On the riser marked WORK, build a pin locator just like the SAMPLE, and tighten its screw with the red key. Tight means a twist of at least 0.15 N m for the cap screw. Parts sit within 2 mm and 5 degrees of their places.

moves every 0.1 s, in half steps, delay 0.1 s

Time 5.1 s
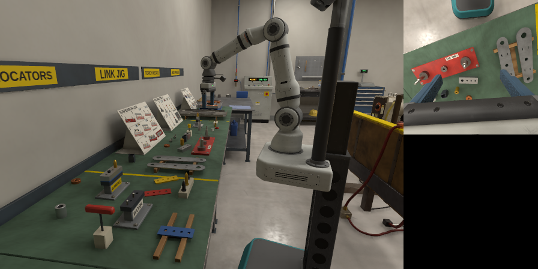C515 R513547580501600500460501408110e587454536

hold
B500500503
B500500509
B500500520
B500500533
R500500498 B500500546
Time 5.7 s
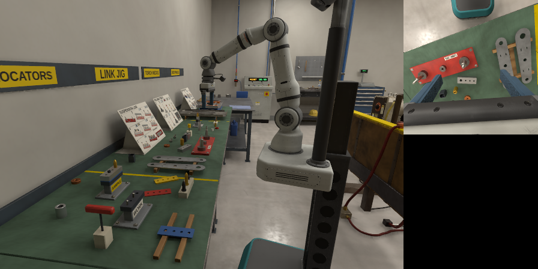C515 R512547578501600500462500408110e587454535

B500501558
R500500498 B501501570
R500500498 B501502581
B502503592
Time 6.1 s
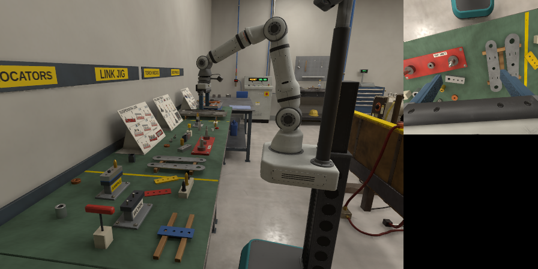C515 R506547566501600500472500404110e585454532

R498500498 B501503601
B500504608
R502498500 B501506610
R500500498500498500500 B502508611
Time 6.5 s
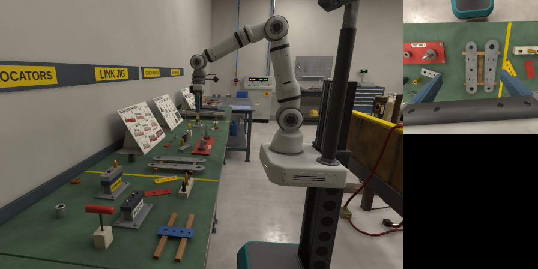C515 R499547542501600500494500400110e583454526

B500507613
B499507615
B501512608
B502514600
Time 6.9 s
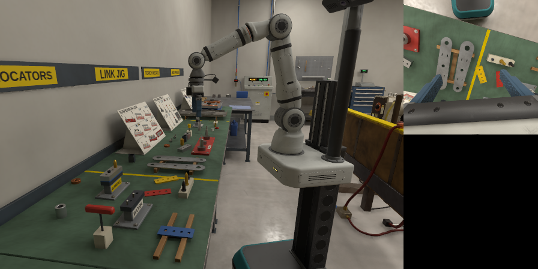C515 R497546511500600500520500402110e582454518

B498510597
B501513593
B503518579
B501515573
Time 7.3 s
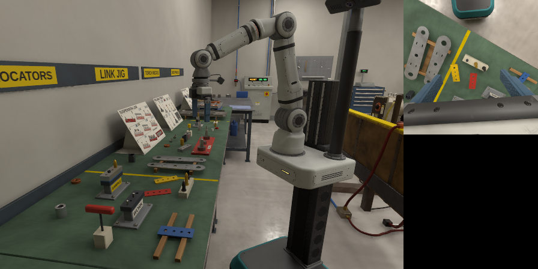C515 R501547482500600500542500409110e583454509

R501498510 B502514570
B504517557
B504518542
R496502500500502500500 B502516534
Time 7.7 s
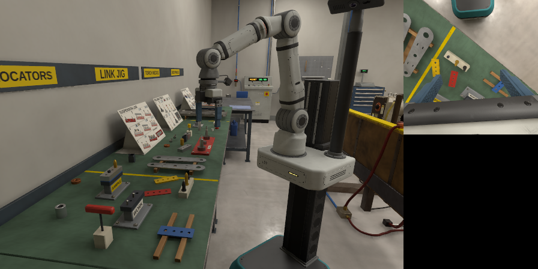C515 R508547464500600501556501417110e585454503

B503517523
hold
hold
hold
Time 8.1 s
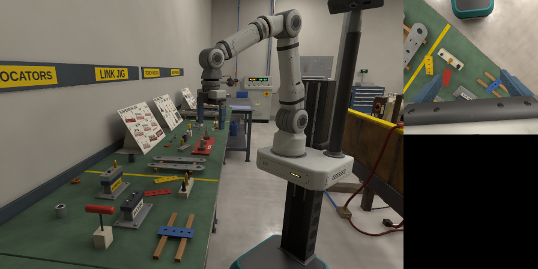C515 R510547459500600501559501419110e586454501

R502498504
hold
hold
hold
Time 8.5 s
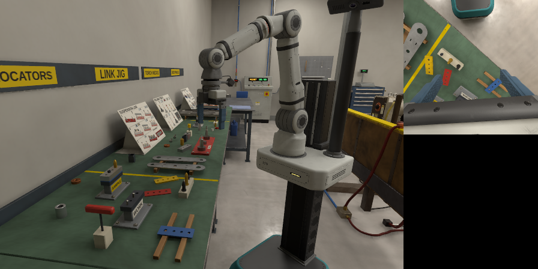C515 R510547459500600501559500419110e585454501

hold
hold
hold
B501500500
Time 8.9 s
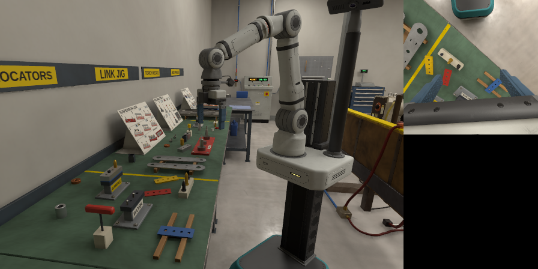C515 R510547459500600501559500419110e585454501

B505500501
B514500503
B524500505
B533499502
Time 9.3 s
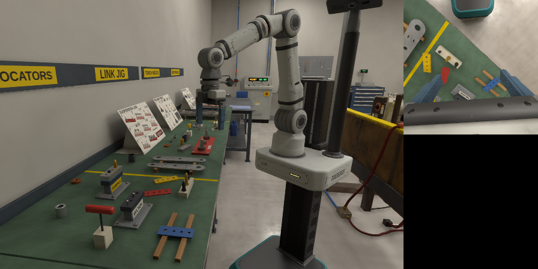C515 R508547455500600500561500421110e584454499

B539499502
B542498504
B543498507
B542499510
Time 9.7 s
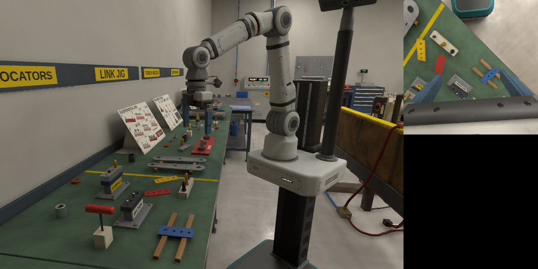C515 R495547443500600501562500421110e571454489

B538499511
B530499509
B521500507
B511500505
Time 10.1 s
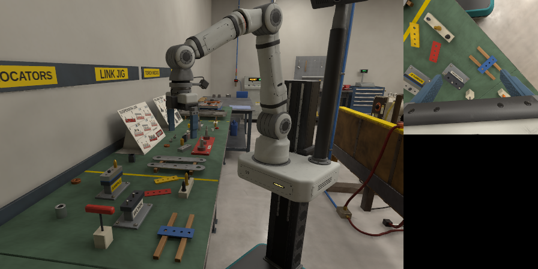C515 R485547431500600501564500423110e559454478

hold
hold
hold
hold
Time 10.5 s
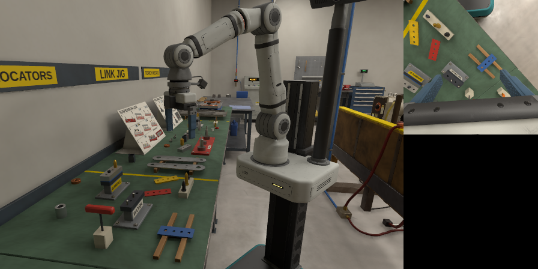C515 R484547430500600501564500423110e557454476

hold
R499524490500510500460 B500500500
R497552476500522500460
R495584460500534500460
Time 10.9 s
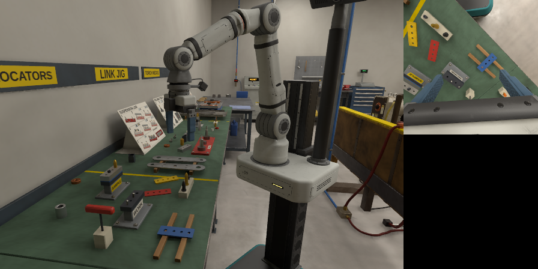C515 R484551429500600501560500420103e556454475

R497604454500542500465
R496614450500546500500
R494618446500546500500
R494618446498546500500
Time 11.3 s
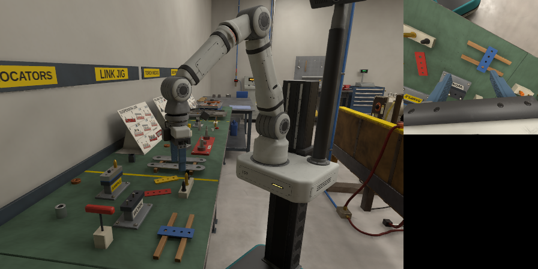C515 R483573419500600501532501405067e545459465

R496616448498548500500
R496614448498548502500
R496608450500544502500
R496584462500534500500
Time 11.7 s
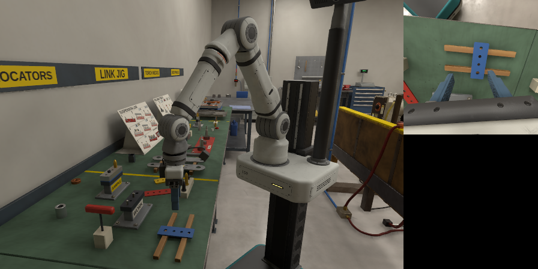C515 R482598407500600501498501400064e532470451

R497554476498522500500
R499526488498512500500
hold
hold
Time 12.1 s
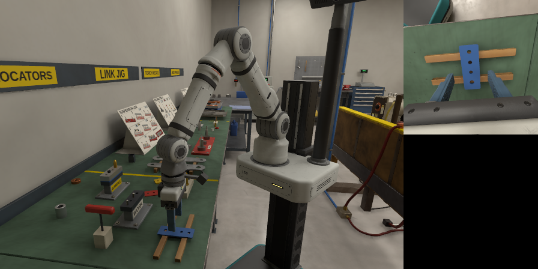C515 R482609403501600501483501401064e526478443

hold
hold
hold
R502520500500500502489
R502540500
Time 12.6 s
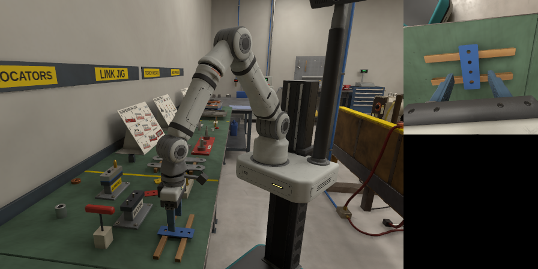C515 R481608403501600501483501401064e526478442

R502544500500498500500
R500534500
R500518502
hold
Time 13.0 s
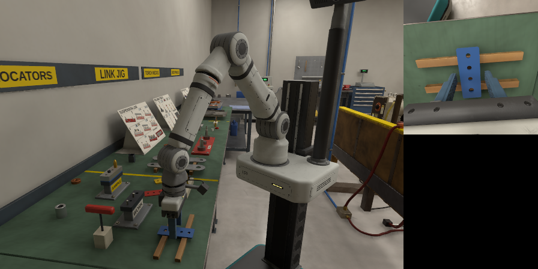C515 R482617403500600501484501401053e523482439

hold
R500500500500500500473
hold
hold
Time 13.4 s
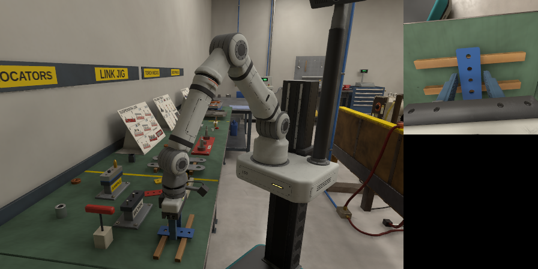C515 R482617403500600501484501401044e522483439

hold
hold
hold
R500476502500514500500
R496454504500530500500
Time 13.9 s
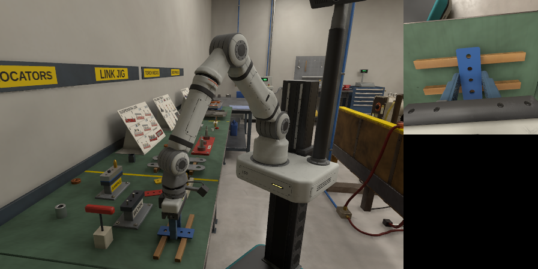C515 R482617403500600501483501401040e522483439

R482442516500554500500
R463446530500576500500
R444456543500586500500
R433466552500588500500
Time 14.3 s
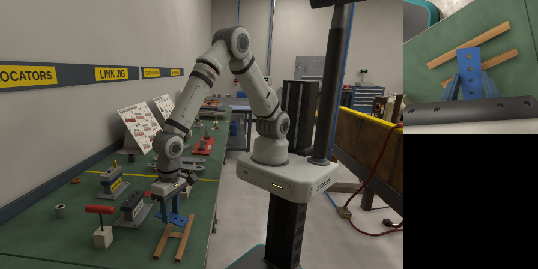C515 R476606407500600501441501419040e524478445

R428474557500588500500
R426474559500588500500
R428474559500588502500
R432474554500584502500
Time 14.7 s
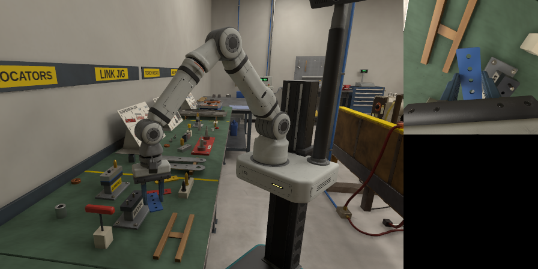C515 R461600420501600500404501472040e519477453

R446480542500566500500
R463486528500546500500
R481492514500524502500
hold
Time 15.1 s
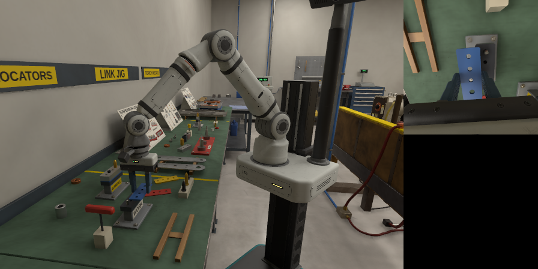C515 R450596428500600500401500516040e515478459

hold
hold
R484502502
R468506502500498498500
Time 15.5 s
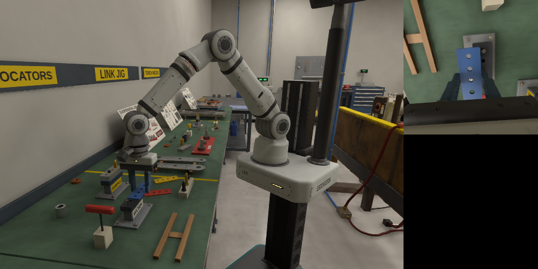C515 R450596428500600500402500517040e515478459

R464512502
R472514501500498500500
R486514502
R496516500
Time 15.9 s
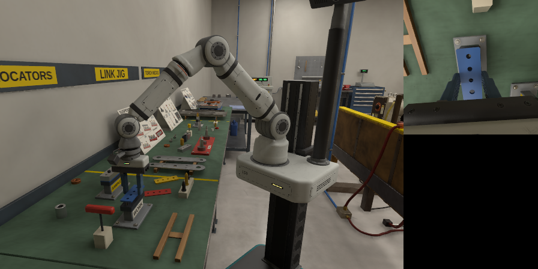C515 R443599428501600500401501516040e510482459

R500518500
R500520500
hold
R500504500
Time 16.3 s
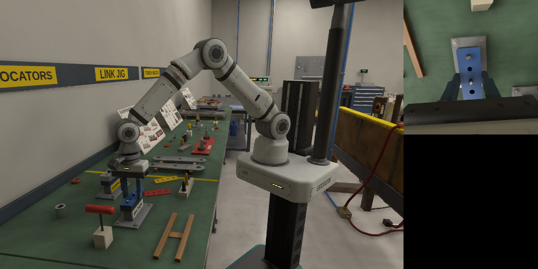C515 R443603428500600500401500516040e508484458

hold
hold
R500502500500500500512
hold
hold
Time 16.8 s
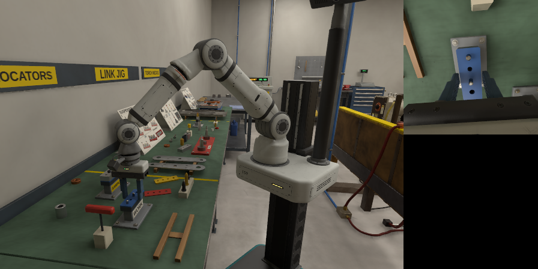C515 R443603428501600500401501516048e508485458

hold
R502484502
R502458504
R523452524500500500484
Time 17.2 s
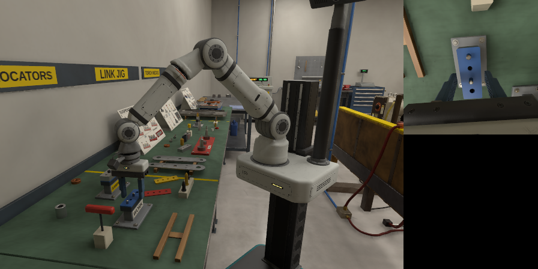C515 R443601429501600500401500516052e509484458

R555470560
R578490588
R588500597
R590506598502500500500
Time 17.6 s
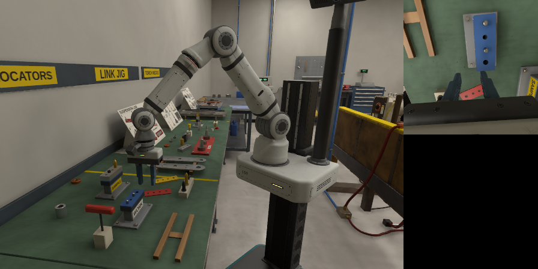C515 R456596442500600500401500516036e517474465

R590506598
R590506598
R588506597
R576504584
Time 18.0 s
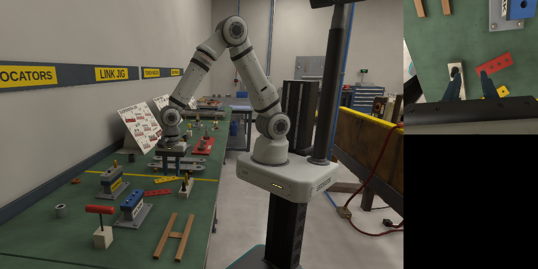C515 R475597463500600500401500516036e528464475

R555502560
R532502535
R512502515
R502500504
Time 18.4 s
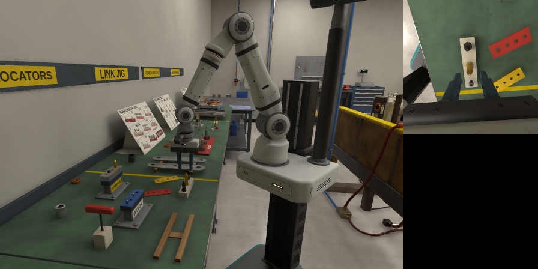C515 R486597474500600500401500516036e535460482

hold
hold
R502530500500500500493
R504560500
R502566498
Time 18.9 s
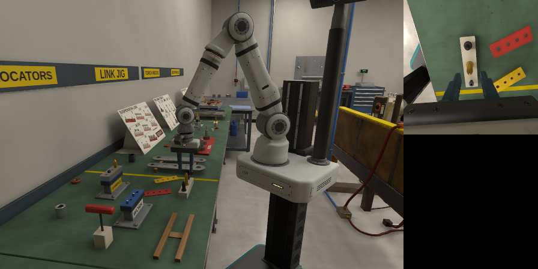C515 R486600474500600501401500516036e533461482

R500552500
R500528500
hold
R500500500
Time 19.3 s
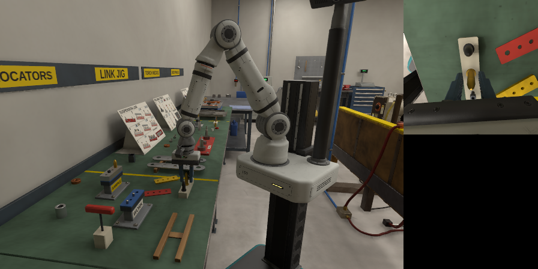C515 R486611474501600501401501516029e523467480

R500498500500500500471
hold
R500500500
hold
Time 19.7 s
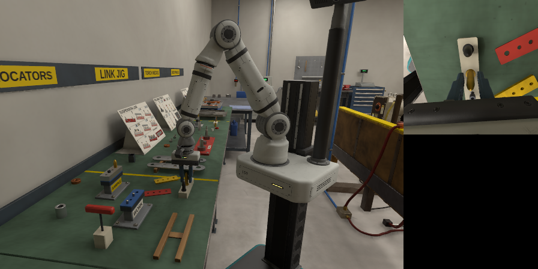C515 R486611474501600501401501516020e523467480

hold
hold
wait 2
R500482500
R500462500
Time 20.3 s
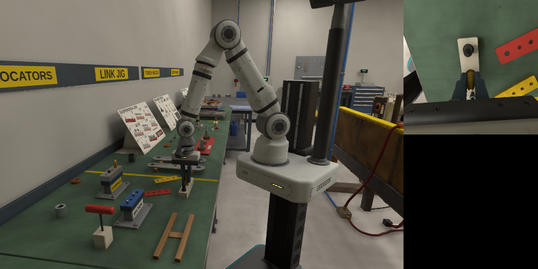C515 R486611474501600501401500516013e523467480

R493442493500504500500
R482432482500506500500
R455440461500508500500
R433456439500510500500
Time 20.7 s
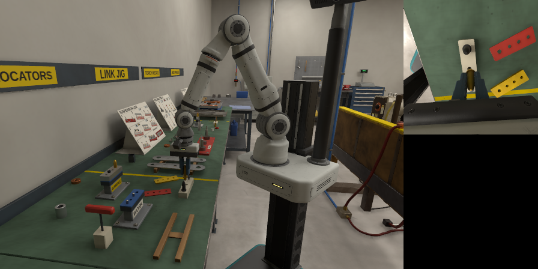C515 R484600472500600501402500518013e532462481

R417474425500510500500
R412486421500510500500
R414490421500510500500
R414490421498508500500
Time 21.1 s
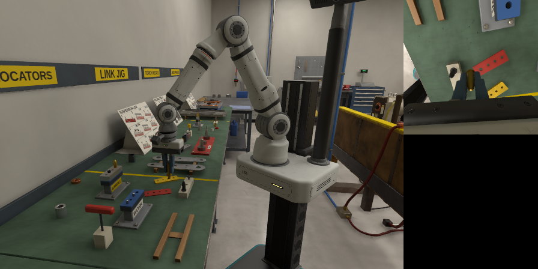C515 R468593458501600501403500526013e527465474

R417492425498508502500
R424492430498508502500
R442492446500506500500
R462494466500504500500
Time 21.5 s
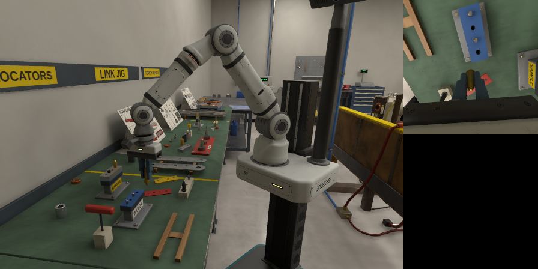C515 R450591442501600501405500532013e517473466

R482498484
hold
hold
hold
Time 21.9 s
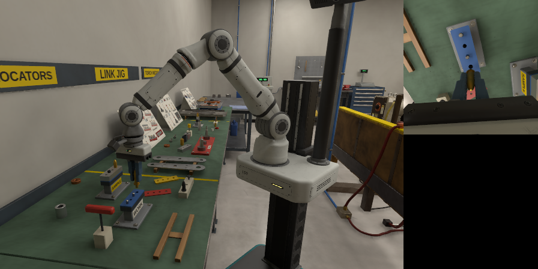C515 R445591437501600501406500534013e514477464

R500512498
R498524496
R498526496
R500520500
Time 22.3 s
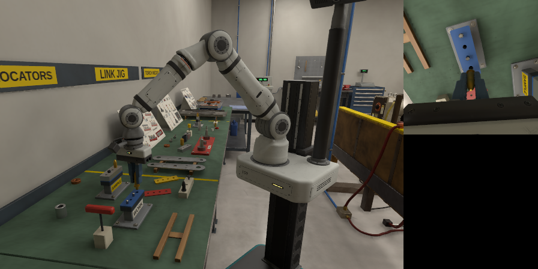C515 R444593437501600501406500533013e513478463

R502520502
R500520500
R500514500
hold
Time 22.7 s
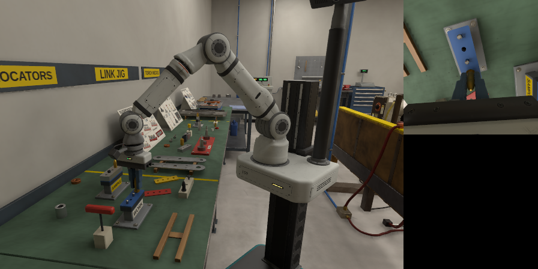C515 R444598437501600501406500533013e511480462

hold
R500502500500502500513
hold
R500502500500500500500
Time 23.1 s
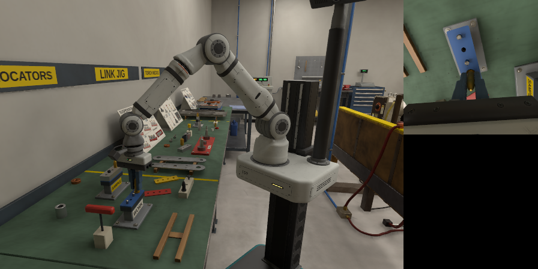C515 R444599437500600501406500534013e511480462

hold
hold
hold
R500486500
R500462500
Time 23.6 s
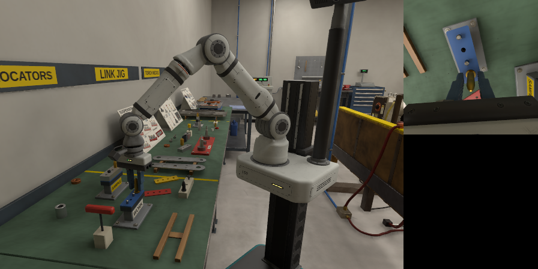C515 R444599437500600501406500534026e511480462

R503442506
R504432514
R507448543500502500538
R516482587500504500500
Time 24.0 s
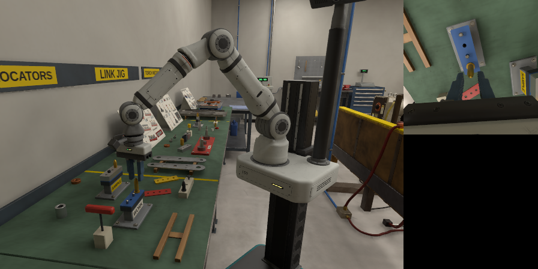C515 R445588438500600501406500534026e515475465

R522508618500504500500
R523514626500504500500
R523514626500504500500
R523514626500504500500
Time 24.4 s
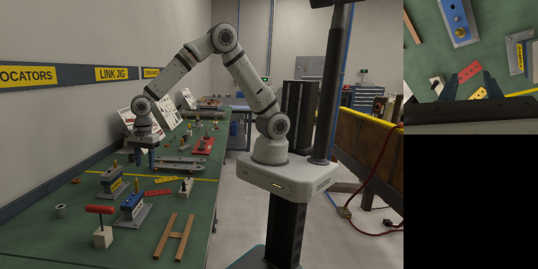C515 R449587460500600500407500537051e520470476

R523516626502504500500
R523516626502504500500
R523516626502504500500
R523516628502504500500
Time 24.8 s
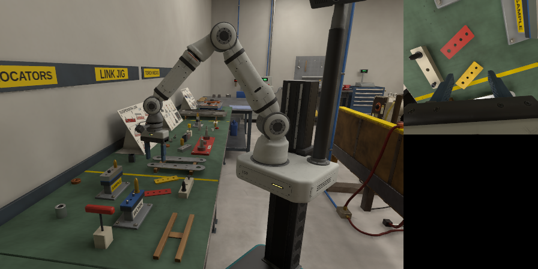C515 R454590487500600500408500539064e522467488

R523514628502504500500
R523514626502504500500
R523516626502504500500
R523516628500504500500
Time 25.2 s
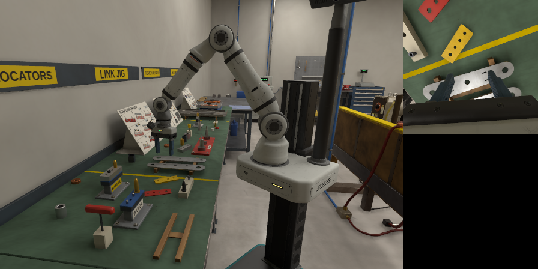C515 R459594514500600500409500542064e522467500

R523516628500504500500
R523516628502504500500
R523516626
R523514626502504500500
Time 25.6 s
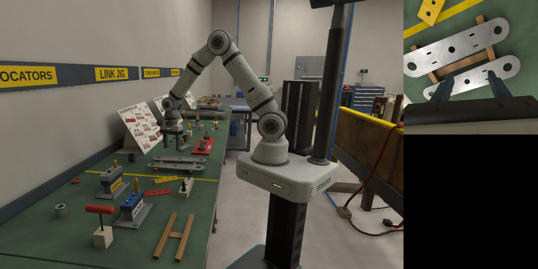C515 R465597542500600500411500545064e523471514

R523514628502504500500
R521516628502504500500
R521516626502504500500
R523516626502504500500
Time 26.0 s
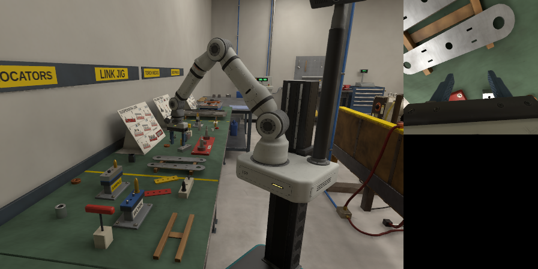C515 R470600569500600500412500547064e523476529

R523514626502504500500
R522514622500504500500
R517520599
R511530561502502500500
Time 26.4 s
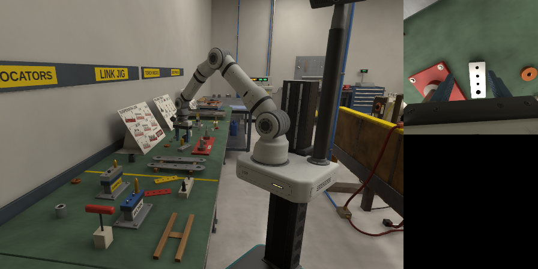C515 R475604596500600500413500550064e524485544

R503526528
R499514508
hold
hold
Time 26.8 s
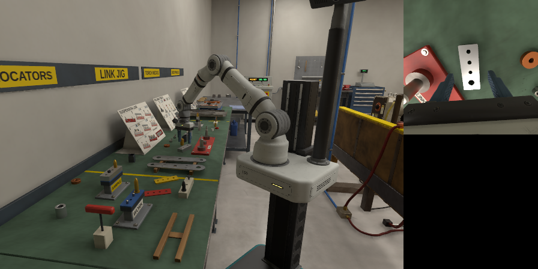C515 R477609605500600500414500550064e524491549

hold
hold
R500522496500502500489
R499546494
R500550496
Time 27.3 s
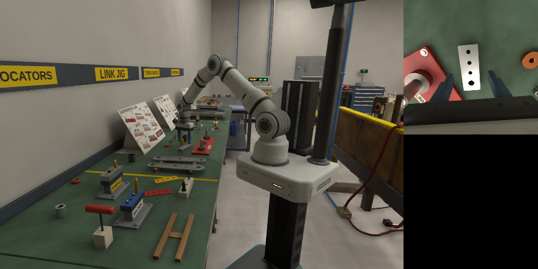C515 R477610604500600501414500551064e523492550

R498538500
R500522500
hold
hold
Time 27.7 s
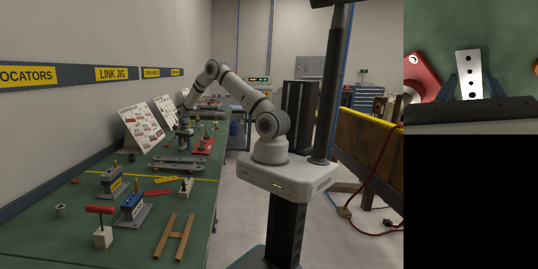C515 R477619604500600501414500551053e521496552

R500498500500500500473
hold
hold
hold
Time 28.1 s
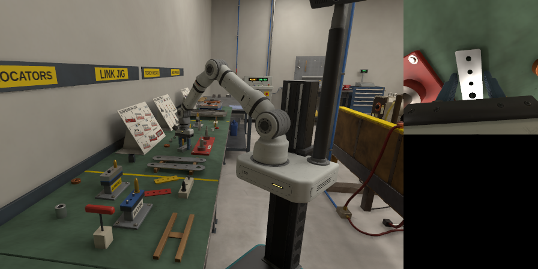C515 R477619604500600501414500551045e521496552

hold
hold
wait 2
R500474498500498500500
R499446492
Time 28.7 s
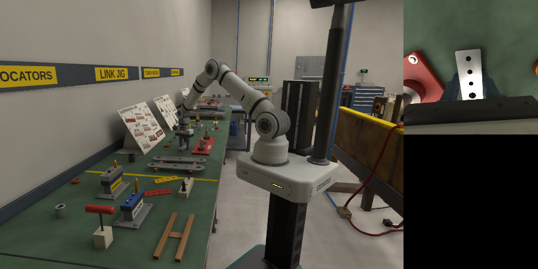C515 R477619604501600501414500551040e521496552

R494418468500496502500
R489406439500492502500
R484426409500492500500
R479454388500492500500
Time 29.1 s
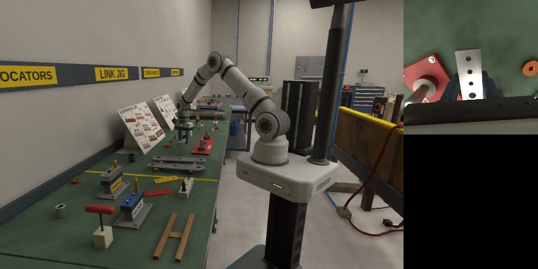C515 R475605597500600501412500548040e524486544

R478476378500492500500
R478478376500494500500
R478480376500494500500
R478480376498492498500
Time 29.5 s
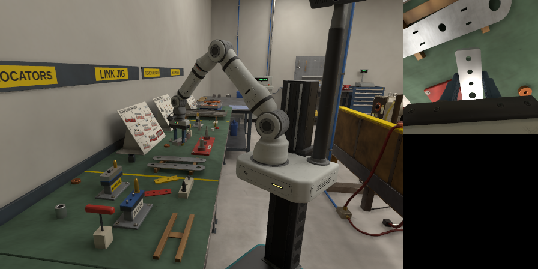C515 R471598572500600501410499543040e525475529

R478482376498492500500
R478482376500494500500
R478480376500494500500
R476480376498492500500
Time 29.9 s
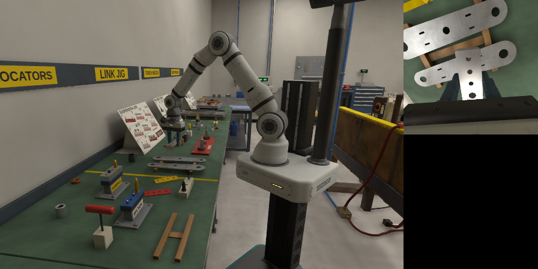C515 R466595545500600501408500538040e524470515

R476480376498492500500
R478480376498494500500
R478480376500494500500
R478480376500492500500
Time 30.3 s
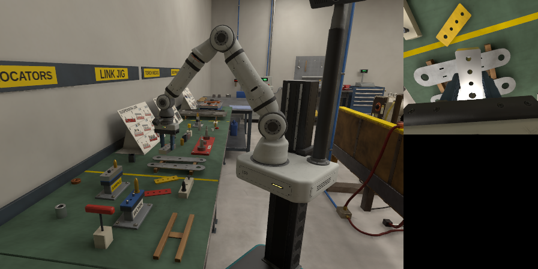C515 R460591519500600501406500534040e524467502

R478480376498492500500
R478482376498494500500
R476482376498494500500
R475480374500492500500
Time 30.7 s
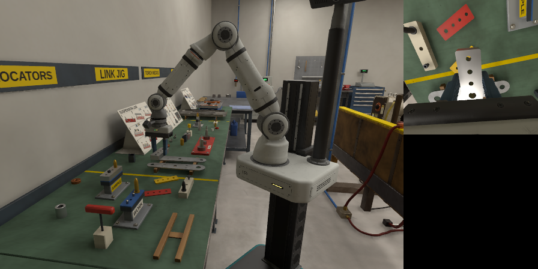C515 R455588492500600501404500529040e524466490

R475480374500492500500
R478480376498494500500
R478480376498494500500
R476480376498492500500
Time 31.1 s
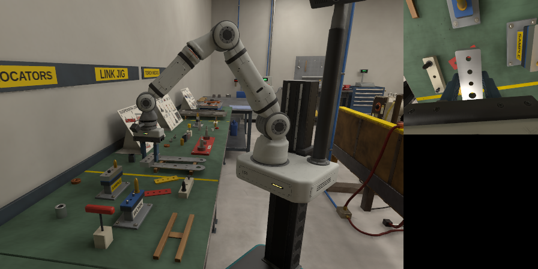C515 R450584466501600501403500524040e522468478

R476482378498492500500
R479486390500494500500
R485500421500496502500
R491514455498496502500
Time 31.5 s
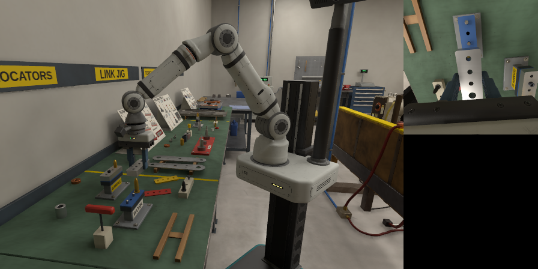C515 R445582440501600501402501518040e518472467

R496514484
hold
hold
hold
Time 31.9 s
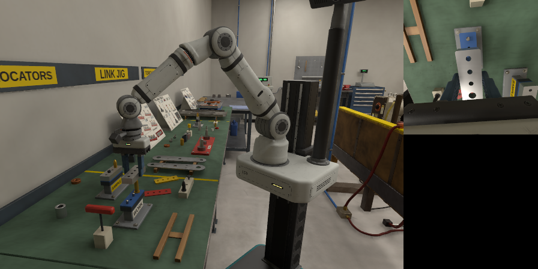C515 R444584435500600501401500517040e517475464

R500496500
hold
R501498488
R497504470
R496516464
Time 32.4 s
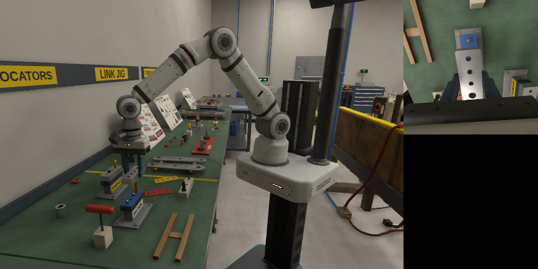C515 R444585433500600500401500517040e516475463

R497534474
R499542490500502500500
R500540498
R502532500
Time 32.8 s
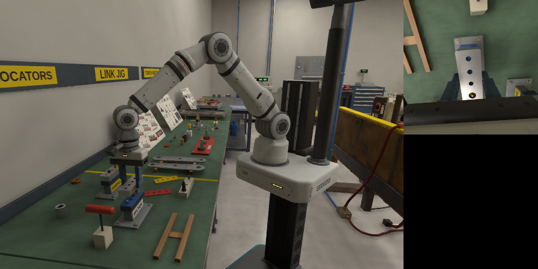C515 R443593428500600501402500518040e513480459

R502522500
R500518500
R500518500
R500514500
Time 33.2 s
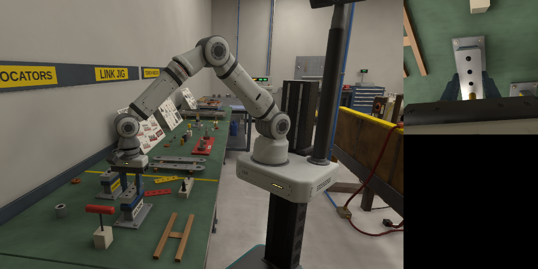C515 R443599428500600501402500517040e510482458

R500504500
hold
hold
R500502500500500500514
hold
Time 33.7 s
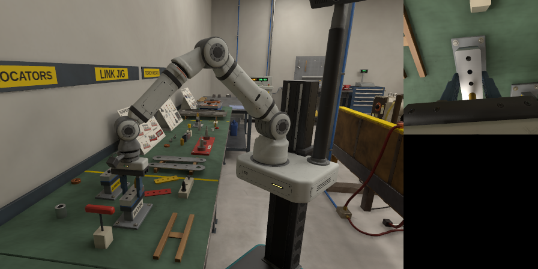C515 R443600428500600501402500517040e509483458

hold
hold
hold
hold
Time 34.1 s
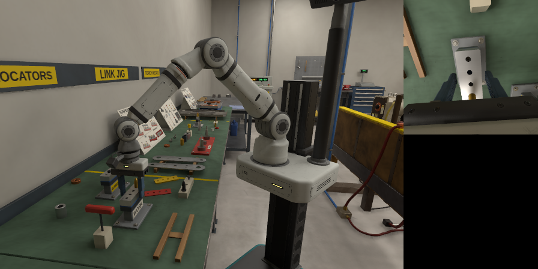C515 R443601428500600501402500517054e509484458

R500486500500498500500
R502464500500494500500
R505442506500472500500
R510424513500440500500
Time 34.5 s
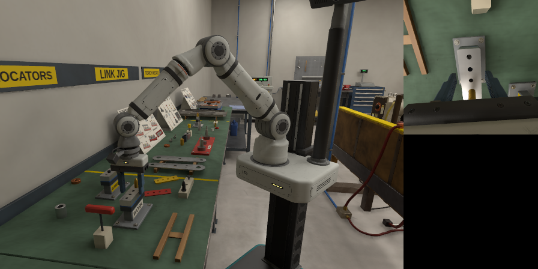C515 R443596428500600501401500513054e511482458

R519428526500416500480
R531448541500408500500
R545476557500406498500
R555504572500406498500
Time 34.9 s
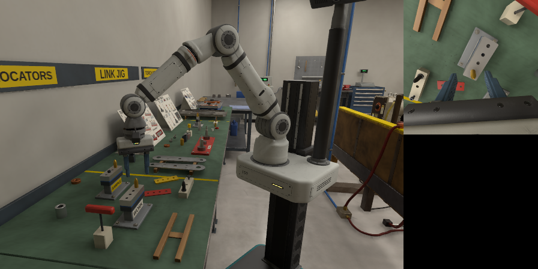C515 R448583435500600500412500453047e519473464

R562524583500406500500
R567534589502406500500
R569538591502408500500
R569540591502408500500
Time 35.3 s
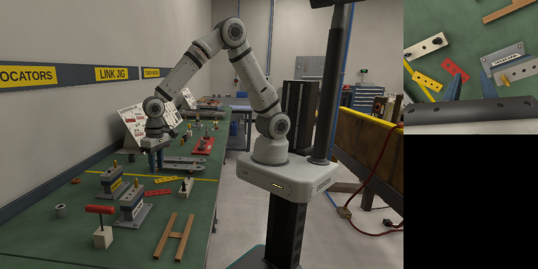C515 R462588453500600500463500407034e526466472

R569540591502408500500
R569538591502408500500
R569538591502410500500
R566538587502412498500
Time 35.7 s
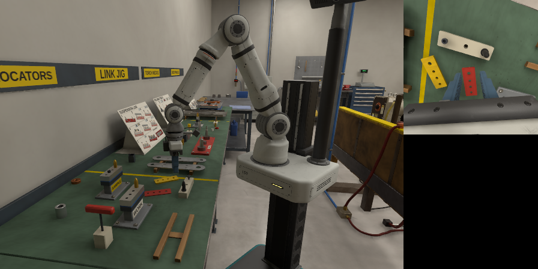C515 R477597472500600500530500405034e531462480

R555530572502426498500
R538522552502446500500
R522512530500468500500
R509504511500486500500
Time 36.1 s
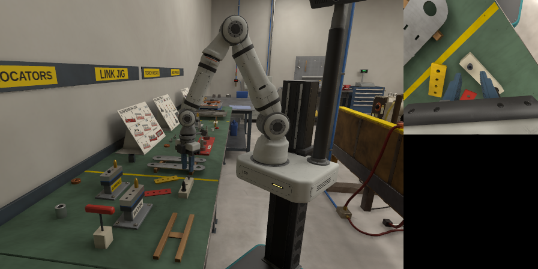C515 R488603486500600500571500429034e531462487

hold
R500500500
hold
R500510500500502500497
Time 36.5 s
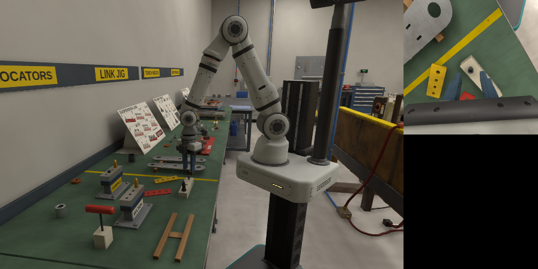C515 R489603487500600500573500432034e532462487

R500528500
R498540498502500500500
R498538500
R500526500
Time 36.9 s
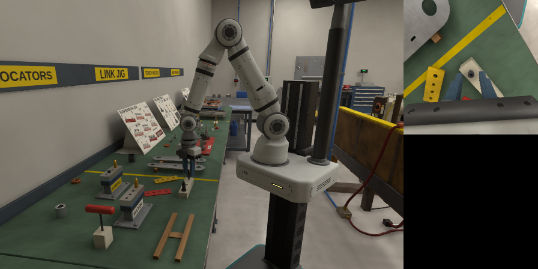C515 R488609486500600501573501432031e526464487

hold
hold
hold
R500500500500500500469
hold
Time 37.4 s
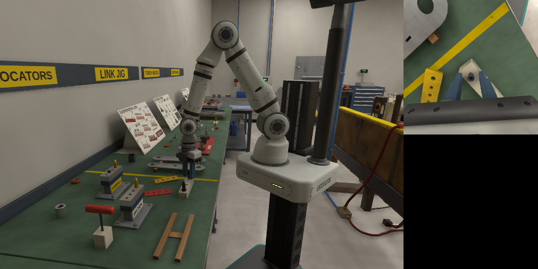C515 R488612486500600501573501431031e523466487

hold
hold
hold
hold
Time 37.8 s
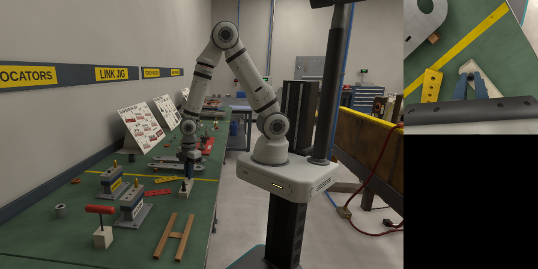C515 R488612486500600501573501431012e523466487

hold
hold
R500476500
R500450498500494500500
R492432485500464500500
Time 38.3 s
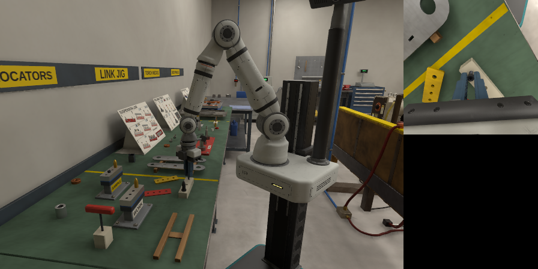C515 R488608486500600501573501432012e525465487

R478428466500432498500
R455438439500414498500
R438454417500408498500
R431464405498408498500
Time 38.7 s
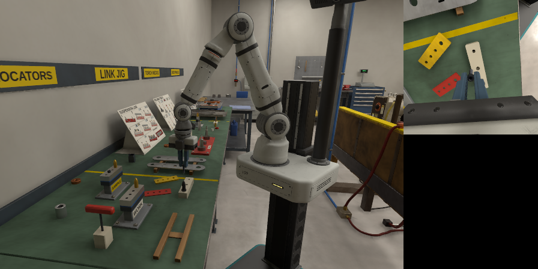C515 R481594477500600501597500477012e535460484

R430466401498408500500
R433464403498406500500
R433464403498406500500
R431464403498406500500
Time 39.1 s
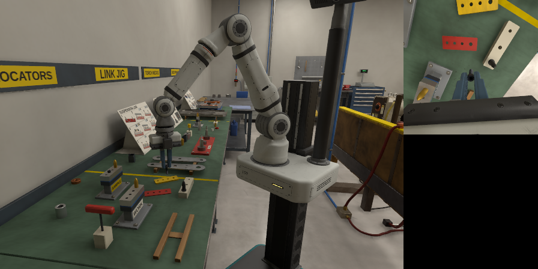C515 R466587456501600501589499545012e531463476

R429464404498406500500
R431464403498408500500
R433470407498408500500
R445494422498406500500
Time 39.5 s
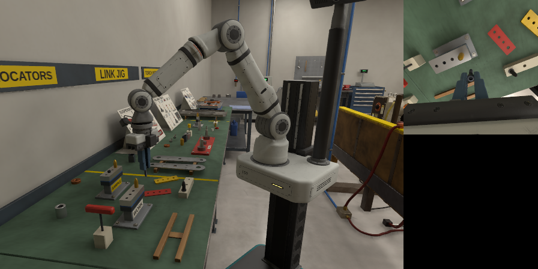C515 R451579435501600501540499592012e524469467

R457522441498410500500
R474538467498428502500
R490540485500450502500
R500526498500474500500
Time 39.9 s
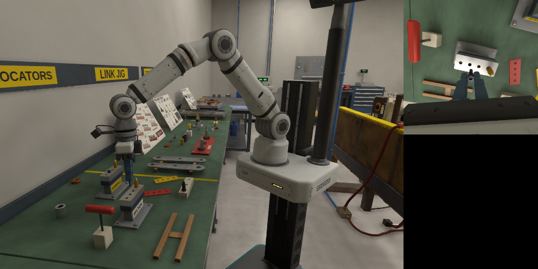C515 R443584425501600501481499598012e516477459

hold
hold
hold
hold
hold
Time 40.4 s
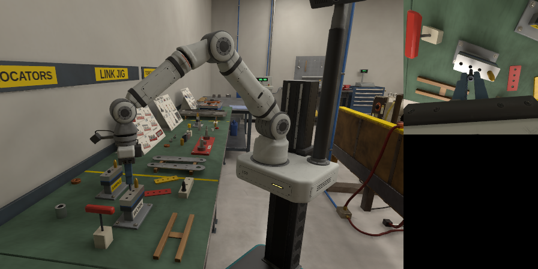C515 R443586424501600501474499597012e514479458

R498510498
R496520496
R496522496
R498518498
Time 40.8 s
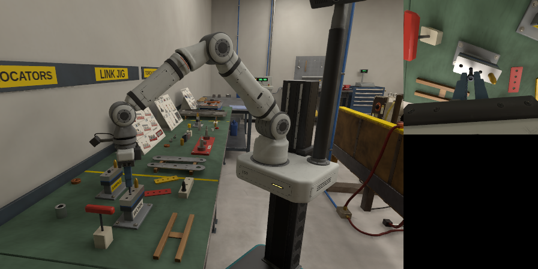C515 R442589424501600501475499597012e513480458

R500520500
R500526502
R500526502
R500522500
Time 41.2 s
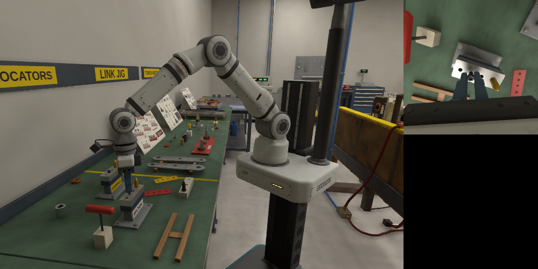C515 R442594424501600501475499597012e511482457

R500512500
hold
hold
R500502500500526500500
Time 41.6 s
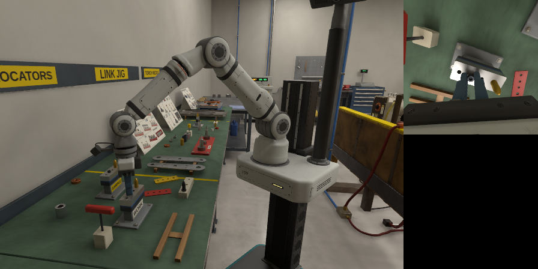C515 R442596424501600501475499597012e510483457

R500500500500558502500
R500500500500586502500
R500500500500602500500
R500500500500610500500
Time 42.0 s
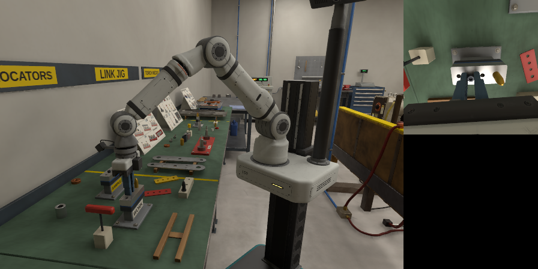C515 R442596424500600501522499598012e510483457

R500500500500612500500
R500500500500612500500
R500500500500610500500
R500500500500610500500
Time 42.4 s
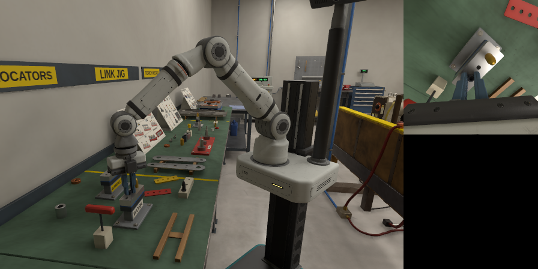C515 R442596424501600501587499550012e510483457

R500500500500612500500
R500500500500612500500
R500500500500612500500
R500500500500612500500
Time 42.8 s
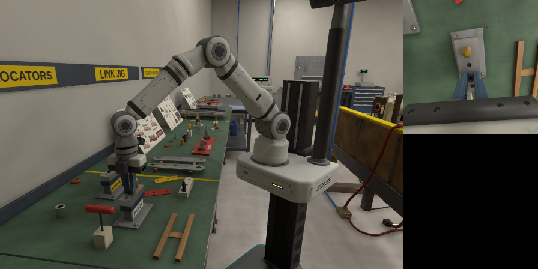C515 R442596424501600500595500469012e510483457

R500500500500610500500
R500500498500610500500
R500500498500612500500
R500500498500612500500
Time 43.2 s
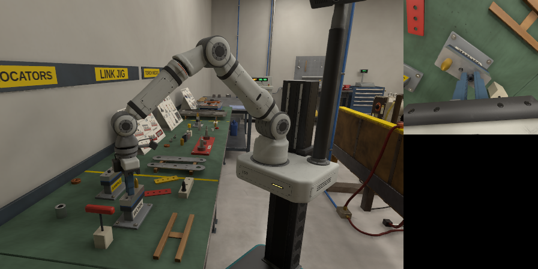C515 R442596424500600500542500409012e511483457

R500500498500612500500
R500500498500612500500
R500500498500612500500
R498500500500610500500
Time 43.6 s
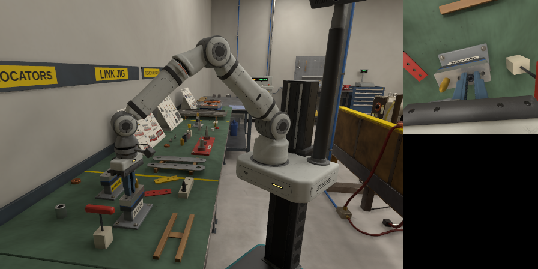C515 R442596424500600501460501408012e511483457

R498500500500610500500
R498500500500612500500
R498500500500612500500
R498500500500612500500
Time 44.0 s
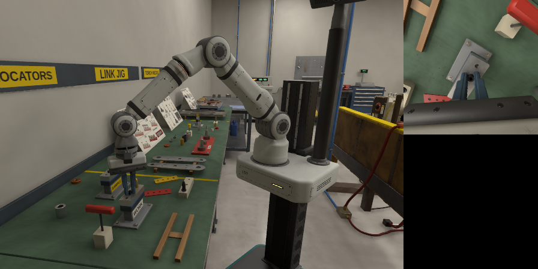C515 R442596424500600501405500467012e511483457

R498500500500612500500
R498500500500612500500
R498500500500608500500
R498500500500592500500
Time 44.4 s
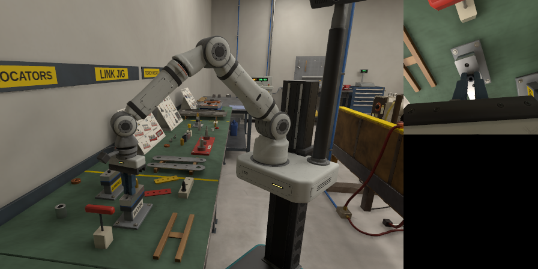C515 R442596424500600501412500548012e510483457

R500500500500572500514
R500500500500540500500
R500500500500514500500
hold
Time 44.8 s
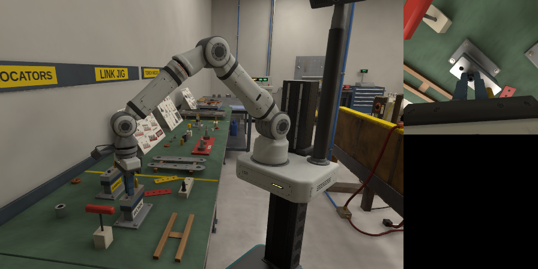C515 R442596424500600501441500580012e510483457

hold
hold
hold
hold
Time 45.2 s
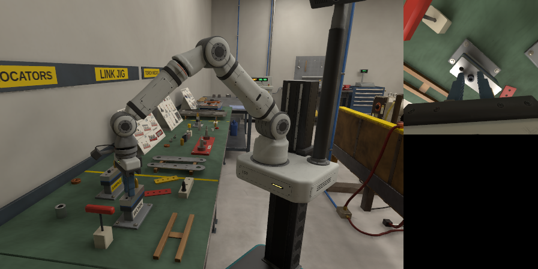C515 R442596424500600501441500581026e510483457

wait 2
R497474494500488500500
R492452483500472500540
R480456450500452500540
R464476416500438500540
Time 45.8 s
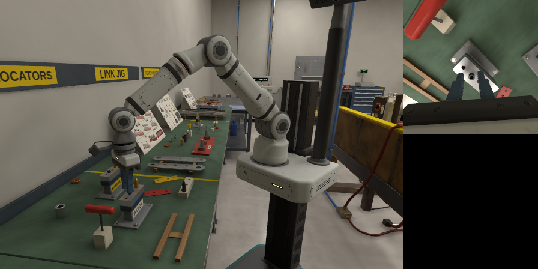C515 R441591422500600501433500574026e512482457

R456490396500430500540
R456492398500430500540
R467490419500444500540
R477494442500460500540
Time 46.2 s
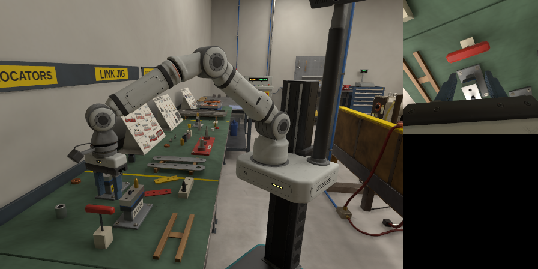C515 R432587403500600501406500534058e506493447

R489496471498478500540
R497498490498494500532
hold
hold
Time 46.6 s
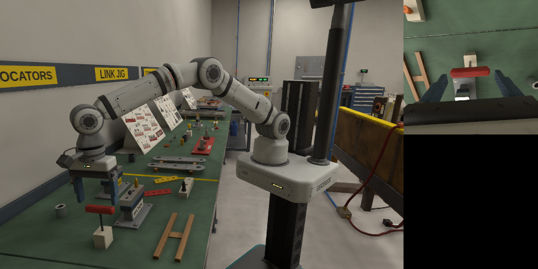C515 R429586395501600501401500515094e504500442

R500500500500500500500
R500504502500500500488
R500528502
R502556502500502500500
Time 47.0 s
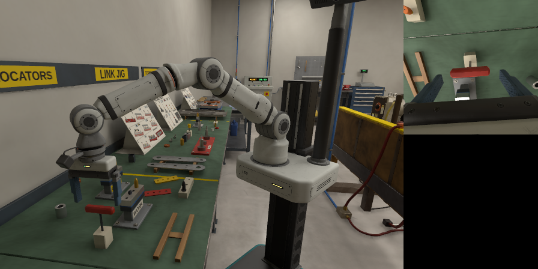C515 R429587395501600501401500516108e504500442

R502564502
R500552500
R500528500
hold
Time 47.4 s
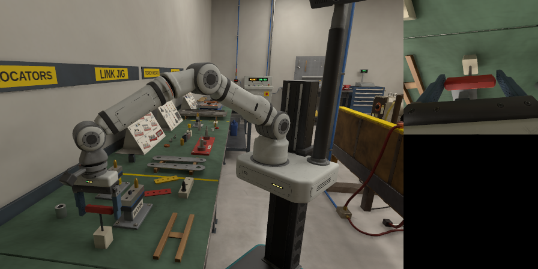C515 R429598395501600501401501517096e502504441

hold
R500498500500500500472
hold
hold
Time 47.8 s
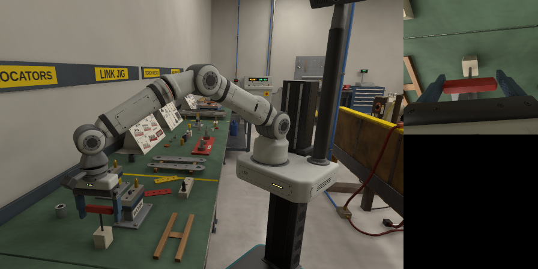C515 R429600395501600501401501517096e502505441

hold
hold
hold
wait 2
R500484500
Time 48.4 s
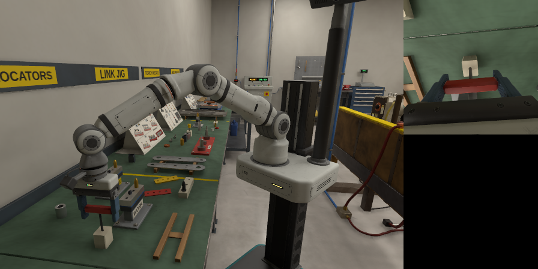C515 R429600395501600501401501517084e502505441

R500466500
R502448502
R502438502500494502500
R500444500500458500500
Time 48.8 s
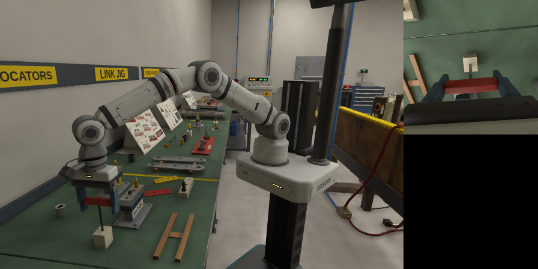C515 R429592395500600501401500516084e503502442

R500458500500418500500
R500466502500398500500
R505468507500392500500
R508472517500390500500
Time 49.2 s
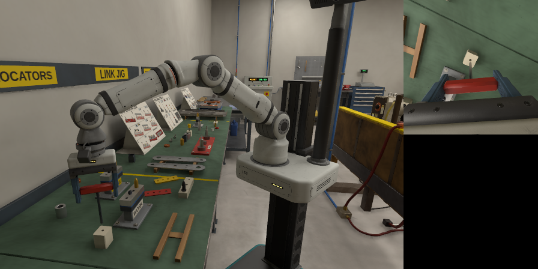C515 R430583395500600501410500457084e505498443

R511480525500390498500
R514484531500390498500
R514484533500390500500
R514484533500390500500
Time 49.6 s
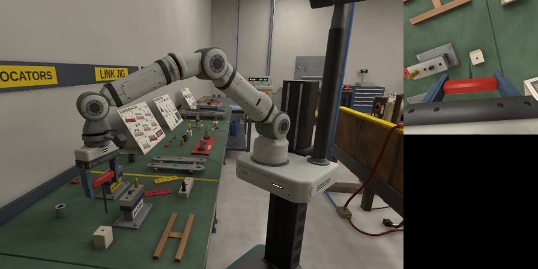C515 R432578401501600500470501405084e507492446

R516484532500390500500
R516486532500388500500
R516486532500388500500
R514486533500390500500
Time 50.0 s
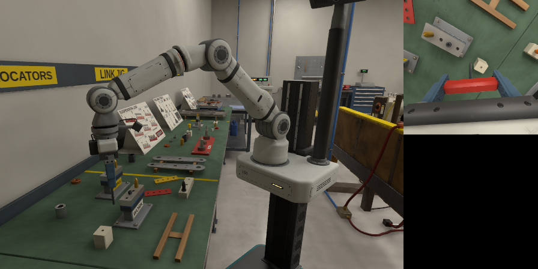C515 R435575408500600500551500414084e511486451

R514484533500390500500
R514484533500390500500
R514484531500390500500
R514486531500390500500
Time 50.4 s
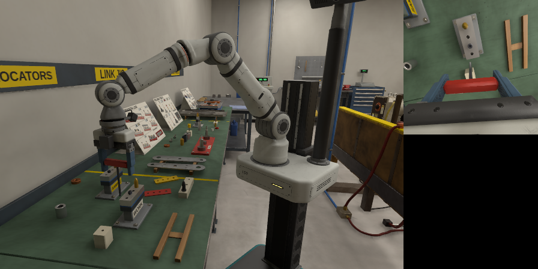C515 R438572415501600500598499478084e514480455

R514486533500390500500
R514484533500392500500
R514486531500398500500
R511490523500422500500
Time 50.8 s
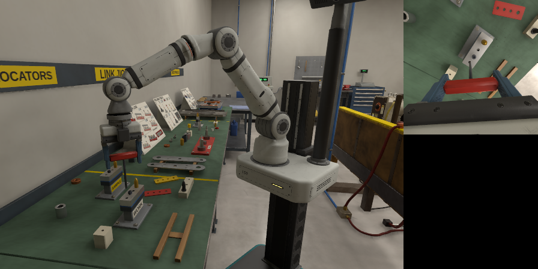C515 R441569421501600501583499556084e518476459

R508492515500448500500
R503496508500472500500
hold
R500500500
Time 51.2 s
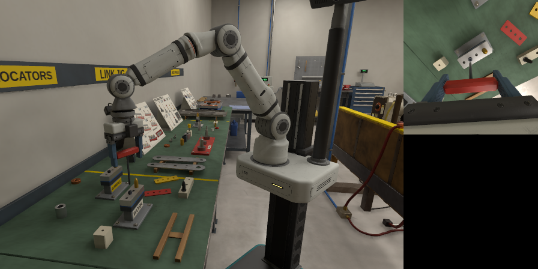C515 R443568424501600501560499580084e520473461

hold
R502500500
R500512500
R496524502
R496528502
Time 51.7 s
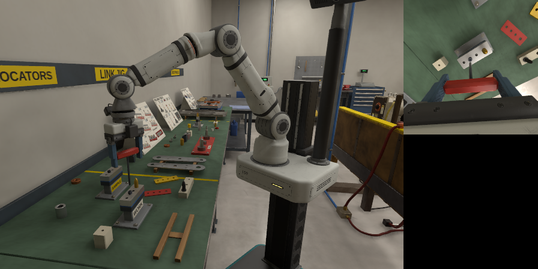C515 R443569424501600501560499580084e519474461

R498522500
R502516500500498502500
R502512500500504502500
R500506500500528500500
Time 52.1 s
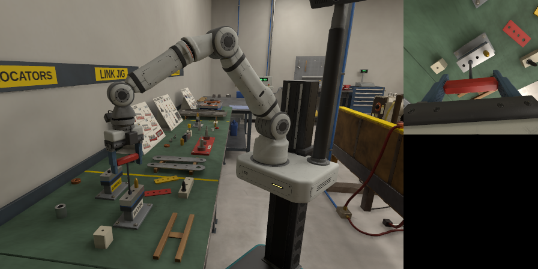C515 R442574424501600501559499580084e518475460

R500504500500554500500
R500504500500582500500
R500500500500600500500
R500498500500608500500
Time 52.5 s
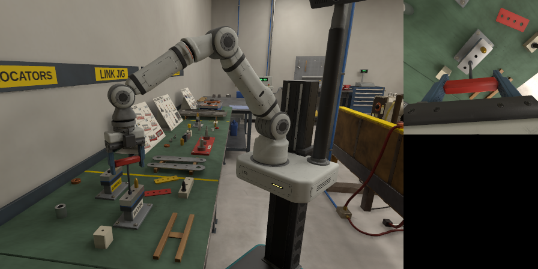C515 R442575424501600501585499553084e518475460

R500498500500610500500
R500498498500610500500
R500498498500610500500
R500498498500610500500
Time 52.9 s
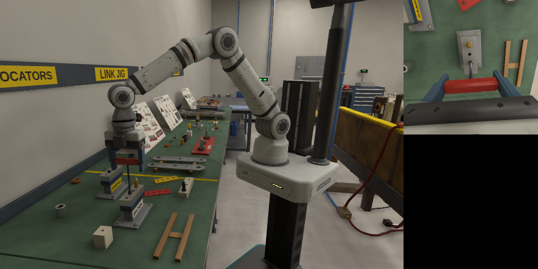C515 R442575424501600501597499475084e518475460

R500498500500610502500
R500498500500610502500
R500498500498610500500
R498498500498608500500
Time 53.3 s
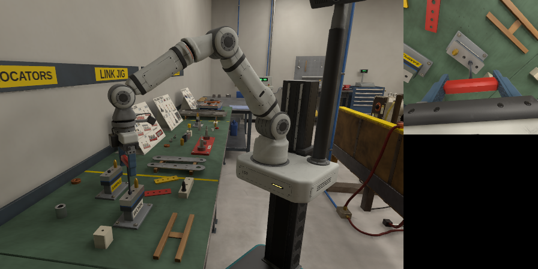C515 R442575424500600501547501412084e518475460

R500498498500608500500
R500498498500610500500
R500498500500610500500
R500498500498610500500
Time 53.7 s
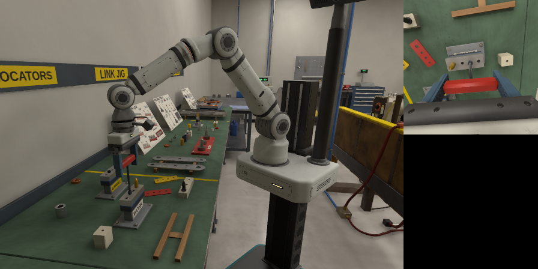C515 R442575424500600501468501405084e517475460

R500498500498610500500
R500498500498610500500
R500500500500610500500
R500500500500610500500
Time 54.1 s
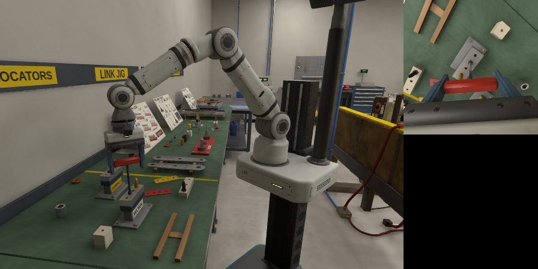C515 R442575424500600501409501459084e517476460

R500500500500610502500
R500500500498610502500
R500500500498606500500
R498498500498592500500
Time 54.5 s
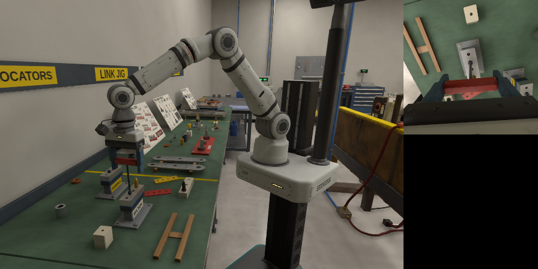C515 R442575424500600501408500539084e517476460

R500498500500570500500
R500490498500532502500
R500480498500496502500
R500480500498462500500
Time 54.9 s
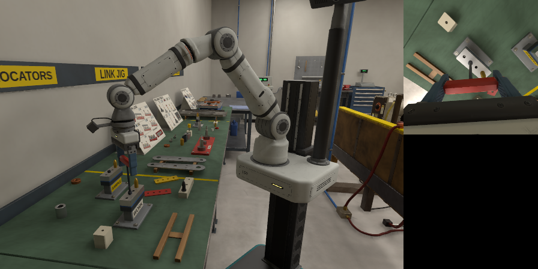C515 R442575424501600501438499578084e517476460

R500490502498436500500
R500494500500412500500
R500492498500394500500
R500490498500386500500
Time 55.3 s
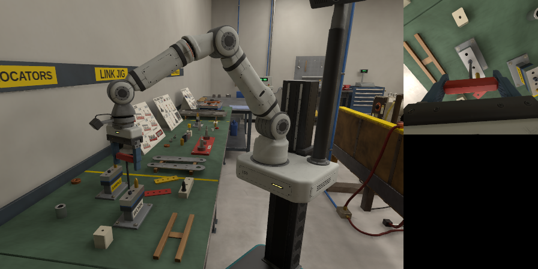C515 R442572424500600501410500544084e518474461

R500490500500386500500
R502492500500384500500
R502492500500384500500
R502490500500384500500
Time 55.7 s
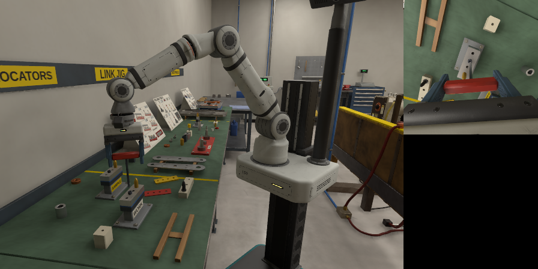C515 R442570424500600501408500461084e519474461

R502490500500384500500
R502492500500384500500
R502496500500384500500
R500498502500384500500
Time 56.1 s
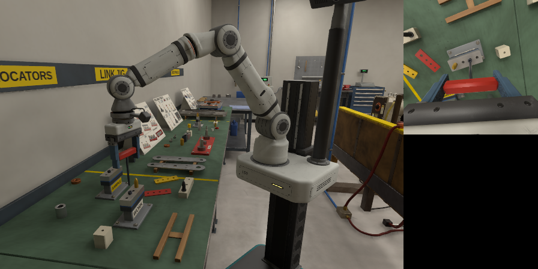C515 R442568424500600500470500405084e520473461

R500500502500384500500
R500500502500384500500
R502500500500384500500
R502498500500384500500
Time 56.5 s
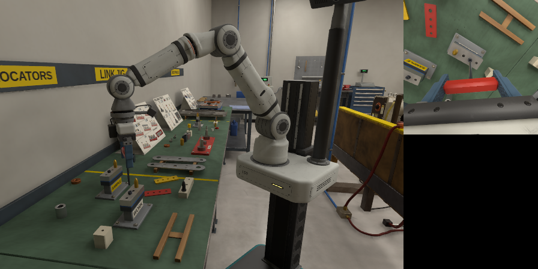C515 R442568424501600500553500415084e519473461

R500498502500384502500
R500498502500384502500
R500500502500384500500
R500500500500382500500
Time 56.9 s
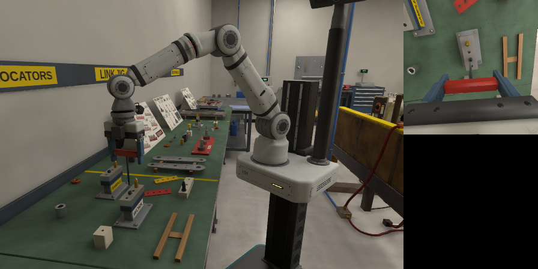C515 R442568424500600500599500486084e520473461

R498500500500384500500
R500498502500384500500
R500498502500386500500
R500500500500402500500
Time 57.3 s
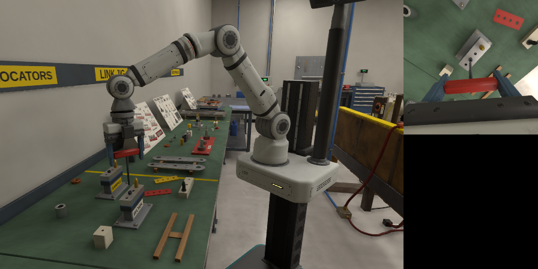C515 R442568424501600501575499567084e519473461

R500500500500426500500
R500500500500458500500
hold
hold
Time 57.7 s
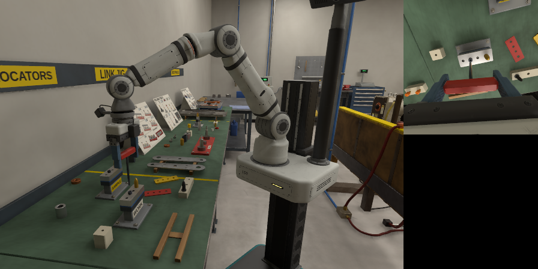C515 R442568424501600501528499596084e519474461

R500498500
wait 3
R500498500500498500500
hold
hold
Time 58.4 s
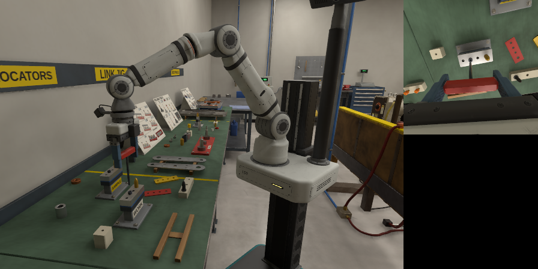C515 R442568424501600501527499596084e519474461

hold
R500514502
R500526502
R500528502
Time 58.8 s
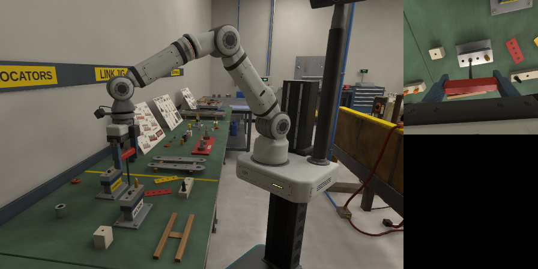C515 R442570424501600501526499596084e519474461

R502522500
R502516500
R500512500500506500500
R500508500500530500500
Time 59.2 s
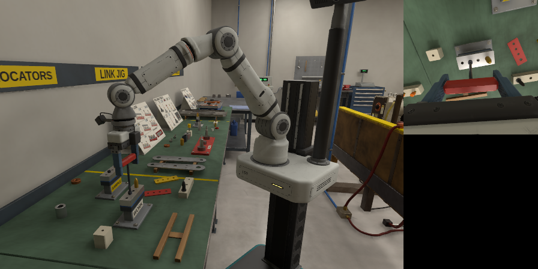C515 R442575424501600501527499596084e518475460

R500502500500558500500
R500498500500588500500
R502498500500608500500
R502498500500616502500
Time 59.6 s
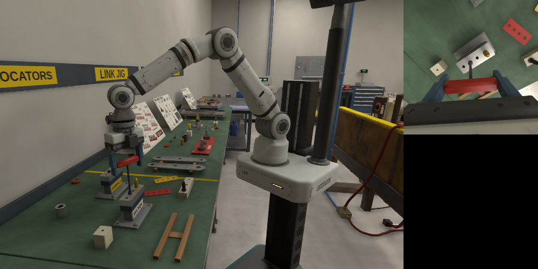C515 R442576424501600501571499571084e517476460

R502498500500616502500
R500498500500616500500
R500498500500618498500
R500498500500618500500
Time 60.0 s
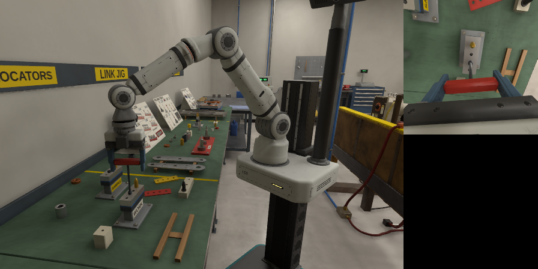C515 R442576424501600501600500492084e518475460

R500498500500618500500
R500498500500618500500
R500500500500618500500
R500500500500618500500
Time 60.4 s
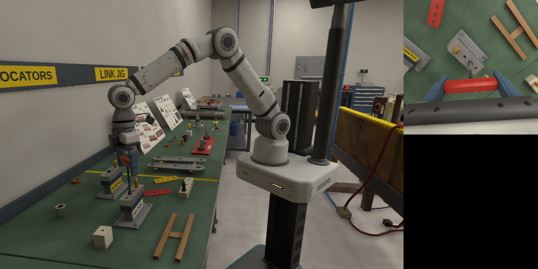C515 R442576424501600500557500418084e517475460

R500500500500618500500
R500500500500618500500
R500500500500618500500
R500500500500618500500
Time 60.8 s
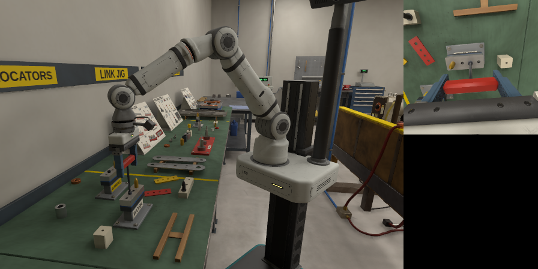C515 R442576424500600501473501404084e517475460

R500500500500618500500
R500500500500618500500
R500500502500618500500
R500500502500618500500
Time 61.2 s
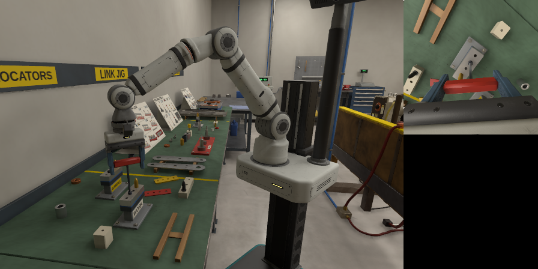C515 R442576424500600501408501460084e517476460

R500500502500618500500
R500500502500616500500
R500500502500614500500
R500500500500598500500
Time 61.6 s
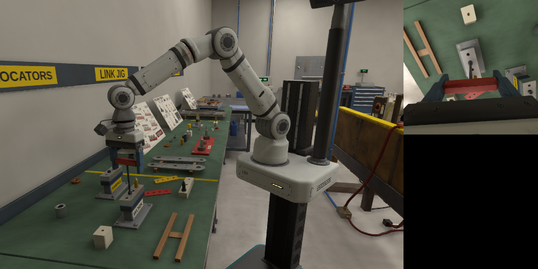C515 R442576424500600501410500545084e517476460

R500498500500574500500
R500490500
R500480500500498500500
R500480500500464500500
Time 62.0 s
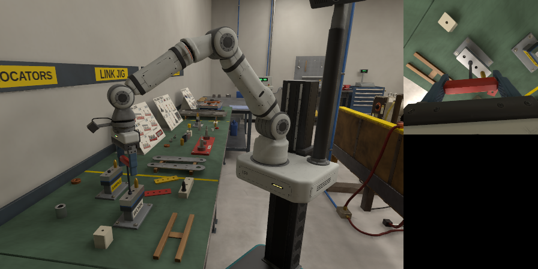C515 R442575424501600501437500577084e517475460

R500490500500438500500
R500494498500412500500
R500492498500394500500
R502490500500386500500
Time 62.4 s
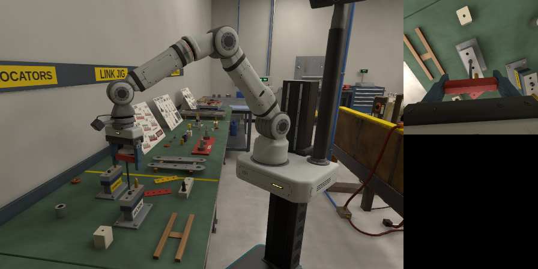C515 R442572424500600501406500535084e518475460

R502490500500384500500
R502492500500384500500
R500490500500384500500
R500490500500384500500
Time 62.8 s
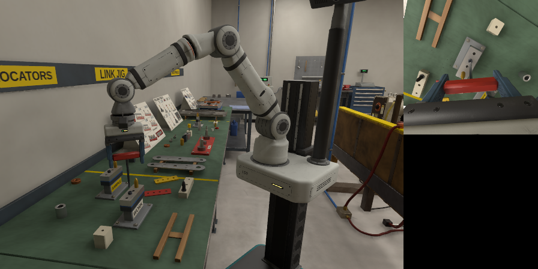C515 R442570424500600501413500451084e519474461

R500490502500384498500
R502494502500384498500
R502496500500384500500
R502498500500384500500
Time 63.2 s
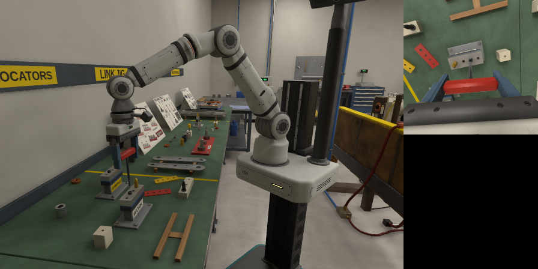C515 R442569424501600501480501402084e519474461

R502498500500384500500
R500500500500384500500
R500500500500384500500
R500500502500384500500
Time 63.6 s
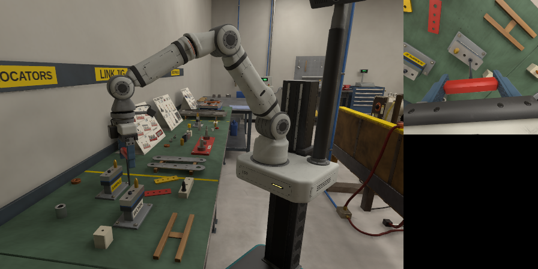C515 R442569424500600501562500422084e520473461

R500498502500384500500
R500498502500384500500
R500500500500384500500
R500500500500384500500
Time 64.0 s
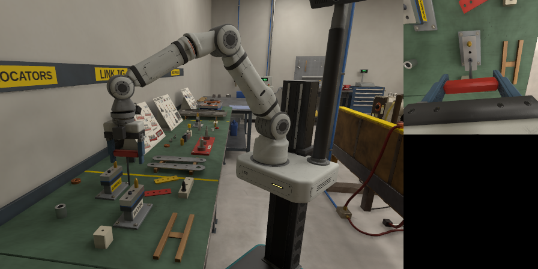C515 R442569424501600501600500497084e520473461

R500500500500384500500
R500498502500384500500
R500498502498386500500
R500498500498402500500
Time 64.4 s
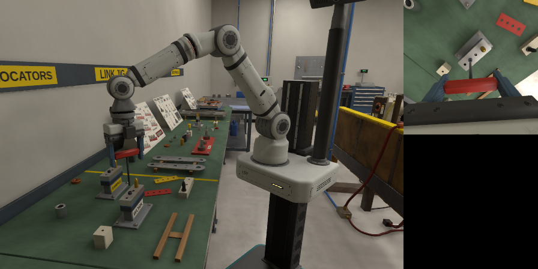C515 R442569424501600501567499574084e519474461

R500500500500426500500
R500500500500458500500
hold
R500498502500498500500
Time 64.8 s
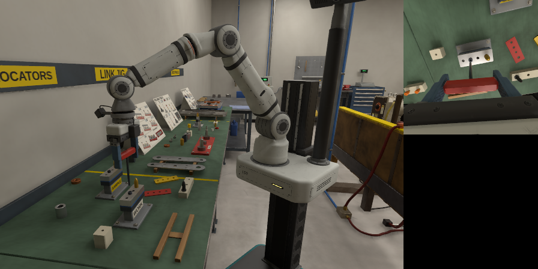C515 R442569424501600501527499596084e519474461

hold
R500502500
R500512500
R500524500
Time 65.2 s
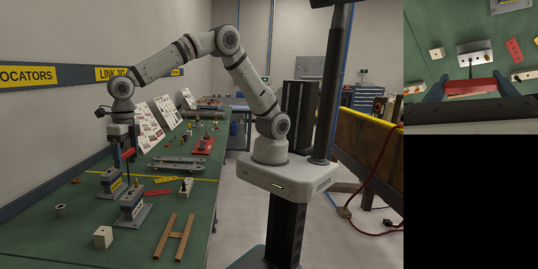C515 R442569424501600501527499596084e519474461

R500524500
R500520500
R500516500
R500514500500504500500
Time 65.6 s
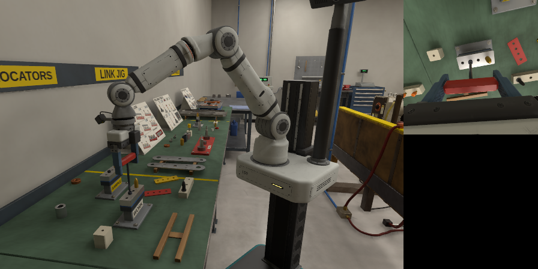C515 R442574424501600501527499596084e518475460

R500508500500528500500
R502502500500558500500
R502498500500588502500
R502498500500608500500
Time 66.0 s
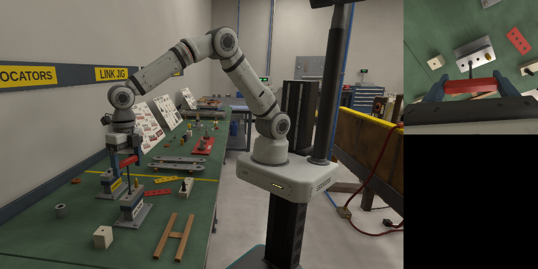C515 R442576424501600501554499584084e517476460

R500498500500616500500
R500498500500618500500
R500498500500618500500
R500498500500618500500
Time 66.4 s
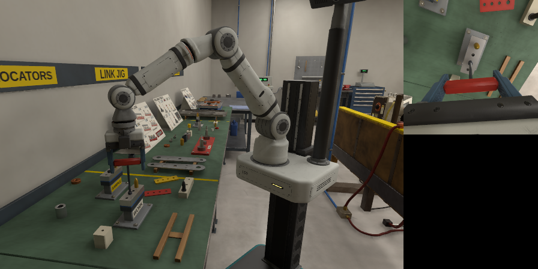C515 R442576424500600501599499513084e517475460

R500498500500618500500
R500498500500618500500
R500498500500618500500
R500498500500618500500
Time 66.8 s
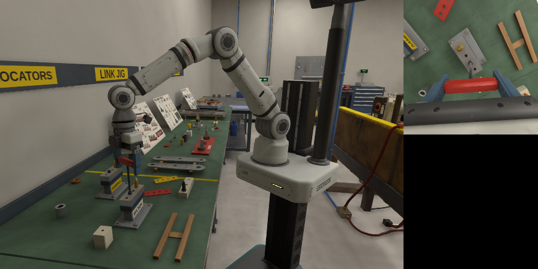C515 R442576424501600501573500432084e517475460

R500498500500616500500
R500498500500616500500
R500498500500618500500
R500498500500618500500
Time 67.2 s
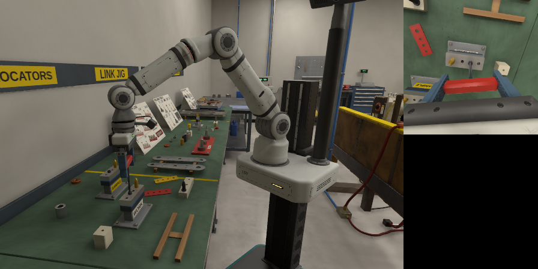C515 R442576424500600501494501400084e517475460

R500498500500618500500
R500498500500618500500
R500498500500618500500
R500498502500618500500
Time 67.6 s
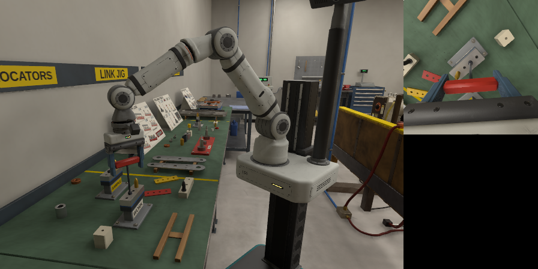C515 R442576424500600501419501441084e517476460

R500498502500618500500
R500500502500618500500
R500500502500618500500
R500500502500614500500
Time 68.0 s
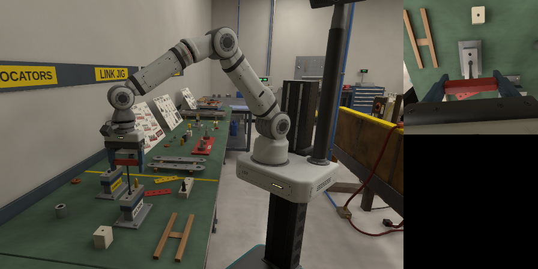C515 R442576424501600501403500525084e517476460

R500500500500598500500
R500498500502574502500
R500490500
R500480500500496500500
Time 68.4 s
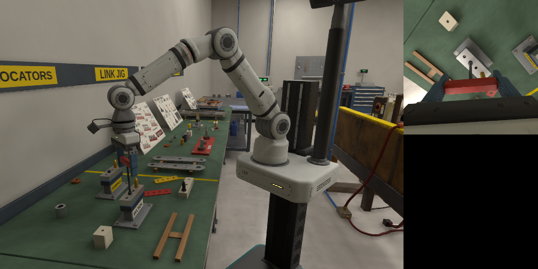C515 R442576424500600501437499578084e517476460

R500480500498464500500
R500490500500438500500
R500494500500412500500
R500492500500394500500
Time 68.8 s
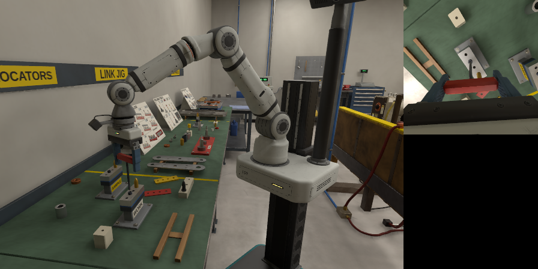C515 R442573424500600501415500553084e518475460

R502490500500388500500
R502490500500386500500
R500492500500384500500
R500492500500384500500
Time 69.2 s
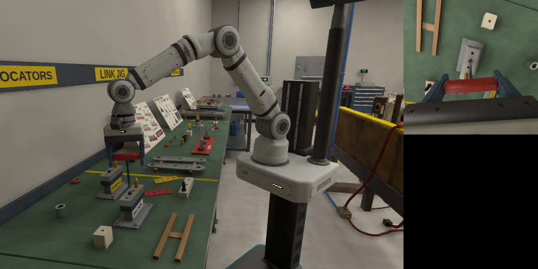C515 R442571424500600501404500472084e519474461

R502490500500384500500
R502490500500384498500
R502492500500384498500
R500496500500384500500
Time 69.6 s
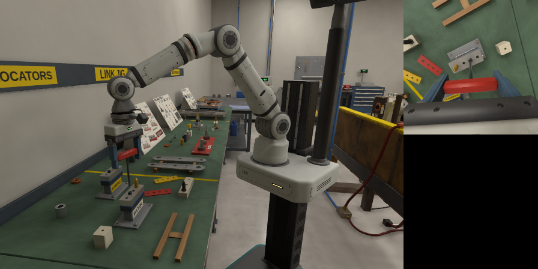C515 R442569424500600500459501409084e519474461

R500498500500384502500
R502500500500384500500
R502500502500382500500
R500500502500382500500
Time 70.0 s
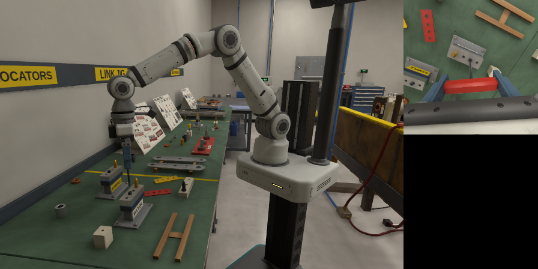C515 R442569424500600500544500410084e519474461

R500498502500384500500
R500498502500384500500
R500500500500384500500
R500500500500384500500
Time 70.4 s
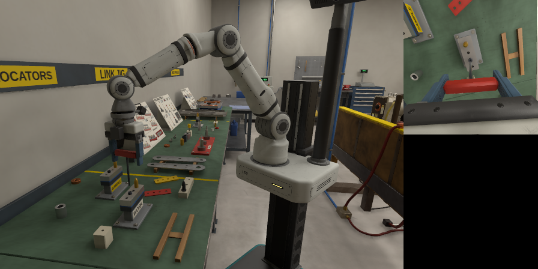C515 R442569424501600500597499476084e519473461

R500500500500384502500
R500498502500384502500
R500498502500384500500
R500500500500386500500
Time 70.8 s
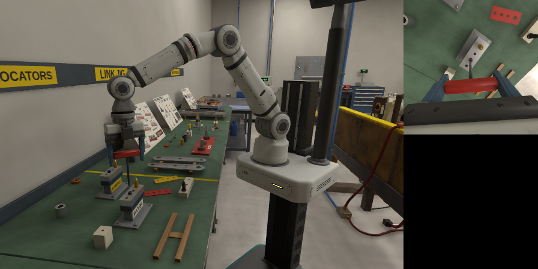C515 R442569424500600501581499558084e520473461

R500500500500404500500
R500498500500426500500
R500498500500458500500
R500500500500484500500
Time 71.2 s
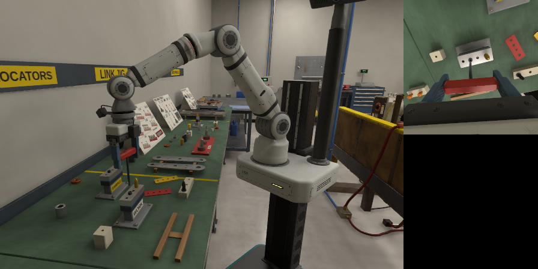C515 R442569424500600501530499595084e519473461

hold
hold
R500512502
R500524502
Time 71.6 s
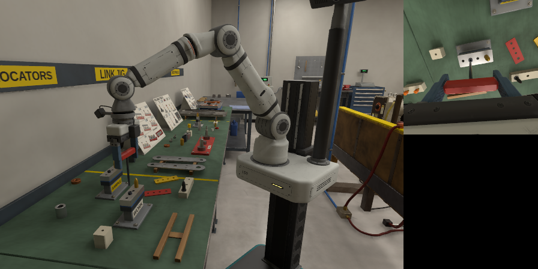C515 R442569424500600501527499596084e519474461

R500526500
R500520500
R500516500
R500512500500504500500
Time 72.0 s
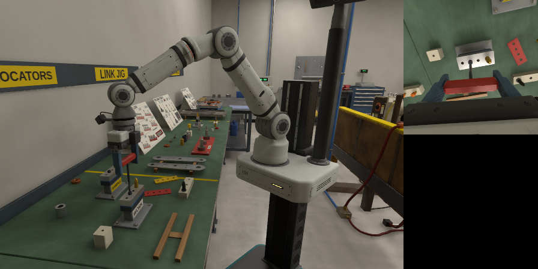C515 R442574424500600501527499596084e518475460

R500508500500528500500
R500502500500556500500
R500500500500584500500
R502498500500602500500
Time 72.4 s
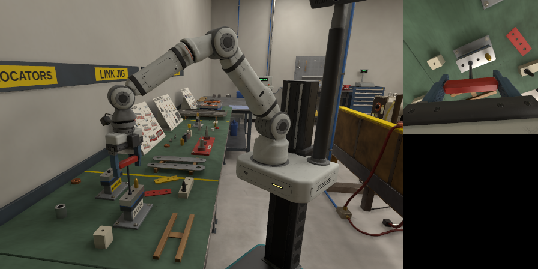C515 R442576424501600501553499585084e517476460

R502498500500610500500
R502498500500612500500
R500498500500612500500
R500500500500612500500
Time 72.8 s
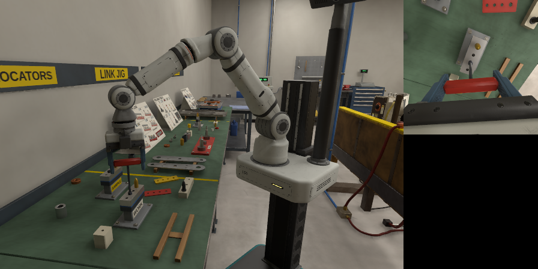C515 R442576424500600501598500519084e517475460

R500500500500612500500
R500500500500612500500
R500500500500612500500
R500500500500612500500
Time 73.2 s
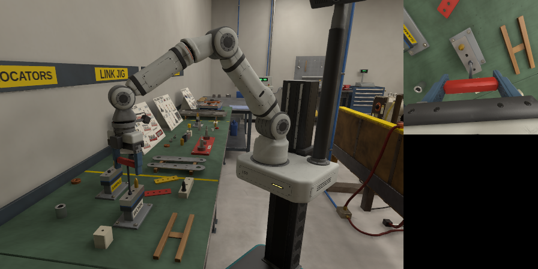C515 R442576424500600500580500439084e517475460

R500500500500614500500
R500500500500614500500
R500500500500612500500
R500500500500612500500
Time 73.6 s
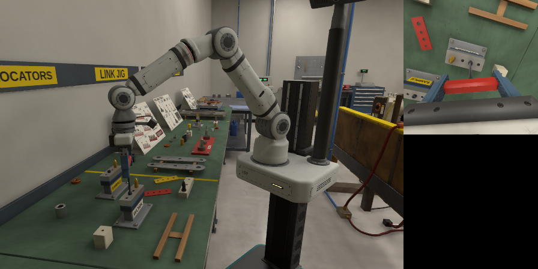C515 R442576424500600501507501400084e517475460

R500500500500612500500
R500500500500612500500
R500500500500612500500
R500500502500612500500
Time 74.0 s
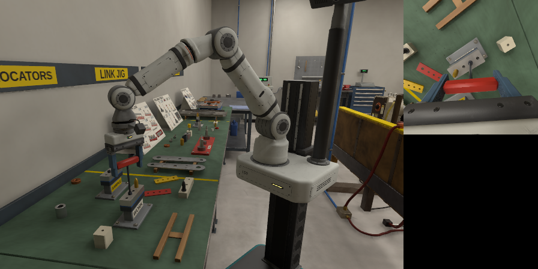C515 R442576424500600501431501428084e517476460

R500500502500612500500
R500500502500610500500
R500500500500594500500
R500500500500574500500
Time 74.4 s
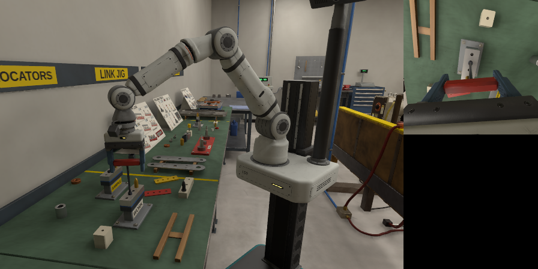C515 R442576424500600501400500500084e517476460

R500500500500544500500
hold
hold
hold
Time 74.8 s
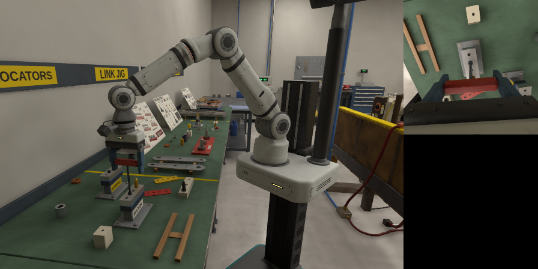C515 R442576424500600501403500525084e517476460

R500500500500486500500
R500496500500470500500
R500486500500476500500
R500474496
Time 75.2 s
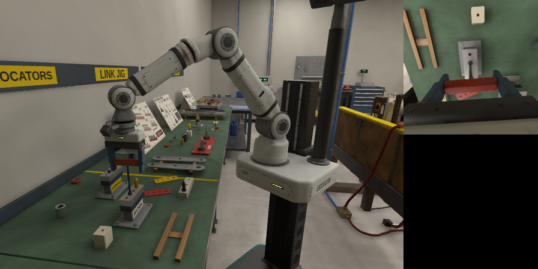C515 R442576424500600501401500512084e517475460

R492476479500500500500
R481488456500504498500
R467514427500504498500
R459536406500504500500
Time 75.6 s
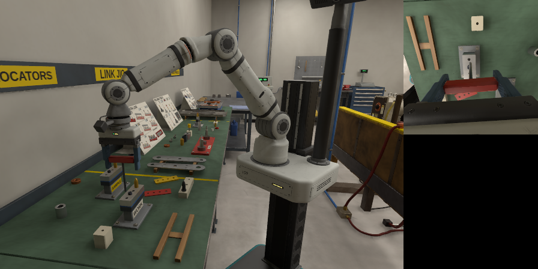C515 R439572418501600501401500513084e516477458

R459546402500504502500
R463546410498504502500
R475542438498504500500
R486536469
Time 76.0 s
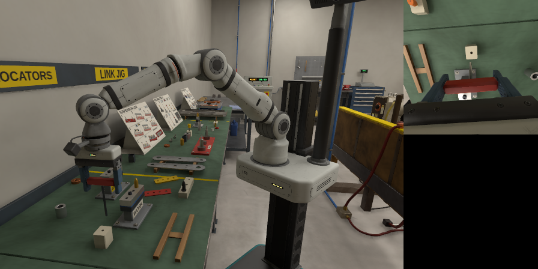C515 R431582398501600501401500515084e507493446

R495522491
hold
hold
hold
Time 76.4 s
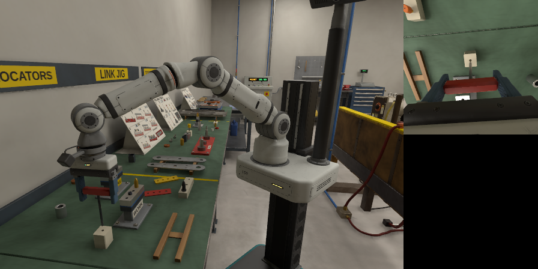C515 R430586396501600501401500516084e504499443

R500510498500502500500
R500522496
R500524496
R500522498
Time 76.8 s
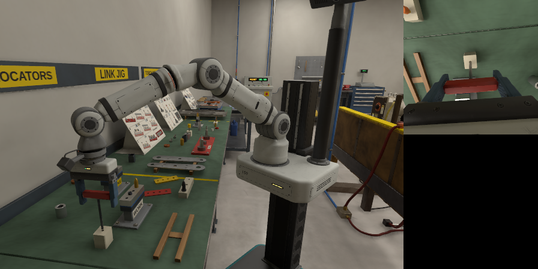C515 R429589395501600501401501517084e504500442

R500530500
R500542500
R500542500
R500532500500502502500
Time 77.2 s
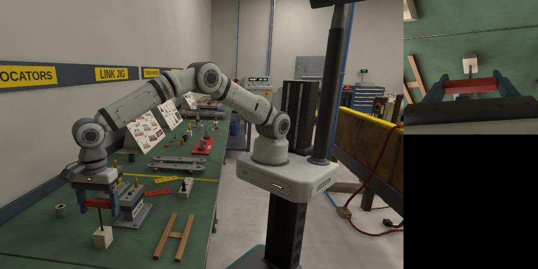C515 R429597395501600501401501517084e502503441

R500516502
hold
hold
R498500500500500500515
hold
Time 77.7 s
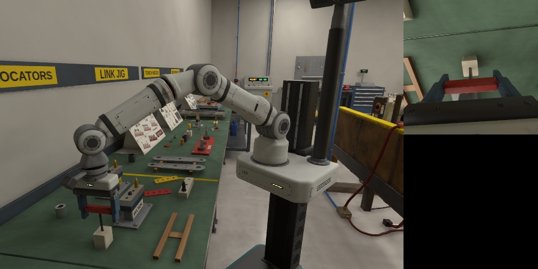C515 R429600395500600501402500518084e502504441

hold
hold
hold
R502500500
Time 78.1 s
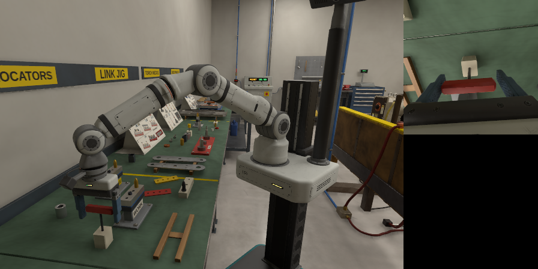C515 R429600395500600501402500518099e502505441

R502496500500500500512
R500476500
R502452502
R506432503
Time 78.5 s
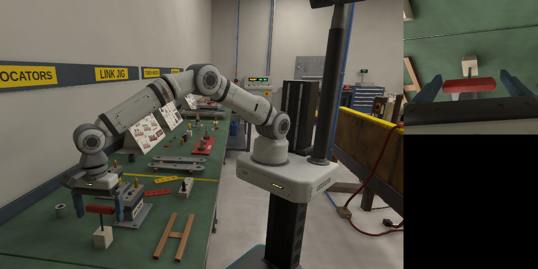C515 R429598395500600501402500518110e502504441

R513422509
R537430524
R557446540
R557460538
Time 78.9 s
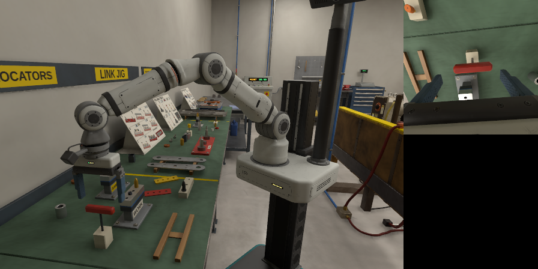C515 R433583397500600501402500518110e507494444

R541476525
R519490512
hold
hold
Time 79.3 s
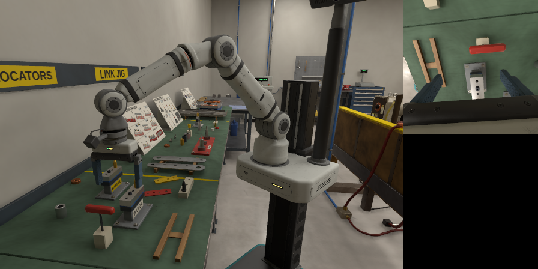C515 R442577403500600501402500518110e515483449

R500500500
hold
hold
hold
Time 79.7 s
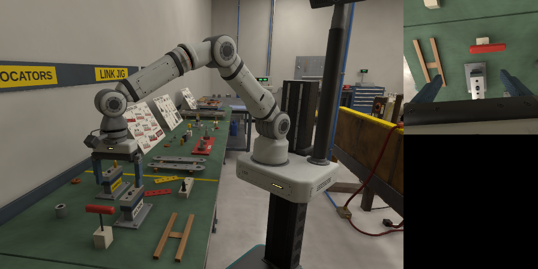C515 R442577403500600501402500518110e515483449

hold
hold
hold
hold
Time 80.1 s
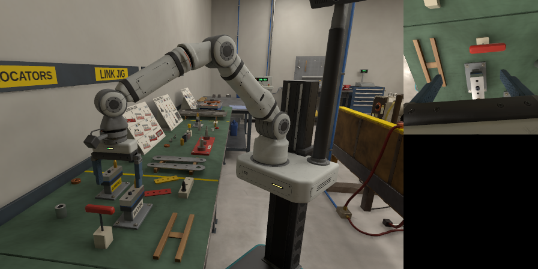C515 R442577403500600501402500518110e515483449

done
